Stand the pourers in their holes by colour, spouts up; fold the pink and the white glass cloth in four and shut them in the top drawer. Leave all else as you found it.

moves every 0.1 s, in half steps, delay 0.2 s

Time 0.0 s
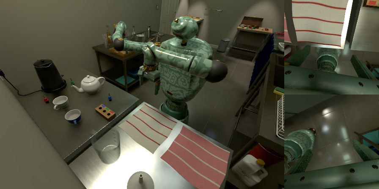C540 R452618563500600500432500573110e457578492 L510612401501600500431501573110e574562369

hold
R501494501 L501494501e506488503
R501482501e506484503 L503480503e508464512
R503466503499500501500e510468504 L503462503499500501500e512442519
R504454504e513456504 L503450503e514432523
R504444501e514450502 L503442503e513434525
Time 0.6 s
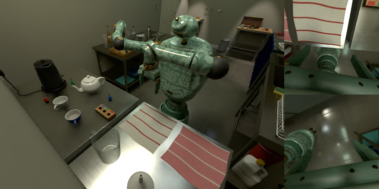C540 R452614563500600500432500573110e458574492 L510607401501600500431501572110e575556372

R501452499e513458501 L500452500e508448518
R499458499e511462502 L500458500e506454514
R500458500e511460502 L500458500e506452514
R501454501e513458501 L501454501e505450515
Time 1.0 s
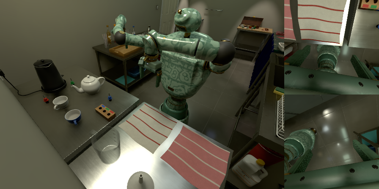C540 R453604563500600500432500573110e461564493 L510597401500600500431501573110e577543376

R500454500e513458501 L501456499e505452515
R499460499e510464501 L500462497e503458511
R500468500e508472500 L499470499e502464510
R500480500501500499500e506482500 L499482499500500500500e500474506
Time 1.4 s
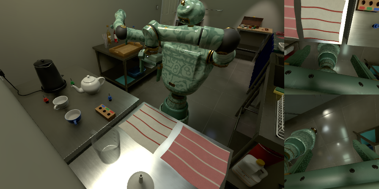C540 R453594563500600500432500573110e464556493 L510588401501600500431501573110e578533379

hold
hold
hold
hold
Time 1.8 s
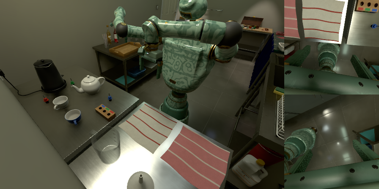C540 R452592563501600501432500573110e464554493 L510586401501600500431501573110e578530380

hold
L518524486500514500500
L535552470500530500494
L547564457500536500500
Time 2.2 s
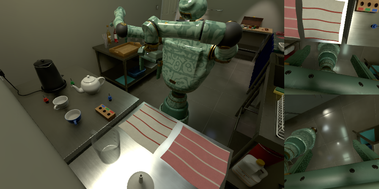C540 R452592563500600500432500573110e464554493 L511588400501600500434501575110e579532378

L552558455500536500491
L556554453500536500500
L559550450500536500486
L565544443500536500500
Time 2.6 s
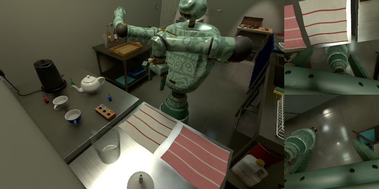C540 R452592563500600501432500573110e464554493 L522601390500600500456500590094e590542367

L571538437500534500484
L573532434499534499500
L576530434499534499483
L576528434499534499500
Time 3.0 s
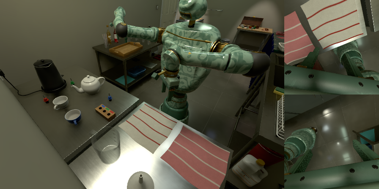C540 R452592563500600501432500573110e464554493 L536610378500600500481500598065e606552360

L572526439499532499500
L546516461500520500500
hold
hold
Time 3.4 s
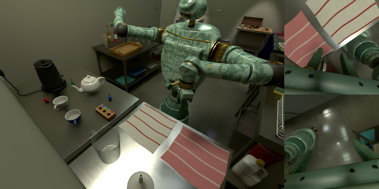C540 R453592563500600501432500573110e464554493 L550615366499600500503500600048e622559358

hold
L500500500
hold
hold
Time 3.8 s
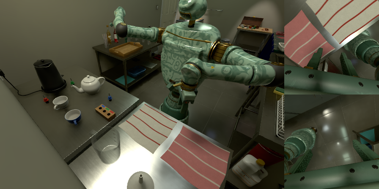C540 R452592563500600501432500573110e464554493 L550615366500600500503500600048e622559358

R503500500
R507500501501500496500
R513500504503498494500
R519500506505496491500e503496497
R523500507507496490500e505492491
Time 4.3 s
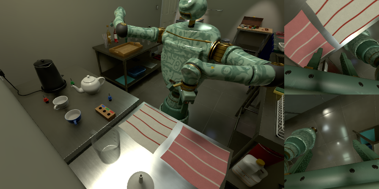C540 R453592563502600501432501573110e464554493 L550615366500600500503500600048e622559358

R527498506508496485500e507492490
R533498508509496484500e505496491
R537496512512494481500e507494490
R540494515512492478500e506496487
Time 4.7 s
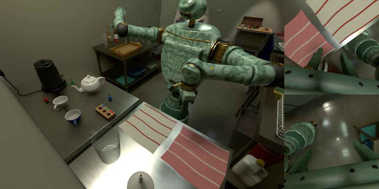C540 R458592564511599506430503571110e466552491 L550615366500600500503500600048e622558358

R542488514513492477500e508492488
R545486516516490474500e510492483
R548482522517488472500e512490481
R548478525518486471500e513488480
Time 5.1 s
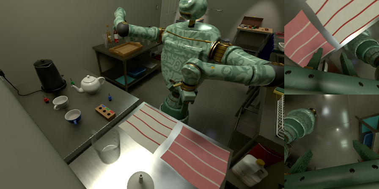C540 R467591567525595516427508567110e467551488 L550615366500600500503500600048e622559358

R547472526520482469500e515490478
R544466529524480468500e513492477
R540458533525478466500e519492476
R536452535525474466500e519490476
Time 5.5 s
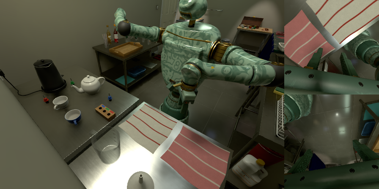C540 R477586572542585533422516560110e470548484 L550615366500600500503500600048e621559358

R529448537525470466500e520488478
R517444540527468465500e522486476
R505438539529464465500e524488473
R492434539529460465500e526490472
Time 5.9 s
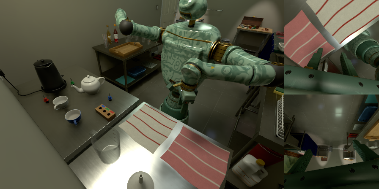C540 R483575580551565556416525548110e475545479 L550615366500600500503500600048e621559358

R479434535529456465500e527492470
R465434530527450465500e529488475
R447436525525446466500e533486470
R433442515524442468500e534488471
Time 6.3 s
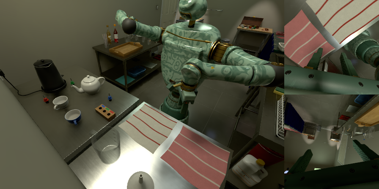C540 R481562588544538581413540528110e480542473 L550615366500600500503500600048e622559358

R417448503522438466500e536486473
R406458490520434467500e537488471
R397468477517430467500e537488474
R392478461515428465500e534492477
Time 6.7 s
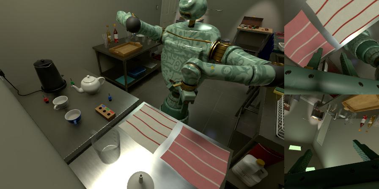C540 R466550590512517598419558500110e488539468 L550615366500600500503500600048e621559358

R391486447514426464500
R395492437514428461500e525502482
R402494432518430457500
R410500432520434451500e500520492
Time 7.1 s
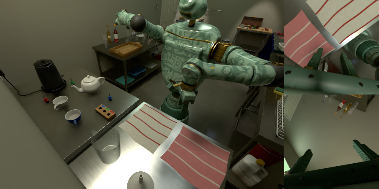C540 R443546581464509593445578471110e494537464 L550615366500600500503500600048e621559358

R423500436524438446500e488528495
R439500442528442442500e477534501
R455500451535448437500e466544507
R471502457539454433500e461552510
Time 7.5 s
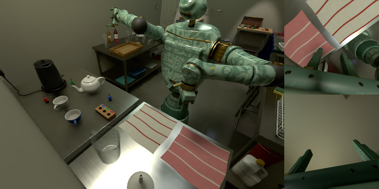C540 R425546567431517570493595470110e493543462 L550615366500600500503500600048e622559358

R485506462542460430500e457558518
R495506463542464430500e456562522
R498498458538466434500e456560528
R483488441531466448500e458560532
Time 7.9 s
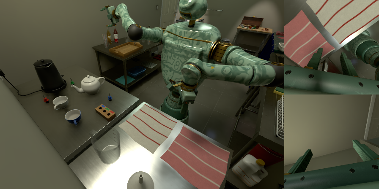C540 R420547557424536554545589503110e484555465 L550615366500600500503500600048e622559358

R446470411518462471500e459556536
R409456380503456497500e462542539
R393454362484452515500e470528533
R398460356473448521500e476516529
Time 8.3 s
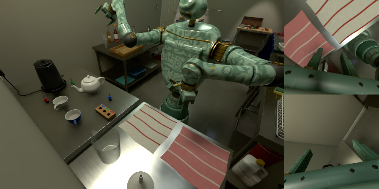C540 R413543542425550543565569533110e476566472 L550615366500600500503500600048e622559358

R414466351467448519500e481510524
R432474349464446513500e481510526 L501498501
R450484347463446505500e481508526
R467494351463446496500e484504523
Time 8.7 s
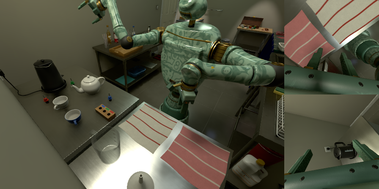C540 R393536511411545504543582537110e472569477 L550615366500600500503500600048e622559358

R485506356464446489500e484506523
R499512364467448483500e484508526
R514520375472450477500e484512529
R526524388475452474500e484510529
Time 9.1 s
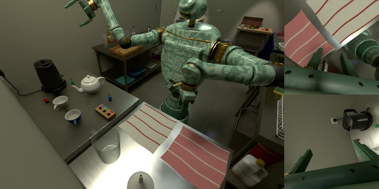C540 R387536481419545461535589529110e468570482 L550615366500600500503500600048e622559358

R535524402477454471500e484506529
R543524417483458471500e485508532
R546524431489460471500e485506535
R551526444492462471500e485506535
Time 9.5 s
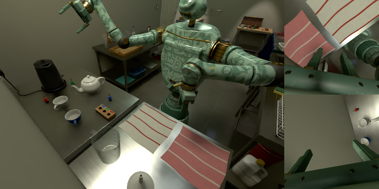C540 R393541458446549432543586528110e465572488 L550615366500600500503500600048e622559358

R553528456496464472500e485506538
R552530469500466476500e485506538
R550532481506466478500e484502545
R546534491511466485500e483500552
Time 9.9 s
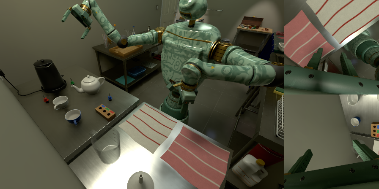C540 R403547447475555420552577537110e462573495 L550615366500600500503500600048e622559358

R538532505517468496500e484494556
R526530516520470510500e486490554
R513526525524472524500e488486554
R499524528526472534500e491482551
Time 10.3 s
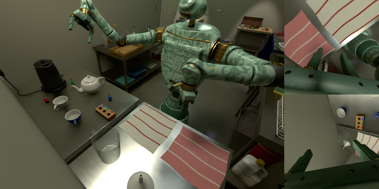C540 R412554446496564423546569556110e459572506 L550615366500600500503500600048e622559358

R489522533526472540500e492480550
R483522536526472543500e494482546
R480524536527472541500e498486544
R479526538527472538500e498484544
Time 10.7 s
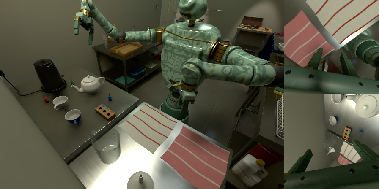C540 R411559452492576436515565575110e457569516 L550615366500600500503500600048e622559358

R479528541529472534500e501486544
R481530542528474531500e500490538
R481532542527474527500e500490535
R482534540525476523500e502492537
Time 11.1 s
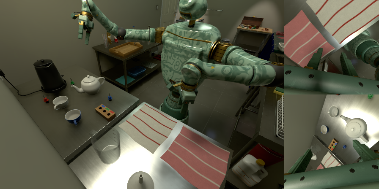C540 R406565460482585450482547586110e457566525 L550615366500600500503500600048e622559358

R482534540524478519500e501494531
R485532540522478515500e503492530
R488532540522478512500e504494528
R490530537520482510500e503494524
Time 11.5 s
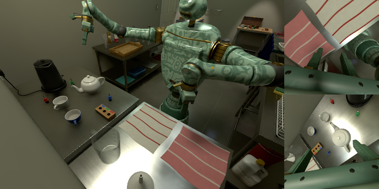C540 R402573469476589462460527588110e457564532 L550615366500600500503500600048e622559358

R490528534519484509500e504496522
R490526532516484506500e504496520
R493522529513486506500e504498520
R496520526512488505500e504502517
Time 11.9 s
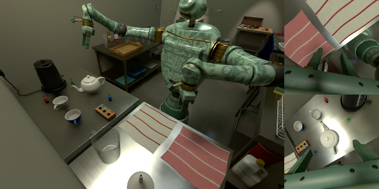C540 R399579476474592472447511584110e458564537 L550615366500600500503500600048e622559358

R497516521510490504500e503500514
R497514519507492501500e502498510
R498508514506496500500e503496508
R499506510504498501500
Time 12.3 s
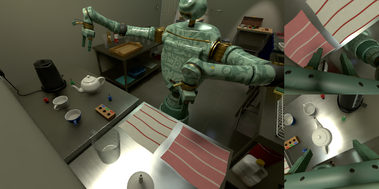C540 R398584481473594477440502580110e459564540 L550615366500600500503500600048e622559358

hold
hold
hold
hold
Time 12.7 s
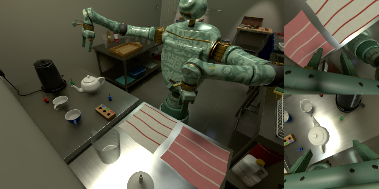C540 R398585483473594479438500579110e459563541 L550615366500600500503500600048e622559358

hold
hold
R501498501
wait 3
B501495503
B503485510
B505472518
R496504504 B507461525
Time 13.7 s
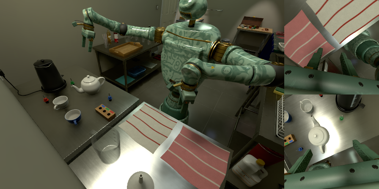C540 R397584482473594479438500578110e456563541 L550615366500600500502500600048e621559360

B509452530
B510447534
B511444537
B511445536
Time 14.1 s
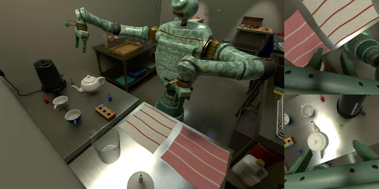C540 R383585478475594477432500573110e436563541 L545615375500600500494500600048e616559374

B510449533
B508456528
B507465522
B504477515
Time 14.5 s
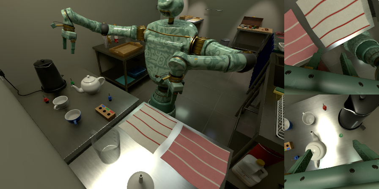C540 R366585471478594474425500566110e414563539 L537615384500600500484500599048e609559390

B502490507
L506500500500500500500
hold
hold
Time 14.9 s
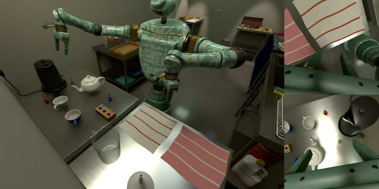C540 R361585467479594473422500563110e408563537 L535615387500600500481500598048e607559394

hold
hold
hold
hold
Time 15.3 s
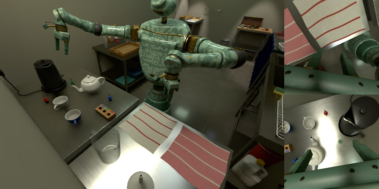C540 R361585467478594473423500563110e408563537 L535615387500600500481500598048e607559394

hold
hold
R495540506500500500474
R489580509500500500460
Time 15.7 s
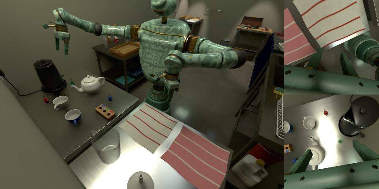C540 R361585467478594473423500563110e408563537 L535615387500600500481500598048e607559394

R486598509500500500460
R486596509500500500473
R489596509
R492596509500500500492
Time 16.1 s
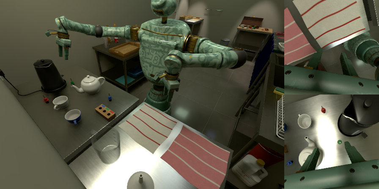C540 R359601469478594474422500563056e408571542 L535615387500600500481500598048e607559394

R493596507
R493598507
R495598506
R496590504
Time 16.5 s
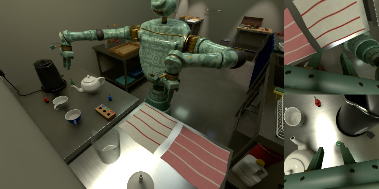C540 R357622470479594474422500563043e409578544 L535615387500600500481500598048e607559394

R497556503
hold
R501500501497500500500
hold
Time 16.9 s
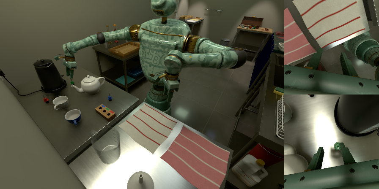C540 R356637471479594474422500563043e409582544 L535615387500600500481500598048e607559394

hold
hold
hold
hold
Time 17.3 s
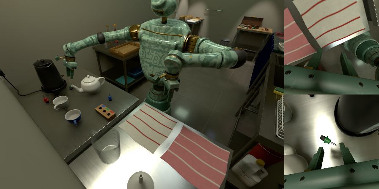C540 R356637471479594473422500563043e409582545 L535615387500600500481500598048e607559394

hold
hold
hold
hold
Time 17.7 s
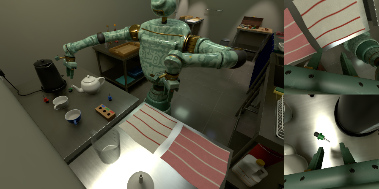C540 R356637471479594473422500563043e409582545 L535615387500600500481500598048e607559394

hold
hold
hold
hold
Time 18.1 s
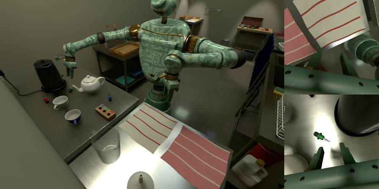C540 R356637471479594473422500563043e409582545 L535615387500600500481500598048e607559394

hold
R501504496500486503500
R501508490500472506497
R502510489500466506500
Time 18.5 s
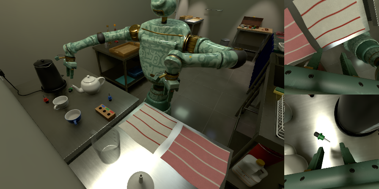C540 R356637471479594473422500562043e410582545 L535615387500600500481500598048e607559394

R502510489500468506500
R502510489500468506500
R504510490500468506500
R504512490500468506500
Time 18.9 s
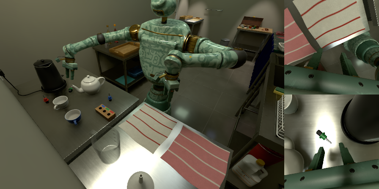C540 R356639468482593468409497542040e410584543 L535615387500600500481500598048e607559394

R502512489500468506500
R502510489500468506500e501500490
R502510491499468507500
R502510491499468507500
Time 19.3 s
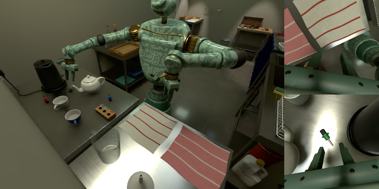C540 R357642466487593465402493519040e410585540 L535615387500600500481500598048e607559394

R502510491500468506497
R504510490502466507497
R504510490500470506500
R503506494500482503500
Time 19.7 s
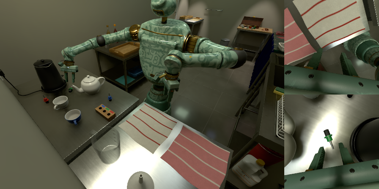C540 R357644464491592462401489495037e410587537 L535615387500600500481500598048e607559394

hold
hold
hold
R500522494497500500500
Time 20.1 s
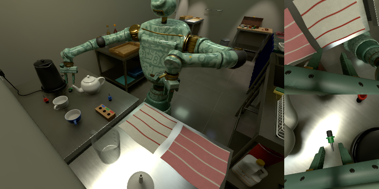C540 R358646463494592462402487483037e410588536 L535615387500600500481500598048e607559394

R499542489494500497500
R499546486
R499536486497502500500
R499530486
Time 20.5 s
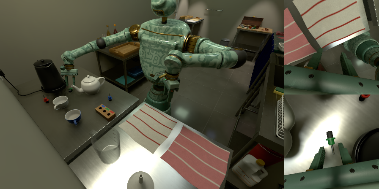C540 R357652461495591460402488484037e411591533 L535615387500600500481500598048e607559394

R499526489
R498516493500500500500
hold
hold
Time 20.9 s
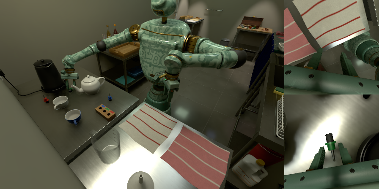C540 R357658458495591459402487484037e413594528 L535615387500600500481500598048e607559394

R501500501500500500475
hold
hold
hold
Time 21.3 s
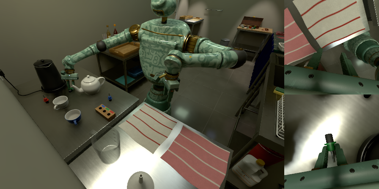C540 R357658458495591459402487484019e413594528 L535615387500600500481500598048e607559394

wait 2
R504462504500498503500
R509426511503494506500
R514408518509488514500
R518410519514480521500
R522414517515478525500
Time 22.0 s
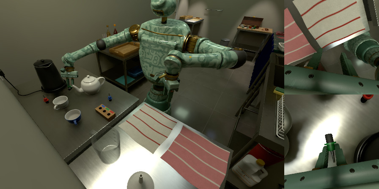C540 R358649459493592460403484481019e411589535 L535615387500600500481500598048e607559394

R523418513515476525500
R530428506515476525500
R535438497517476526500
R542450484517476526500
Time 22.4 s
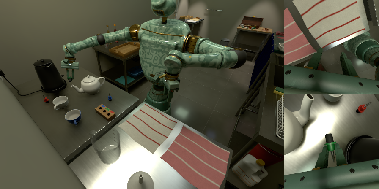C540 R363631463482593468412470464019e409582543 L535615387500600500481500598048e607559394

R548458474517476526500
R555470463517476526500e496486475
R559478456515478525500e497492465
R563484452515478525500
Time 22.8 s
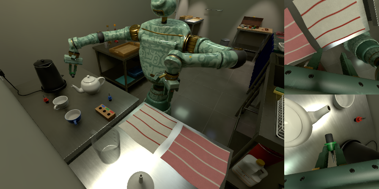C540 R372622459469592475426460445019e409579540 L535615387500600500481500598048e607559394

R564486450515476525500
R564486447515476525500
R564488447517478526500
R567486447515478528500
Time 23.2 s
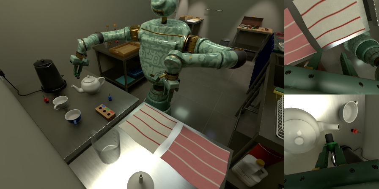C540 R385618448456587479445455429019e409579530 L535615387500600500481500598048e607559394

R567486447514476526500
R564486447515476525500
R564486447515478525500
R565486446515478525500
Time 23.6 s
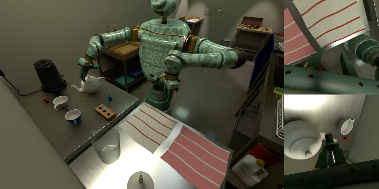C540 R399616437443580480467455417019e412579515 L535615387500600500481500598048e607559394

R565486446515476525500
R567486447514476526500
R564488447514476526500
R561496448515478525500
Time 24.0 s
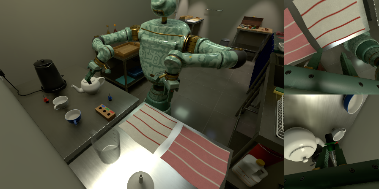C540 R413613425433571478490462408019e418578500 L535615387500600500481500598048e607559394

R557504446515478525500
R551516447514476526500
R546530447514476526500
R539544449514476526500
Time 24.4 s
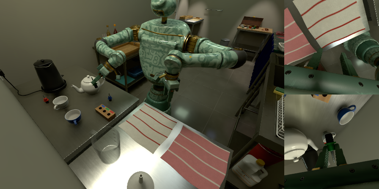C540 R425613414424560473512473405019e427579486 L535615387500600500481500598048e607559394

R533556449515476525500
R529564448515476525500
R527570449514476523500
R522574461511480518500
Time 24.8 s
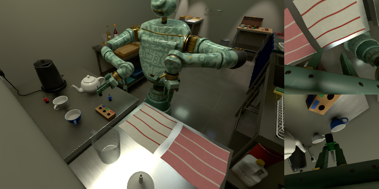C540 R433622402419548467532488406019e438585477 L535615387500600500481500598048e607559394

R514570475508486512500
R505544488
R501518499
Re499494499
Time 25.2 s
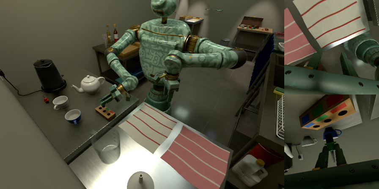C540 R437637394418540460544500410019e446590473 L535615387500600500481500598048e607559394

R499500501500500500500
hold
R500502500
R499512499
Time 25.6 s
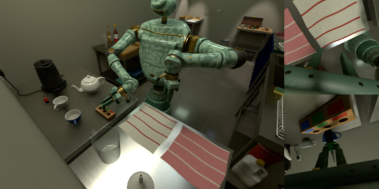C540 R437638394418540460544500410019e446590473 L535615387500600500481500598048e607559394

R497522497
R499526499
R500522500
R501522501
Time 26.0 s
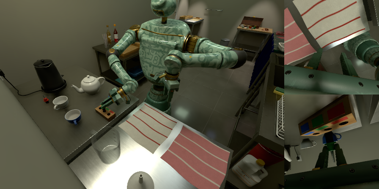C540 R437641394418540460544500410019e447592473 L535615387500600500481500598048e607559394

R501522501
R501522501
R500520500
hold
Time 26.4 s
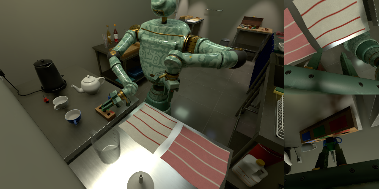C540 R437646394418540460544500410019e449594473 L535615387500600500481500598048e607559394

R500504503
hold
hold
R500500500500500500512
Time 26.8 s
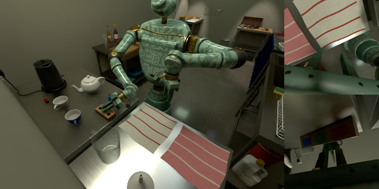C540 R437648394418540460544500410019e450595473 L535615387500600500481500598048e607559394

hold
hold
hold
hold
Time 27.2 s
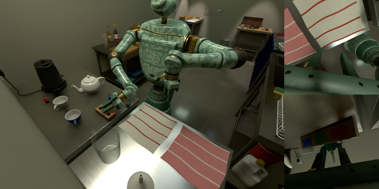C540 R437648394418540460544500410031e450595473 L535615387500600500481500598048e607559394

R501496501
R501494501
R501494501
R504488504
R513452509498504496500
R522418515495510490500e477466501
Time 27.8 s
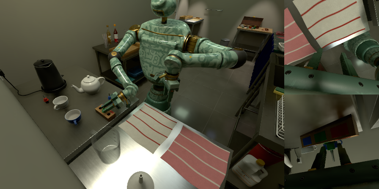C540 R437647394418540460544500410031e449595473 L535615387500600500481500598048e607559394

R519426517491516483500
R511454521486522479503
R502478521486526477500
R497492521486528477500
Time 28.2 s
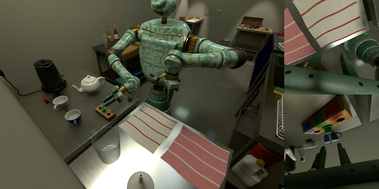C540 R441634397419546464536492407031e445590474 L535615387500600500481500598048e607559394

R498496520486528477500
R500498521485526475500
R500498521485526475500
R498498520486526477503
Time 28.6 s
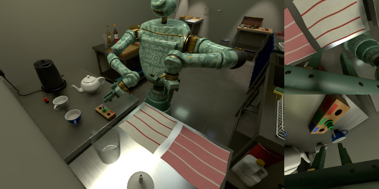C540 R441632401422557474515477404034e444591475 L535615387500600500481500598048e607559394

R498500520486526477500
R499500518486526477500
R499500518486526477500
R499498518485528475500
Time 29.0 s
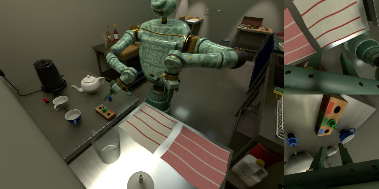C540 R440633405429568482492466406037e441593477 L535615387500600500481500598048e607559394

R499498518485526475500
R501500520485526475503
R500502521487526475500
R501502520487526475500
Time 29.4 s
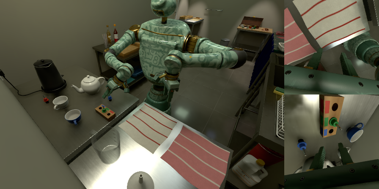C540 R440632409439578486467459415038e438593480 L535615387500600500481500598048e607559394

R499502518486526477500
R501502520485526475500
R501502520485526475500
R501502520485526475500
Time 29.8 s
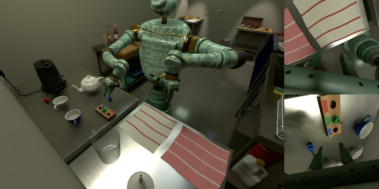C540 R440633413451587488445459428040e434594484 L535615387500600500481500598048e607559394

R501504520486526477500
R501504520486526477503
R500504521486524474500
R498504520486524474500
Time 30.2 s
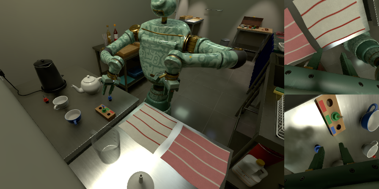C540 R440634417465593486425463445040e429595490 L535615387500600500481500598048e607559394

R498504520485526475500
R501504520486526477500
R501508523486526477500
R500506521485526475500
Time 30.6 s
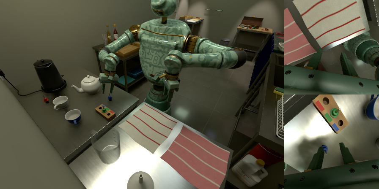C540 R440635421480596481411474464043e425598498 L535615387500600500481500598048e607559394

R498506520485526475500
R498506520485526475500
R500508521485524475500
R498506520486522477500
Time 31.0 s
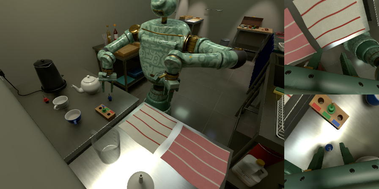C540 R440636425492596473402488484043e421601508 L535615387500600500481500598048e607559394

R499502513492516485500
hold
hold
R500500500
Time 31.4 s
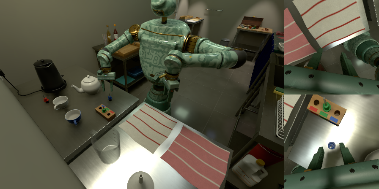C540 R440638429501594466400501499043e420604515 L535615387500600500481500598048e607559394

R500504500
R504526498
R508548497499498501500
R506552497
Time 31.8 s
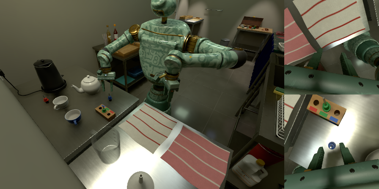C540 R440638428501594466400501498043e421605515 L535615387500600500481500598048e607559394

R503546500
R501538501
R500532500
R500518500
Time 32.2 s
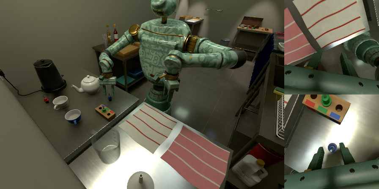C540 R441649428501594466400500497043e423610516 L535615387500600500481500598048e607559394

hold
hold
R500500500500500500469
R500500500
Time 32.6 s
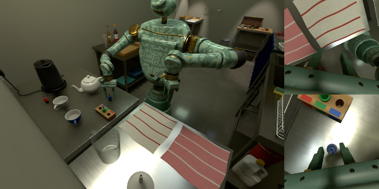C540 R441653428501594466400500497043e424611516 L535615387500600500481500598048e607559394

hold
hold
hold
hold
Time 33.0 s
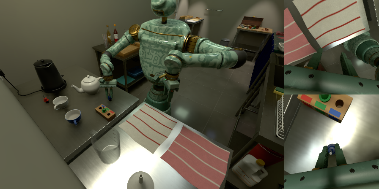C540 R441653428501594465400500497019e424611516 L535615387500600500481500598048e607559394

R501458501500500500504
R500418500500502500500
R495406487500510500500
R490422475503520500500
R487450461503528500500
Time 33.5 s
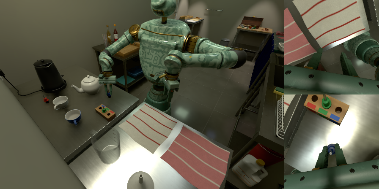C540 R440640427500594465400500501019e421605513 L535615387500600500481500598048e607559394

R482478454500532500500
R481496453499534501500
R479498454499536501500
R481500456500536500500
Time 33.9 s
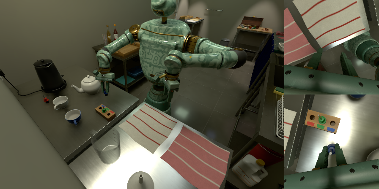C540 R437634418492594467403500523019e423600503 L535615387500600500481500598048e607559394

R481500456500536500500
R481500453499536501500
R482504454499534501500
R483518460499530501500
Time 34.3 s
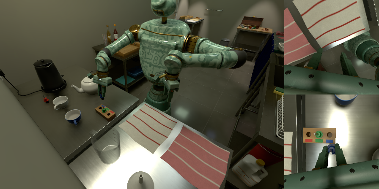C540 R433634408484594471412500548019e428597493 L535615387500600500481500598048e607559394

R486530468499526501500
R492524482497516500500
hold
R500500500
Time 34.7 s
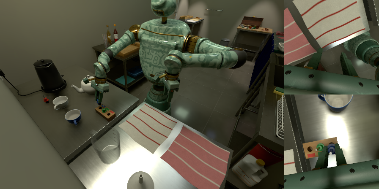C540 R430639401478594474422499563019e433597486 L535615386500600500481500598048e607559394

hold
R500502500
R501512499
R503524497
R503528497
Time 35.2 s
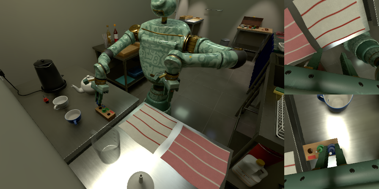C540 R430639401479594474422500563019e434598487 L535615387500600500481500598048e607559394

R501526499
R500522500
R501522501
R501522501
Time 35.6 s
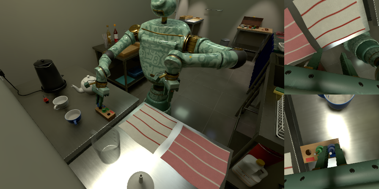C540 R430645400478594474422500563019e435600486 L535615387500600500481500598048e607559394

R500522503
hold
R499504501
hold
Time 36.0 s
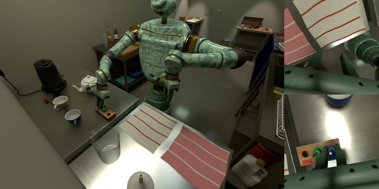C540 R430650401479594474422500563019e436602487 L535615387500600500481500598048e607559394

hold
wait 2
R500500500500500500512
hold
hold
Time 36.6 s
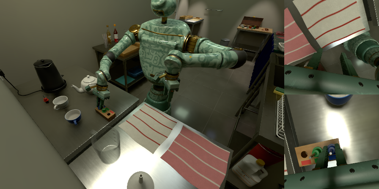C540 R430650401478594474422500563019e436602487 L535615387500600500481500598048e607559394

hold
R501496501
R501492501
R500468500
R500428500
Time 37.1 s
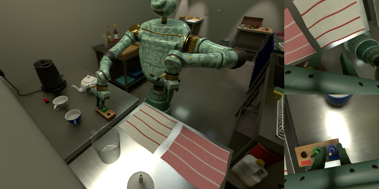C540 R430650400479594474422500563031e436601487 L535615387500600500481500598048e607559394

R501398501
R501388501
R500388503
R499388501
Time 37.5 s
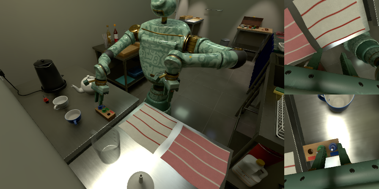C540 R430634400478594473422500563031e433594485 L535615387500600500481500598048e607559394

R489394512503504500500
R473404530503506500500
R453424549500510500503
R435450565500516500500
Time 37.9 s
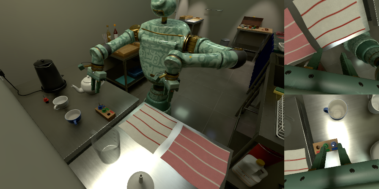C540 R428611402478594474423500564031e430582484 L535615386500600500481500598048e607559394

R426474576500518500500
R422486580500518500500
R422490580501518499500
R420490582501520499500e466498567
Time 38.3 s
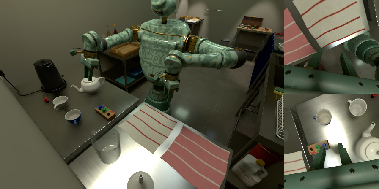C540 R415602416475594476431500572034e420579497 L535615387500600500481500598048e607559394

R420490582501520501504e471500565
R422490580501518501500
R420490579501518499504
R423490579500518500500
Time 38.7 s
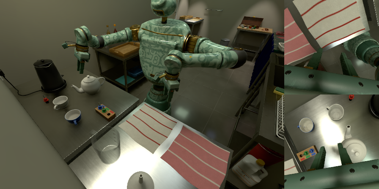C540 R398600432472594480441500581038e413578511 L535615387500600500481500598048e607559394

R423490579500518500500
R423490579501518501500
R422490580500520500503
R423492579500518500500
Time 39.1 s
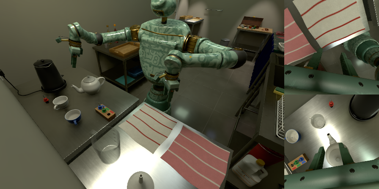C540 R381598449470594484452500588039e409577524 L535615387500600500481500598048e607559394

R423492579500516500500e498502541
R425494580501516501500
R425498580501516501500
R423498579501514501500
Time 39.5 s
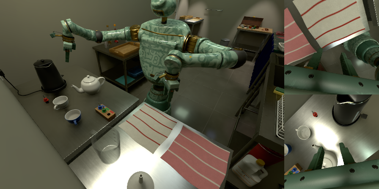C540 R365596466468594487464500593042e408576533 L535615387500600500481500598048e607559394

R439498561500510500500
R470498533
hold
hold
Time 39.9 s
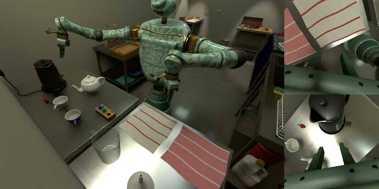C540 R350596480468594491472500596042e408575537 L535615387500600500481500598048e607559394

hold
R500500500
hold
B500494506
B501485516
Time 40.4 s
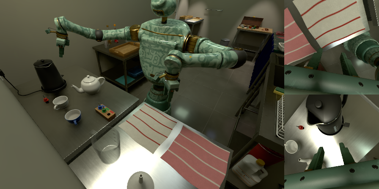C540 R350596480467594491472500596042e408575537 L535615387500600500481500598048e607559394

B502475528
B502466538
B503458547
B504452554
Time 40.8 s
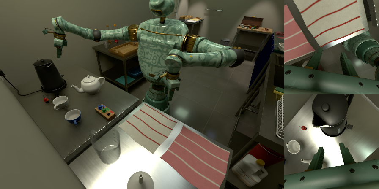C540 R346596472468594489467500594042e398575532 L536615390500600500475500597048e607559404

B504447559
B504445561
B504446559
B504450556
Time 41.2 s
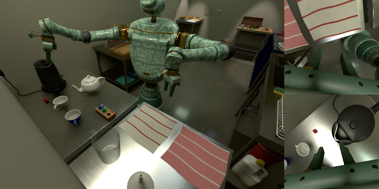C540 R337596451470594484452500588042e378575517 L538615400500600500460500592048e606559426

B504455551
B503461543
B502470533
B501480521
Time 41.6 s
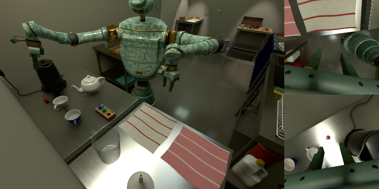C540 R332596428473594479439500579042e363575501 L538615410500600500446500584048e601559445

B500491510
hold
hold
hold
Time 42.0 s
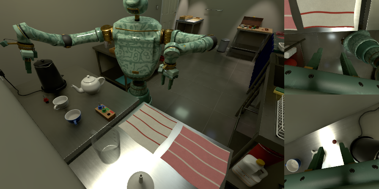C540 R330596421474594478434500575042e359575497 L537615413500600500441500581048e599559450

hold
hold
hold
hold
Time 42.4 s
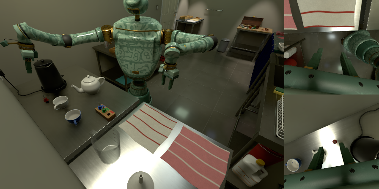C540 R330596421474594478434500576042e359575497 L537615413500600500441500581048e599559450

hold
hold
R500540500
R500580497
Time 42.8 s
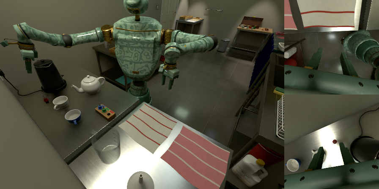C540 R331596421474594478434500576042e359575497 L537615413500600500441500581048e599559450

R498598496
R500596497
R501596499
R501594499
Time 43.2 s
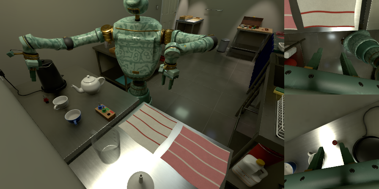C540 R330615420474594478434500576042e359582500 L537615413500600500441500581048e599559450

R501596499
R501590499
R500556500
hold
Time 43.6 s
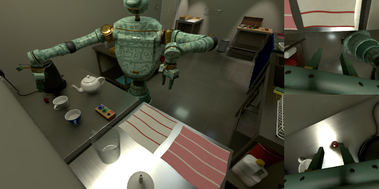C540 R330635419474594478434500575042e360590502 L537615413500600500441500581048e599559450

hold
hold
R496524504
R492550506499500499500
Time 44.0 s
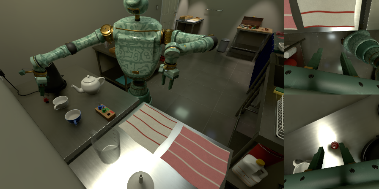C540 R330637419474594478434500575042e360590502 L538615413500600500441500581048e599559450

R493554505
R497544503
R501536501
R500530503
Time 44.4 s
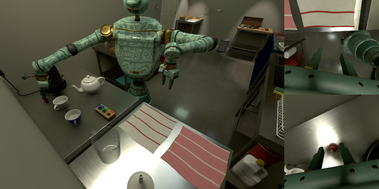C540 R329648420475594477434501575042e361594503 L537615413500600500441500581048e599559450

R500518500
hold
hold
R501498501500500500470
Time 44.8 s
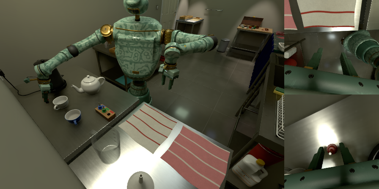C540 R329652420475594477434500575042e362596502 L537615413500600500441500581048e599559450

hold
hold
hold
hold
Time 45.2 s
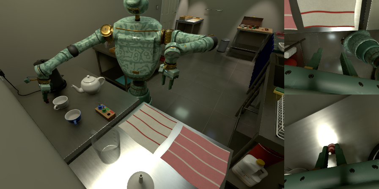C540 R329652420475594477434500575019e362596502 L537615413500600500441500581048e599559450

hold
R499456501499500501504
R500412500
R504390501500500500500
R515396498
R545424489501498499500
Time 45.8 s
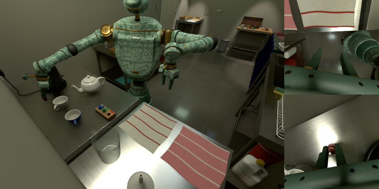C540 R329641420474594477434501575019e360591503 L537615413500600500441500581048e599559450

R575456479501496499500
R595482473501496501500
R602494471501496501500
R605500471500496500500
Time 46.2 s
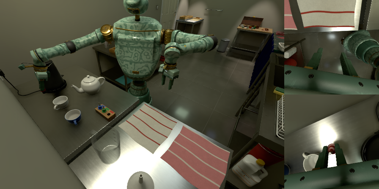C540 R340627417475594476433500574019e360588500 L537615413500600500441500581048e599559450

R603500472500496497500
R603500472501496499500
R603500472500494500500
R605500471
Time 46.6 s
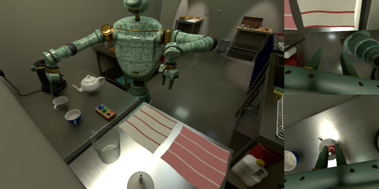C540 R362627411475594476431500572019e365591493 L537615413500600500441500581048e599559450

R602500471500496500500
R602500471500496500500
R603500472500494500500
R603500472
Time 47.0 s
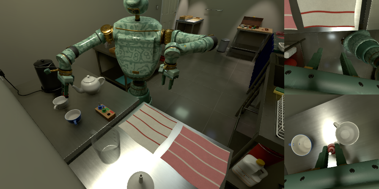C540 R384627405475594475429500570019e372593482 L537615413500600500441500581048e599559450

R601500473500496497500
R601500473500494497500
R603500472500494500500
R603500472499496501500
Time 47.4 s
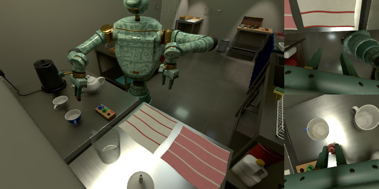C540 R406628399477594475426500568019e383593471 L538615413500600500441500581048e599559450

R603500472500496500500
R603498472499494499500
R601502473
R589514476499496499500
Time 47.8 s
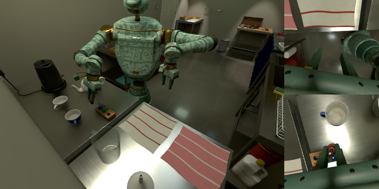C540 R428628393477594474424499565019e399592461 L538615413500600500441500581048e599559450

R574528481500496500500
R545546489
R517556496
R500540500
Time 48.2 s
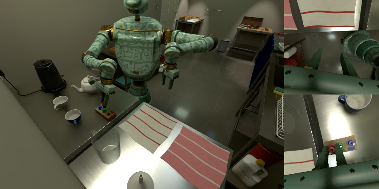C540 R446632388478594474422499563019e413593457 L538615413500600500441500581048e599559450

R499514501
hold
hold
R499512499
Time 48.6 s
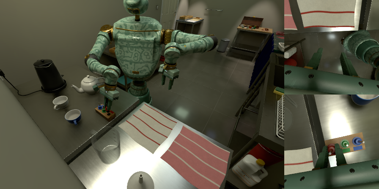C540 R446639387478594473422500563019e413595458 L537615413500600500441500581048e599559450

R498526496
R500530497
R500524500
R499522501
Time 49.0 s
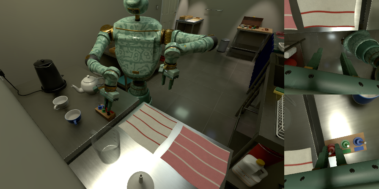C540 R446643387478594474422500563019e414597458 L537615413500600500441500581048e599559450

R499522501
R500522503
R501520501
R500512500
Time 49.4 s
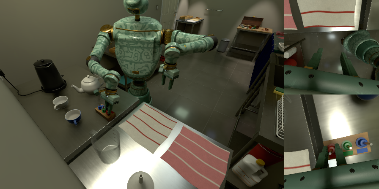C540 R446648387478594473422500563019e414599459 L537615413500600500441500581048e599559450

R500504500
hold
hold
R499502501500500500512 L500514492500514500500
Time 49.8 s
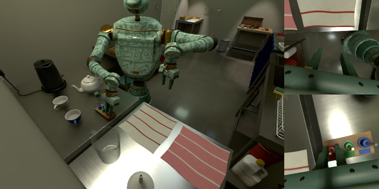C540 R446650387478594473422500563019e415600459 L538615413500600500441500581048e599559450

L499530483500528500497
R499498501 L500538479500536500500
R500492500 L500538479499536499500
R500490500 L499536480499534499500
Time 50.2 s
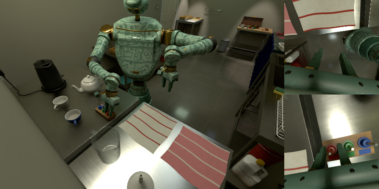C540 R446650387478594473422500563031e415600459 L538620410500600501456499590045e598562449

R501486501 L499536480500534500500
R501450501 L499536480499536501500
R501414501500498500500 L500536479499536501496
R510418507503486503500 L499536480497534500500
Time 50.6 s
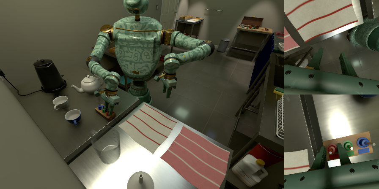C540 R446645387478594473422500563031e414598459 L537628406500600501481499598045e596568447

R519446512506472503500 L499536480499534499500
R525474512509464502500 L502536480499536499500
R525492512507462504503 L501534482500532500500
R526500513507462504500 L499522489499520501500
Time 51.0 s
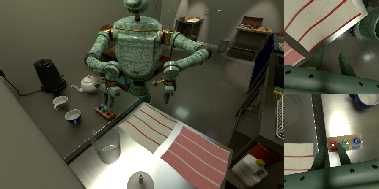C540 R450633388482594473413497549031e413593457 L538636401500600500507500600041e593574446

R525502514507462501500
R526502516507464501500
R523504516507464504500
R523504516507462504500
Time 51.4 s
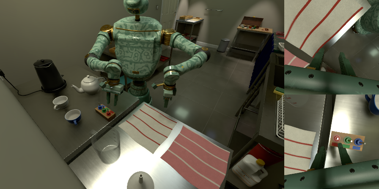C540 R455633391487596473403493523034e413594457 L538639400500600500516500599041e593576445

R525504514507462501500
R525504514507464501500
R525502514507464504500
R523502516507462504500
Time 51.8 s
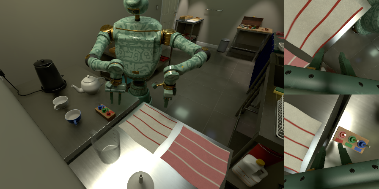C540 R460634394492597476401491495034e414595457 L537639400500600500515500599041e593576445

R523504516506462503503
R525504514507464501500
R525502514509464502500
R523502516507462504500
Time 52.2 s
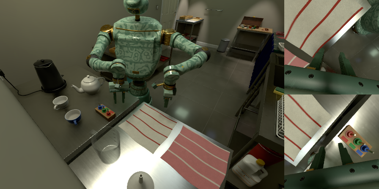C540 R465635397496598479406490467037e416596457 L537639400500600500515500599041e593576445

R523504516506462503500
R523504516506464503500
R523504516507464501500
R523504516509462502500
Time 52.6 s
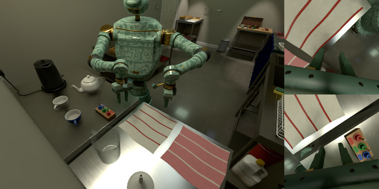C540 R470636400499599484419490442037e419596457 L537639400500600500515500599041e593576445

R522504515507462504500
R523502516506464503500
R523502516506464503503
R523504516507464504500
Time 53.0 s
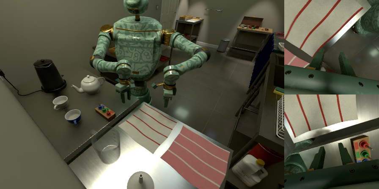C540 R475637403501599489438492422037e422597457 L538639400500600500515500599041e593576445

R523504516507462504500
R521502516507462501500
R522502517507464501500
R521504516507464504500e528506501
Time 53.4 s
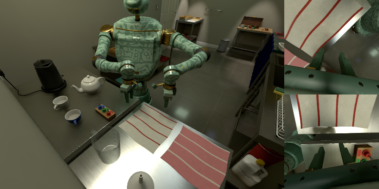C540 R480638407501600495462496407040e426596456 L538639400500600500515500599041e593576445

R522504515506466503500e527504500
R513502509504478501500e516502501
R504498504
hold
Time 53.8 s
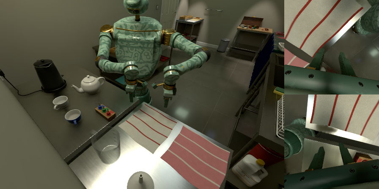C540 R484639409500600500484500401040e431597456 L538639400500600500515500599041e593576445

hold
hold
B501503499
B501508496
B502514493
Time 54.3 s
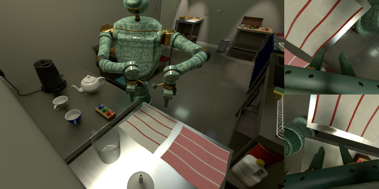C540 R484639409500600500484500401040e432597456 L538639400500600500515500599041e593576445

B504520490
B505526487
B506532484
B507537482
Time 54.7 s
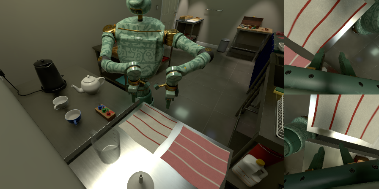C540 R489639407500600500481500402040e437597455 L542639396500600500518500598041e598576440

B508542480
B509547477
B511551475
B511555473
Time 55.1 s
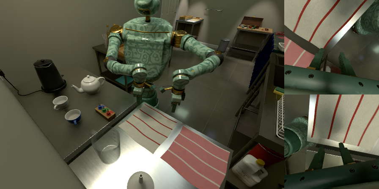C540 R498639401500600500476500403040e449597452 L550639387500600500524500597041e609576427

B512558472
B512560470
B513563469
B513565468
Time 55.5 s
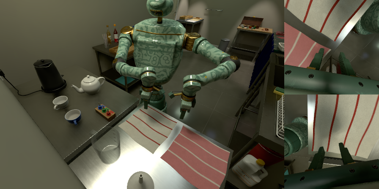C540 R510639392500600500468500405040e466597447 L561639373500600500532500595041e623576409

B514565468
B514566468
B514566468
B514565468
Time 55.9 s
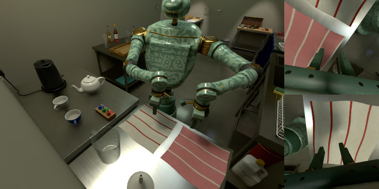C540 R523639380500600500459500409040e484597439 L571639357500600500541500591041e637576386

B513564468
B513563469
B512561470
B512558472
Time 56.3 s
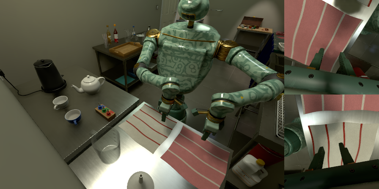C540 R534639368500600500450500413040e501597430 L580639340500600500549500587041e648576363

B511554474
B510550475
B509546477
B508542480
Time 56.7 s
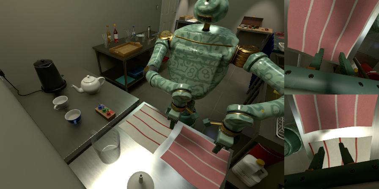C540 R543639356500600500444500417040e515597421 L587639325500600500556500583041e656576342

B507537482
B506531484
B505525487
B504520491
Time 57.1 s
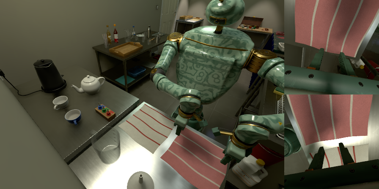C540 R548639348500600500439500421040e524597414 L591639314500600500561500580041e661576328

B503514494
B501508496
hold
hold
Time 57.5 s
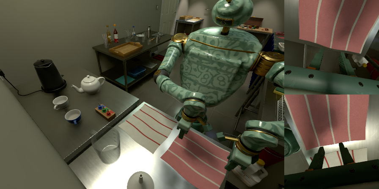C540 R550639344500600500438500422040e527597412 L592639309500600500562500578041e662576322

hold
hold
R497544500 L499542504
R492586500 L498584509
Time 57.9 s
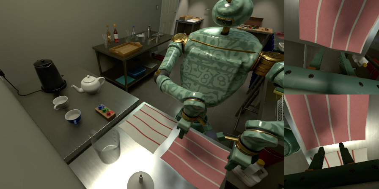C540 R550639344500600500438500422040e527597412 L592639310500600500562500578041e662576322

R492600500 L498598509
R497586500 L499586504500500500500
R501560501 L500560503
R501534501 L500534503
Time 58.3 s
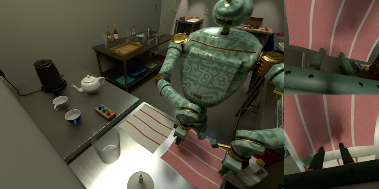C540 R549657344500600501438501422040e531605414 L591657311500600500562500578041e660585324

R501514501 L500514503
L500512503500500500497
hold
L500512500
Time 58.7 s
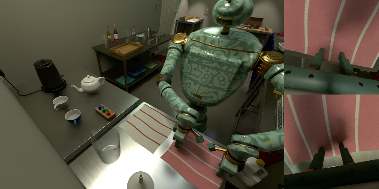C540 R549660344499600500438500422040e532606414 L591660311500600500562500578038e659587324

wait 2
R499510501501500499490 L500510500500500500492
R499506501501500499490 L500506500500500500490
R499506501500500500490 L500506500500500500490
R499506501500500500490 L500506500499500501490
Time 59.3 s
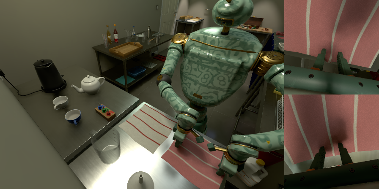C540 R549660344500600500438500422030e532606414 L591660311501600500562499578028e659587324

R499506501500500500490 L501506501499500501490
R500506500500502500490 L501506501500500500491
R501506501500502500492 L501506499500500500494
R501506501501500499495 L501506499500500500495
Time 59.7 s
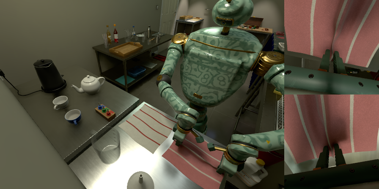C540 R549660344499600500438500422010e532607414 L591660311500600500562500578010e659587324

hold
hold
R499506501500500500500
hold
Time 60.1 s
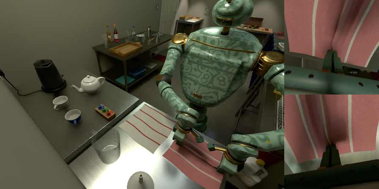C540 R549660344500600500438500422003e532606414 L591660311500600500562500578002e659587324

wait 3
R499478499500500500500 L500478497
R496448496499500501500 L497448494500500500500
R491422489496500502500 L491422489497500503500
R487414485494500503500 L485412484496500504500
R482410481496500504500 L483408480495500506500
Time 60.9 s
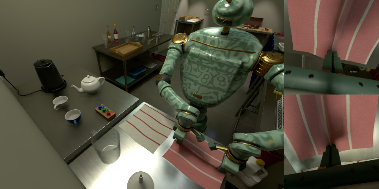C540 R548653344499600499438499422003e530603413 L590653310500600500562501578002e660582323

R483410480496502504500 L482410478494500503500
R483410480495502506500 L482410478494502503500
R488422484492500506500 L485422484493502505500
R505484507488500510500 L506484505486500512500
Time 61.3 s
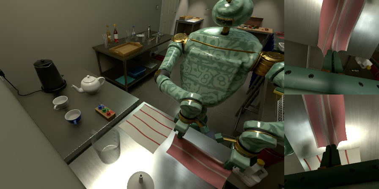C540 R545634339496600495437494422003e527592410 L587634306496600495562506578002e659574322

R524548530481500518500 L525550529480498517500
R536580546476500521500 L539580543475500518500
R541580550474500520500e490584553 L541578550474500520500
R542574555474500520500e500578551 L542574555474500522500
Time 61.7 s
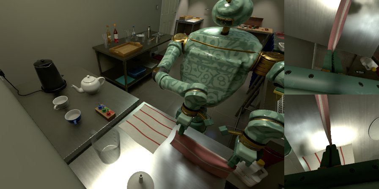C540 R547634342486598484439479424003e523599415 L589634308487598484561520576002e669577323

R547568556476500521500 L545570554474500522500
R545560554478500518500 L544560553477502520500
R539552549482500514500 L539552549481502515500
R532542540489500509500 L532538540488500510500
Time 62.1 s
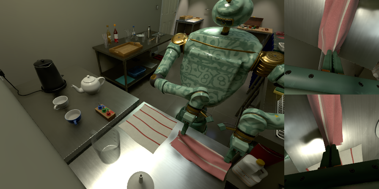C540 R556649353472590466444456430003e524614425 L598649319473590466556543570002e684586329

R524530530495500506513 L526528531492500506512
R515514519497500503500 L515514519
R508502510499500501524 L508504510500500500526
R503498506 L503498503
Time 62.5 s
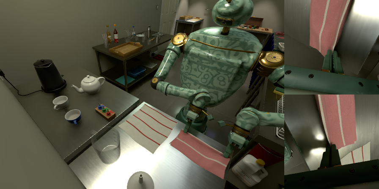C540 R562657361467585459447447434016e525619430 L604657327467585459553553566015e689589332

R505496507501500499500 L507498507
R514478518507500495500 L515478519505500494500
R520452526511500491508 L521454527511500491508e508466494
R514430523518500486500e492468473 L512430522518500486500
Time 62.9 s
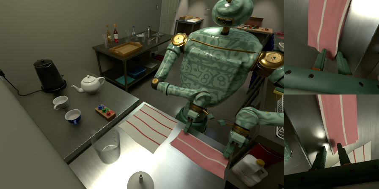C540 R563656362467585459447447434031e526620430 L605656329467585459553552566030e690588332

R497422519523500483500e460424458 L495422517522500482500
R457440520522500485500e436428487 L456440522522500482500
R421468528518500486500e429462530 L419466529519500485500
R401488534515500487500e432488557 L398484535515500487500
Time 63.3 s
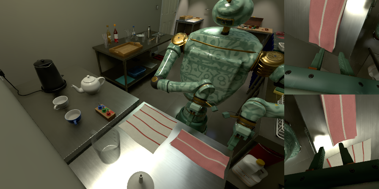C540 R564642367476592470442462428039e519610425 L606642333476592470558538572038e685580328

R398494535512500490500e439496567 L397492536512500490503
R400498533512500492500e449498568 L400496536511500491500
R400498533512500492500e456496566 L401496534510500492500
R400498533511500491500e461494564 L401498534510500492500
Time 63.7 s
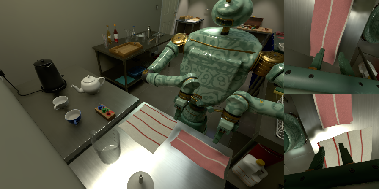C540 R544639374484597480440474424039e506608438 L586640340484597481561525576041e657581323

R398498535510500492500e465492560 L398496535512500492500
R401498534510500492500e470490554 L398496535512500492500
R401498534512500492500e475488548 L401496534511500494500
R401498534512500492500e481486542 L401496534511500494500
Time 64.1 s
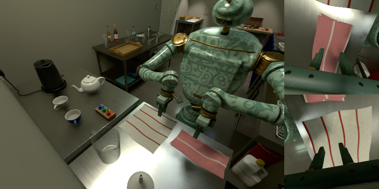C540 R523639381491599488439485423039e499607451 L564639347491599489562514577041e632580326

R401498534510500492500e482486538 L401496534511500494500
R400498533510500492500e483484531 L400498533510500492500
R408498530510500492500e487484520 L408498530508500494500
R441498520507500495500e492490509 L443498518506500497500
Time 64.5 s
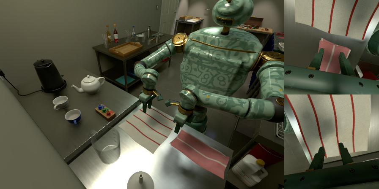C540 R501639388497600496438495422039e495604460 L543639354498600497562504578041e610580338

hold
L500498497
L501498499
hold
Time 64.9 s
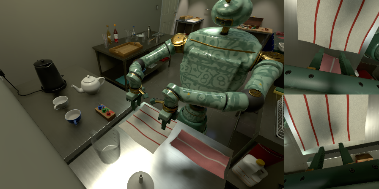C540 R491639391501600500438501421039e494603461 L533639357501600500562499578041e603580344

hold
R497540503 L501542499
R494580503500502503500 L499584499
R494594503 L497596500
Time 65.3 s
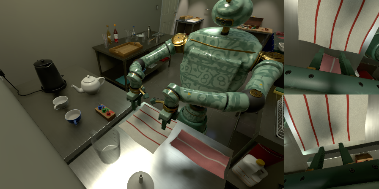C540 R491639391500600500438500421039e494604461 L532639357500600500562500578041e603582344

R496580502 L497582500
R499556501 L501556501
R501532501500500500492 L501532501500500503489
R501514501
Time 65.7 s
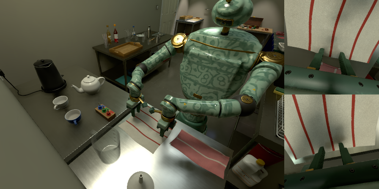C540 R490657392500600500438500422039e500614462 L532658357501600500562499578041e602592348

R501506501499500501490 L503506500499500501490
R500506500500500500490 L501506499500500500490
R500506500500500500490 L501506499500500500490
R500506500500500500490 L500506497500500500490
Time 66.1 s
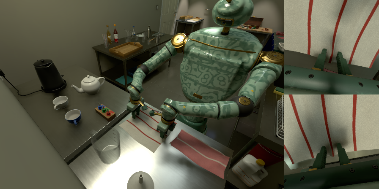C540 R490660392499600500438499422021e501614462 L532660357499600500562500578020e603592348

R500506500499500499491 L500506500500500500491
R500506500499500499494e507508501 L500506500499500499495
R500506500500500500495 L500506500499500499495
L501506499500500500500
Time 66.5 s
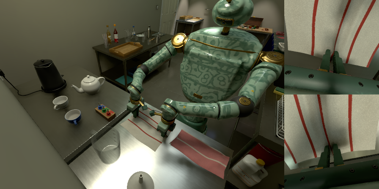C540 R490659392500600500438500422003e501615463 L532660357499600500562500578007e603592349

hold
hold
hold
hold
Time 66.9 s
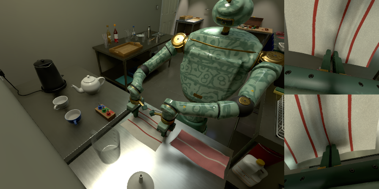C540 R490659392499600500437499422003e501615462 L532660357499600500562501578007e603592349

R499478499 L500478497
R497448494499500501500 L497448494499500501500
R491422489497500503500 L491424489497500503500
R488412486494500503500 L489414485494502503500
R486408482494500503500 L485408481494502503500
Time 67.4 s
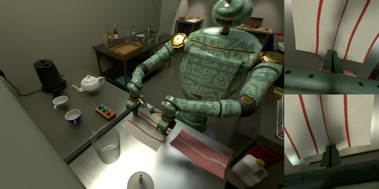C540 R489650391498600499438498422003e498610461 L531651355498600499562502578002e603588346

R485410481496500504500e478452480 L483408480494500503500
R485410481496500504500e481452480 L486410479493500505500
R489422485493500505500 L489422485492500506500
R506482508486502512500 L506482505488500510500
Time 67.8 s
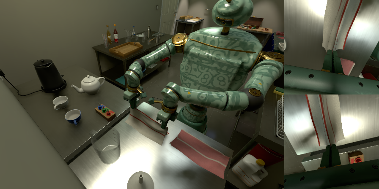C540 R486631386495600495438493422003e493600458 L528632351495600494563507578002e602577344

R526548531480502517500 L524548530480500517500
R536582546475500518500 L536580546476500521500
R541580550474500520500 L541578550476500521500
R542574555474500522500e549570607 L544574553474500520500
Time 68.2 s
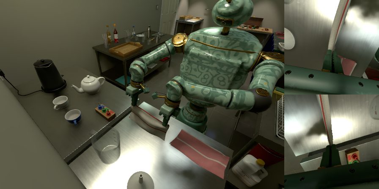C540 R489636391485597482439476425003e495608469 L531636356484597481561525576002e607579340

R544568556474500522500e553554608 L545570554474500520500
R542560555477500520500 L542560555478500518500
R539552549482500516500 L539550549482500514500
R532540540488500510500 L532540540488500510500
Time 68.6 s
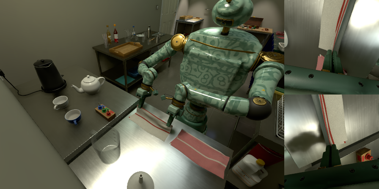C540 R499651402471589464444454431003e505619492 L541651367471589464556546569002e610588340

R524526530495500506512 L526530531492500506512
R515512519497500503500 L516514518
R508504510499500501515 L509504508500500500526
R503500506 L503498503
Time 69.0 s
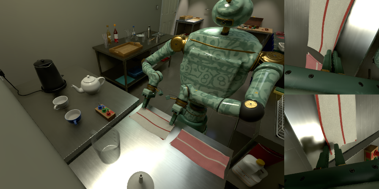C540 R504657409466585459447447434015e509619502 L546657374466584459553554566014e609593343

R505496507501502499500 L506498508
R515478516507500495500 L515480519505500494500
R521456524511500491507 L522456526511500491507
R519436520516502485500 L521436522515500487500
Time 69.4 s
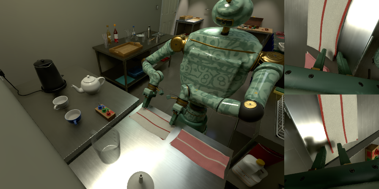C540 R506655411467585460446448433030e509618503 L547655376467585460553552567030e609592343

R515426508519504482506 L516428509519500485500
R515434489520512481500 L514444491515500487500
R519452474517520481505 L516466474
R522466464513524482500 L518486465
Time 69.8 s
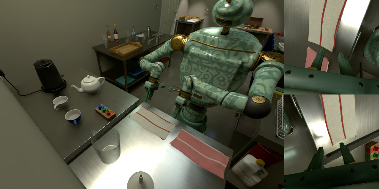C540 R509641413476593472438463431043e501613493 L551643378475592470558540571036e610583339

R525474461510528483504 L521498462
R525478461510530483500 L522504464499500501500
R525480461509530484504 L521506462497498503500
R525480461509530484500e488470433 L521506462
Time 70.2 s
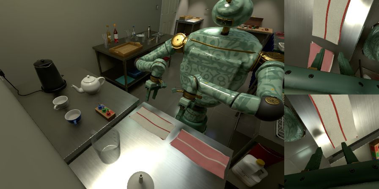C540 R514636405484597484421477443052e494607475 L555641370475592470558539572036e617582334

R525480461509530484504 L521504462496500502500
R527480462509530484500 L522504464
R525482463508528485500 L520506467497500503500
R516488477504516490500 L512502478
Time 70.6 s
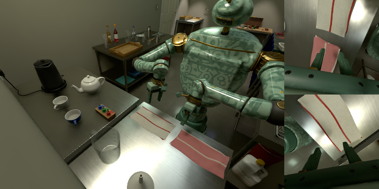C540 R519632397492599494409490461060e492600461 L560643362474591468557541571036e625583330

R507494493
hold
L500500503
R500500500500500500500 B499500500
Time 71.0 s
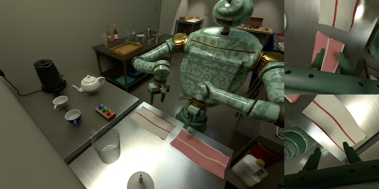C540 R521630394496600496406495467060e492597457 L561643360473591467557542571036e628583329

B491500500
B477500500
B463499499
B452499499
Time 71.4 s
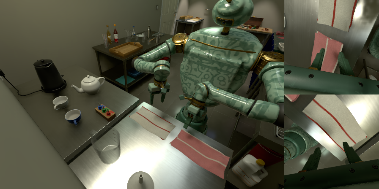C540 R523631396497600497406496468060e495597460 L563644362473591468557542571036e631583332

B446499500
B446499500
B453499499
B465499499
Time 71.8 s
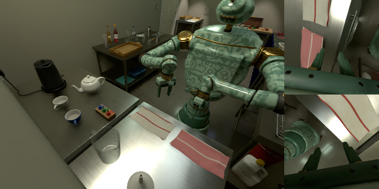C540 R537630414496600496406495468060e508597478 L577643380473591467557542571036e644583349

B480499500
hold
hold
hold
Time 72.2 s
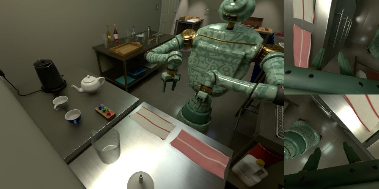C540 R543630422496600496405495468060e514597486 L583643388473590467557543571036e649583357

hold
hold
hold
R501500499500502500500 L499506499499500501500
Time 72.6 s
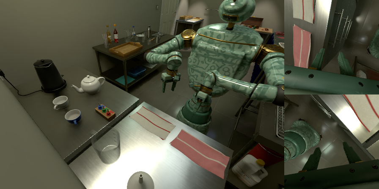C540 R543630422496600496405495468060e514597486 L583643388473591467557542571036e649583357

R506500497504514498500 L496538496489500509500
R510498492508526497500 L492574490480500517500
R512498490508534497500 L490592488474500520500
R512498490508534497500 L488594486473500521500
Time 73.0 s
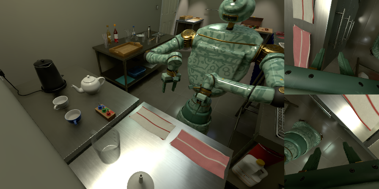C540 R543630421497600499403497477060e514595483 L582651387468586461554551567036e649590359

R511498491508534497500 L488594489471500523500
R512498490508534497500 L490592491474500522500
R512500490510534495500e505488477 L488586486477502520500e492554536
R512500490510534495500e506490478 L485576481480502517500e486540533
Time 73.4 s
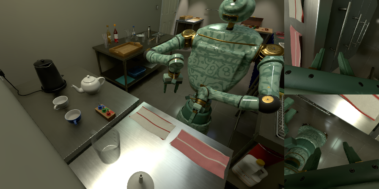C540 R546630419500600506400499502060e513590478 L579671384456572445545570556036e649605366

R512498490508534497500e505488480 L480560477488500510500
R514498491508534497500 L478544474495500506500
R515498489510534495500 L476534470
R514500488510534495500 L477530471499502501463
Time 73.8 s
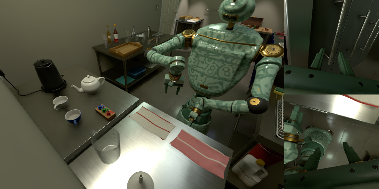C540 R548630417505599512404501527060e514587474 L575685379451562439539578548036e646611372

R512500490508532497500 L486516482
R512498490508532497500 L496504496
R515498489508534497500
R512498490508532497500 L497496497500500500500
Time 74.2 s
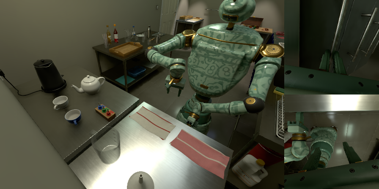C540 R551630414511598517414501550060e515584470 L572689376450562439539579548011e644612373

R507500493506520497500
hold
hold
hold
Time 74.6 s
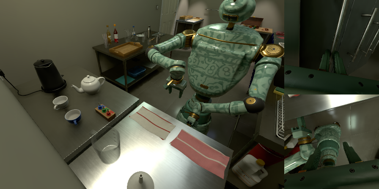C540 R553630413515597519422500563060e516583468 L572689376451562439539579548011e644612373

hold
L512498516504500496500
L527498536510500492500e510498492
L548500560519500485500e514496488
L560502576526500478500e516496488
R504496504 L563504579530502476500e516498488
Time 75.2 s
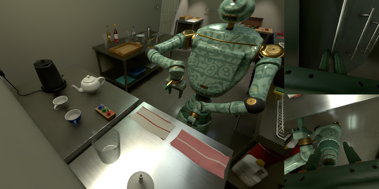C540 R552631412516597519422500563060e516583468 L575689379453566441541575551011e646611372

L560504574530502476500e515496489
L559506572530500476500e512498492
L560506574530500473500
L563506576531500474500
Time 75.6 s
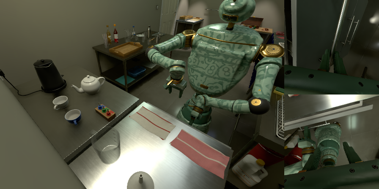C540 R553630413516597519422500563060e516583468 L588689395465583457552556565011e649611370

L565506578531502474500
L564506575531502474500e506502500
L563506573530500473500e501504501
L557506565524500479500e502508504
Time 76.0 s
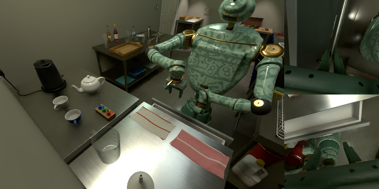C540 R553630413516597519422500563060e516583468 L599689410480595476559531574011e651611369

L545506552518502484500
L527506530
L513506512504502496500
hold
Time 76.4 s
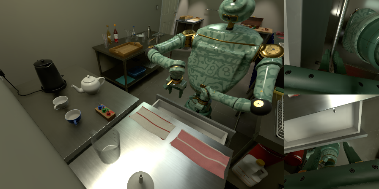C540 R553630413516597519422500563060e516583468 L609689422492599491562512577011e651613370

hold
R471508479495500506500e506514497 L504504501501500499520
R441516455489500509500e508522494 L504500501
R428520445488500510500e511522491 L504478501504496496500
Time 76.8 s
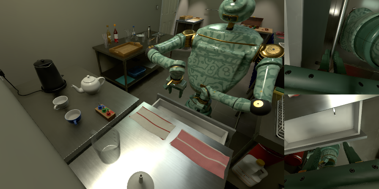C540 R552630412515597519422500563060e516584468 L609689422493599491562511577011e651613370

R428518445486500512500e514522488 L503448503507492495500
R428518445485500511500 L503430503507486495500
R428518445485500511500 L500424500508480494500
R427518444485500513500 L497420494508474494500
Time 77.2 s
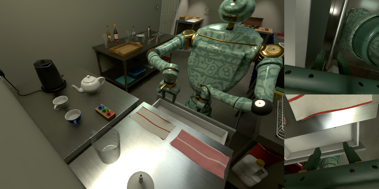C540 R537634401508599510422500563060e519588465 L610682423495600495559507580031e650608367

R431518448486500512500 L494420486508468494509
R456512468490500508500 L490426469506466497500
L486434453503464497513
R499498499497500503500 L485440443501464499500
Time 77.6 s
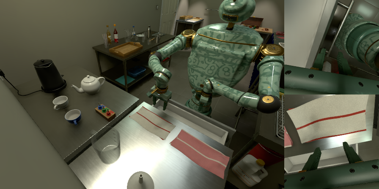C540 R523638390502600502422500563060e523591461 L609666421499600500542501591041e650597361

L484444437500464500507
L483448436500464500500
L481452434500464500504
L478458432500464500500
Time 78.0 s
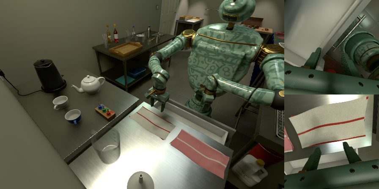C540 R522638389500600500422500563060e523591461 L606654408500600500517500599055e655586355

L475466429500464500500
L474474425500464500500
L471480422500464500500
L468486419499464499500
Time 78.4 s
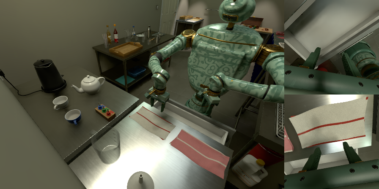C540 R522638389500600500422500563060e523591461 L601646393500600500490500599059e660578352

L466488421499466499500e501496499
L466488421499466501500
L468490419499464501500
L465488420499464501500
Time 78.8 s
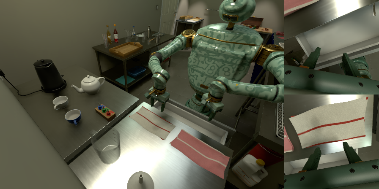C540 R522639389500600500422500563060e522591461 L594643376501600500465500593059e661576352

L466488421500464500500
L466490421500464500500
L466490421499464501500
L466488421499466501500
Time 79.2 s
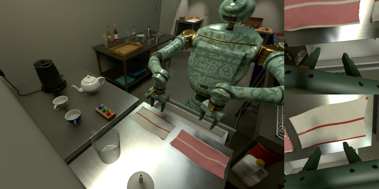C540 R522638389500600500422500563060e522591461 L587641359501600501441500581059e657575353

L470488426499468501500
L481494453497478500500
hold
hold
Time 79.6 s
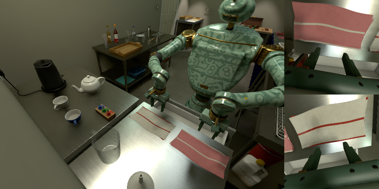C540 R522638389500600500422500563060e522591461 L581638343500600501423499564059e650574355

hold
hold
hold
hold
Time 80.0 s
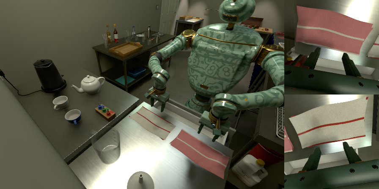C540 R522639389500600500422500563060e522591461 L580639342500600500422500563059e650574355

L500498503
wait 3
R496540496500496500500 L504542496500498500500
R491582495500492500500 L507584490501494501500
R493596493500492500500 L505598491
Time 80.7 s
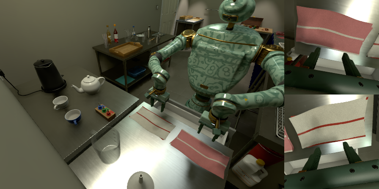C540 R522641389500600500422500562060e523592461 L580641342500600500422500562059e650576355

R496582496 L504582496
R500556500 L503556500
R500532503499500501490 L501532501497498500491
R500514500
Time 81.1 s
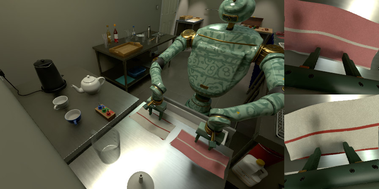C540 R520658388500600501419500559060e528600460 L581659341500600501421499561059e649586357

R500506500497500500490 L501506501500500500490
R500506500499500499490
R501506501500500500490 L500506500500500500490
R503506500500500500490
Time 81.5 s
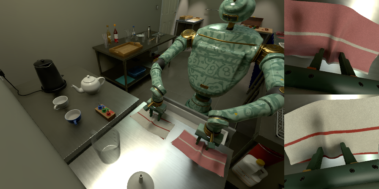C540 R520659388500600500419500559041e528601460 L581660341500600500420500560040e648586358

R503506500501500499490 L500506500501500501490
R500506500500500497490
R500506500499500499490 L501506499500500500490
R500506500500500500490
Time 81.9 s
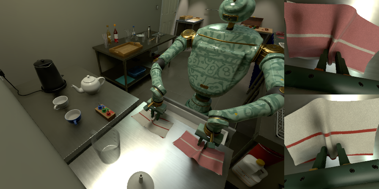C540 R521659388500600500419500559021e528601460 L581660341499600500420499560020e649586358

R500506500500500500491 L503506500500500500494
R500506500501500499494 L503506500500500500494
R501506501501500499495
hold
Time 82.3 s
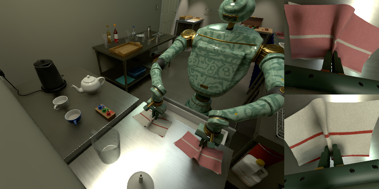C540 R520659388500600500419500559007e528601460 L581660341499600500420499561003e649586358

hold
hold
R502472504501500499500 L504472501503500497500
R506436508506500497500 L507436507505500494500
R511404515508502494500 L511406515508502494500
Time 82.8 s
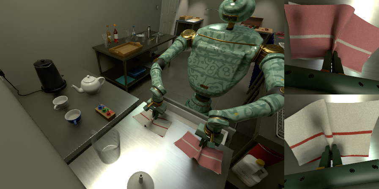C540 R521658388500600500419500559004e527600460 L581658341500600501420500561003e649585357

R518394522512504490500 L517394520511502491500
R520390523514504488500 L521390522515502489500
R524394522515504489490 L521394524516504488500
R546410520514504491500 L533410532514504488500
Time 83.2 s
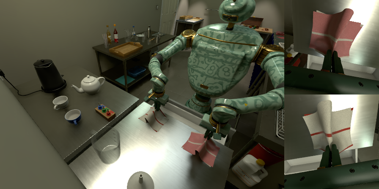C540 R524637392506600507421501561004e523590460 L584637344506600508421500561003e651574355

R572430516512504492500 L546428539511502491500
R595462511508502494500 L557460541
R606488505 L560488541
R611502503503500497500e517506478 L561504542503500497500
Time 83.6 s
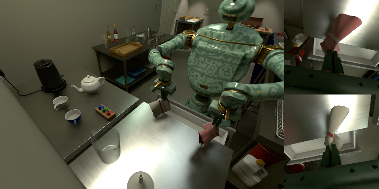C540 R537623395511598514422500563004e521579458 L593623352511598515422499563003e658565352

R612504502e524510473 L560506544
R612506502e527508470 L561506542
R612506502501500499500e530504467 L561506542
R611506503e534502463 L561506542
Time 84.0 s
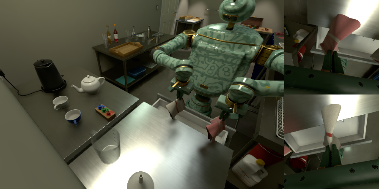C540 R560624395512598515422500563004e526580453 L605624360512598515422500563003e670564350

R601506502e537506466 L557506541503500497500
R564502501 L537502528
R526500502 L515500511
hold
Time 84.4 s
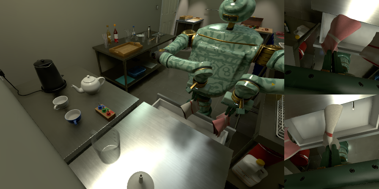C540 R580625396512598516422499563004e533581446 L616625368512598516422500563003e680564350

hold
hold
hold
hold
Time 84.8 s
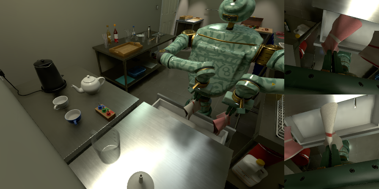C540 R580625396513598516422500563004e533581446 L616625368513598516422500563003e680564350

L501498501
hold
hold
hold
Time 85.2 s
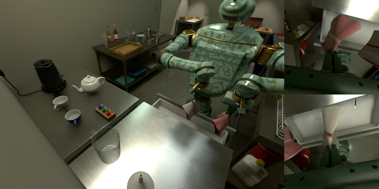C540 R580625396513598516422500563004e533581446 L616625368513598516422500563003e680564350

hold
hold
hold
hold
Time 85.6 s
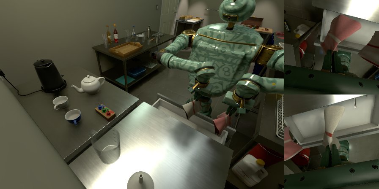C540 R580625396513598516422500563004e533581446 L616625368513598516422500563003e680564350

hold
hold
hold
hold
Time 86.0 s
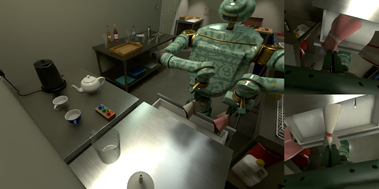C540 R580625396513598516422500563004e533581446 L616625368513598516422500563003e680564350

hold
hold
hold
hold
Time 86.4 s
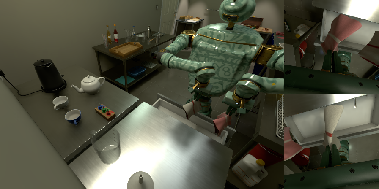C540 R580625396513598516422500563004e533581446 L616625368513598516422500563003e680564350

hold
hold
hold
hold
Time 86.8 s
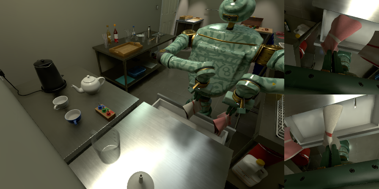C540 R580625396513598516422500563004e533581446 L616625368513598516422500563003e680564350

R503542506 L505542507
R506584511501500499500 L506586511
R509602514500500497500 L508604512
R508596512497500497500e511580524 L508598512497502500500
R506592514494500497500e513580531 L506594514494502497500
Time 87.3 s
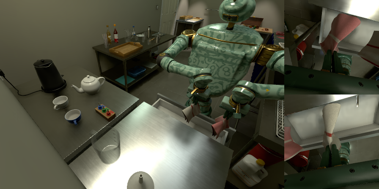C540 R581639397514598517422500563004e534591448 L617639370513598517422500563003e680573350

R505588513493500496500e512574535 L503590514493500496500
R501584514491500495500e508568542 L499584516491500495500
R494578519490502493500 L492580520490500493500
R477562528487502491500 L479564529487500491500
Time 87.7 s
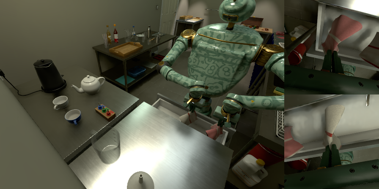C540 R582659400517598513422505563004e536607455 L618659373517598512423505563003e676583351

R464550540485500487500 L464548540485500489500
R455542543484500485500 L454540545485500487500
R453540543485500484500 L454538545485500487500
R455540540485502484500 L455538543485500487500
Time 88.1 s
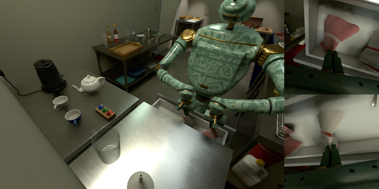C540 R575671407525597503423518562004e532616471 L611671380526597503424518562003e660590355

R457542539485502484500 L457540542487500485500
R457544539487500485500 L457542542487500485500
R457544539487500485500 L458544540487500485500
R458542537487500485500 L459542539487500485500
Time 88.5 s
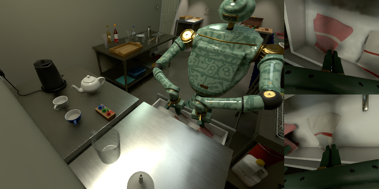C540 R566680416537593493427533559004e529621489 L602680388537593493427533559003e640596366

R459540536487500485500 L461540537488500486500
R462534533490500488500 L463532534490500491500
R466526529494502492500 L467526530493500493500
R470520524494500495500 L471520525494500495500
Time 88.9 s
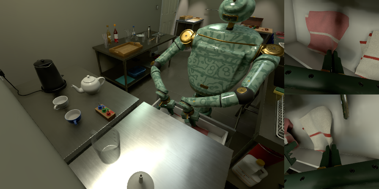C540 R557688423546587485431546556004e528623502 L593688396546587485431546556003e625603382

R474518522496500496514 L474518522496502496514
R482510516 L481508515
R490500508499500499524 L490500508499500501531
R499496501 L497496503
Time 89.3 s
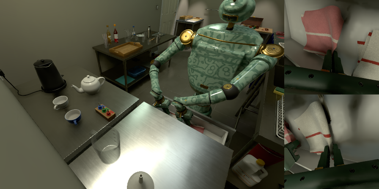C540 R552692428549585483433550555018e528623506 L588692400549585483433550555017e619606394

R497492503501500501500 L497494503
R488476510504500504500 L488476510504500504500
R481458518508500510496 L481456515508502510504
R483444519509500514500 L489438509509502514500
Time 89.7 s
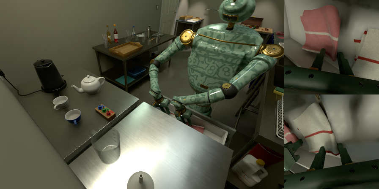C540 R550689429548586483432549555035e527621507 L586690402548586484432548555034e619605393

R489440515509500517495e476472508 L503426503511500518505
R496438510511502518500e480474501 L517416494511500521500
R502438507511502521495 L526414486511502521506
R505438507511500521500 L529412483511502521500
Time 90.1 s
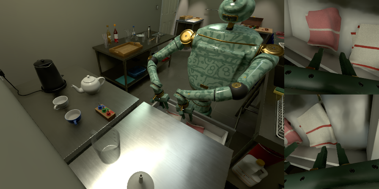C540 R547677432538592489428537558026e522615509 L586675403536593489427535559043e624594378

R506438505511500521494 L530412484512500519505
R503438506511502521500 L529412486512500519500
R503438506509502519495 L529414486511502521505
R503436506509500519500 L530412484512502522500
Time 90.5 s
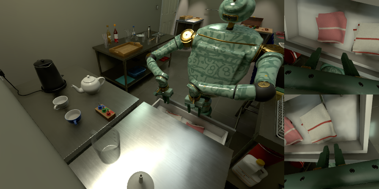C540 R548664433522597495424521561015e517608506 L592656399521598496423518562054e638582363

R503440506509500519500 L528418485512500519500
R502462504508500512500 L518448489506500511500
L506480497
hold
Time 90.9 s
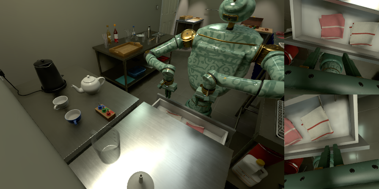C540 R548653434510600500422507563010e513601500 L597641397507600503422503563059e651574355

L500500500501500499500
L503500500
hold
hold
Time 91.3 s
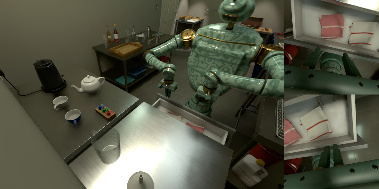C540 R548653434510599501422507563010e513601500 L597640396507600503422503563059e652574355

hold
L499500501
hold
hold
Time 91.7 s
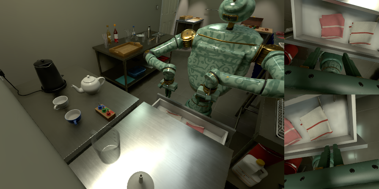C540 R548653434510599501422507563010e513601500 L597640397507600503422503563059e651574355

L500500500
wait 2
R526522531508500500497
R551544563518500498490
R563550579518500498500e514528518
R563546576513500501500e517532526
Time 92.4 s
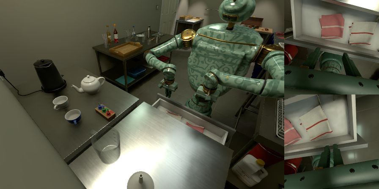C540 R552656439510599505422505563000e514603501 L597641396507600503422503563059e651574355

R553552564500500506500
R536562546491500510500
R517574523482500514500
R500578500478500518500
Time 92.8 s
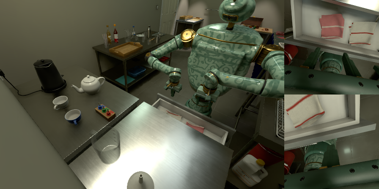C540 R563667453508599510422500563000e519610508 L597640396507600503422503563059e651574355

R483560477476500521500
R468536460473500521500
R456516447471500523500
R450504441471500523500
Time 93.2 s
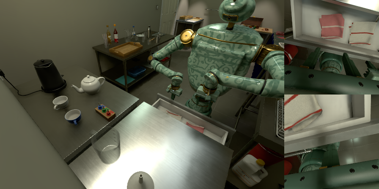C540 R562681452495600495422499563000e524617513 L597640397507600503422503563059e651574355

R441502431470500524500
R443500432470500524500
R444500433470502524500
R446498435470500524500
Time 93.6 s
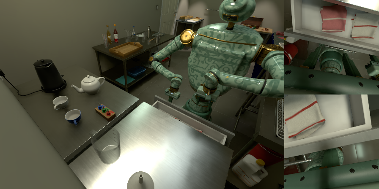C540 R552683440479594475422500563000e525619513 L597640397507600503422503563059e651574355

R446498435470500524500e501504484
R444496433470500524500
R446494435471500523500
R447494436471500523500
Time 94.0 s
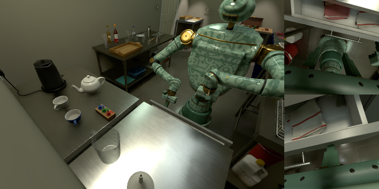C540 R541683426464582456422500563000e526620510 L597640397507600503422503563059e651574355

R450494439473500521500
R453494444477500520500e504506474
R464496456484500515500e502502474
R473498467490500508500
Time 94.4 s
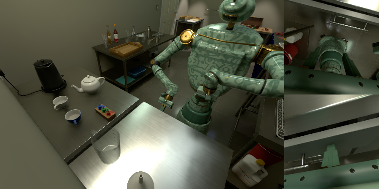C540 R530683412452565441422500563000e528623506 L597640397507600503422503563059e651574355

R482500475493500505500
R482500478494500503500
R490500488
R500500500500500500510
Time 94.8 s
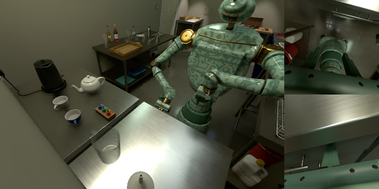C540 R525682405448557436422500563000e529623502 L597640397507600503422503563059e651574355

R499500499500500500505
hold
hold
hold
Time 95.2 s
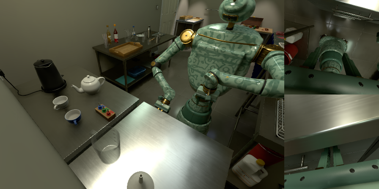C540 R524682405448556436422500563000e529623502 L597640397507600503422503563059e651574355

R506498505
R527486533503500497500
R550472561507500495509
R557458574510500492500e493488553
R556450570512500490530e489482544
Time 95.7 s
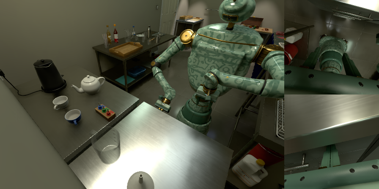C540 R528680409449558437422500563001e529623507 L597641396507600503422503563059e651574355

R545438554519500485500e484478529
R535424542526500480533e481476512
R529416534529500477500e477476495
R524420530527498479500e478478485
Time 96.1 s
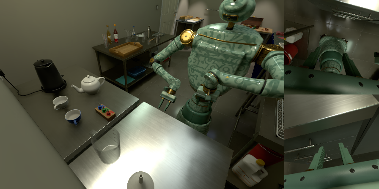C540 R538669422455569444422500563052e525618514 L597640397507600503422503563059e651574355

R514448518518498486500
hold
hold
hold
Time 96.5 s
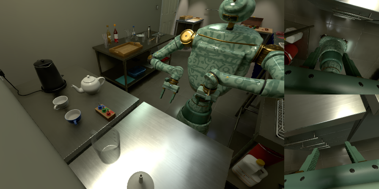C540 R542655427464582455422500562070e522615512 L597640396507600503422503563059e651574355

R501498501
hold
hold
hold
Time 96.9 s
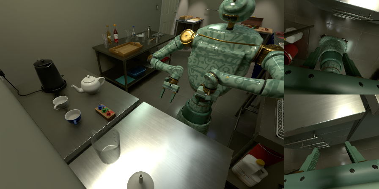C540 R542655427464582455422500562070e522615512 L597640397507600503422503563059e651574355

hold
hold
hold
hold
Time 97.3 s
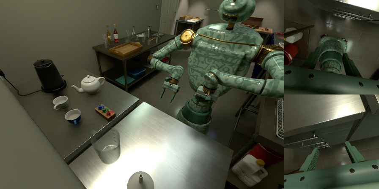C540 R542655427464582455422500562070e522615512 L597640397507600503422503563059e651574355

done
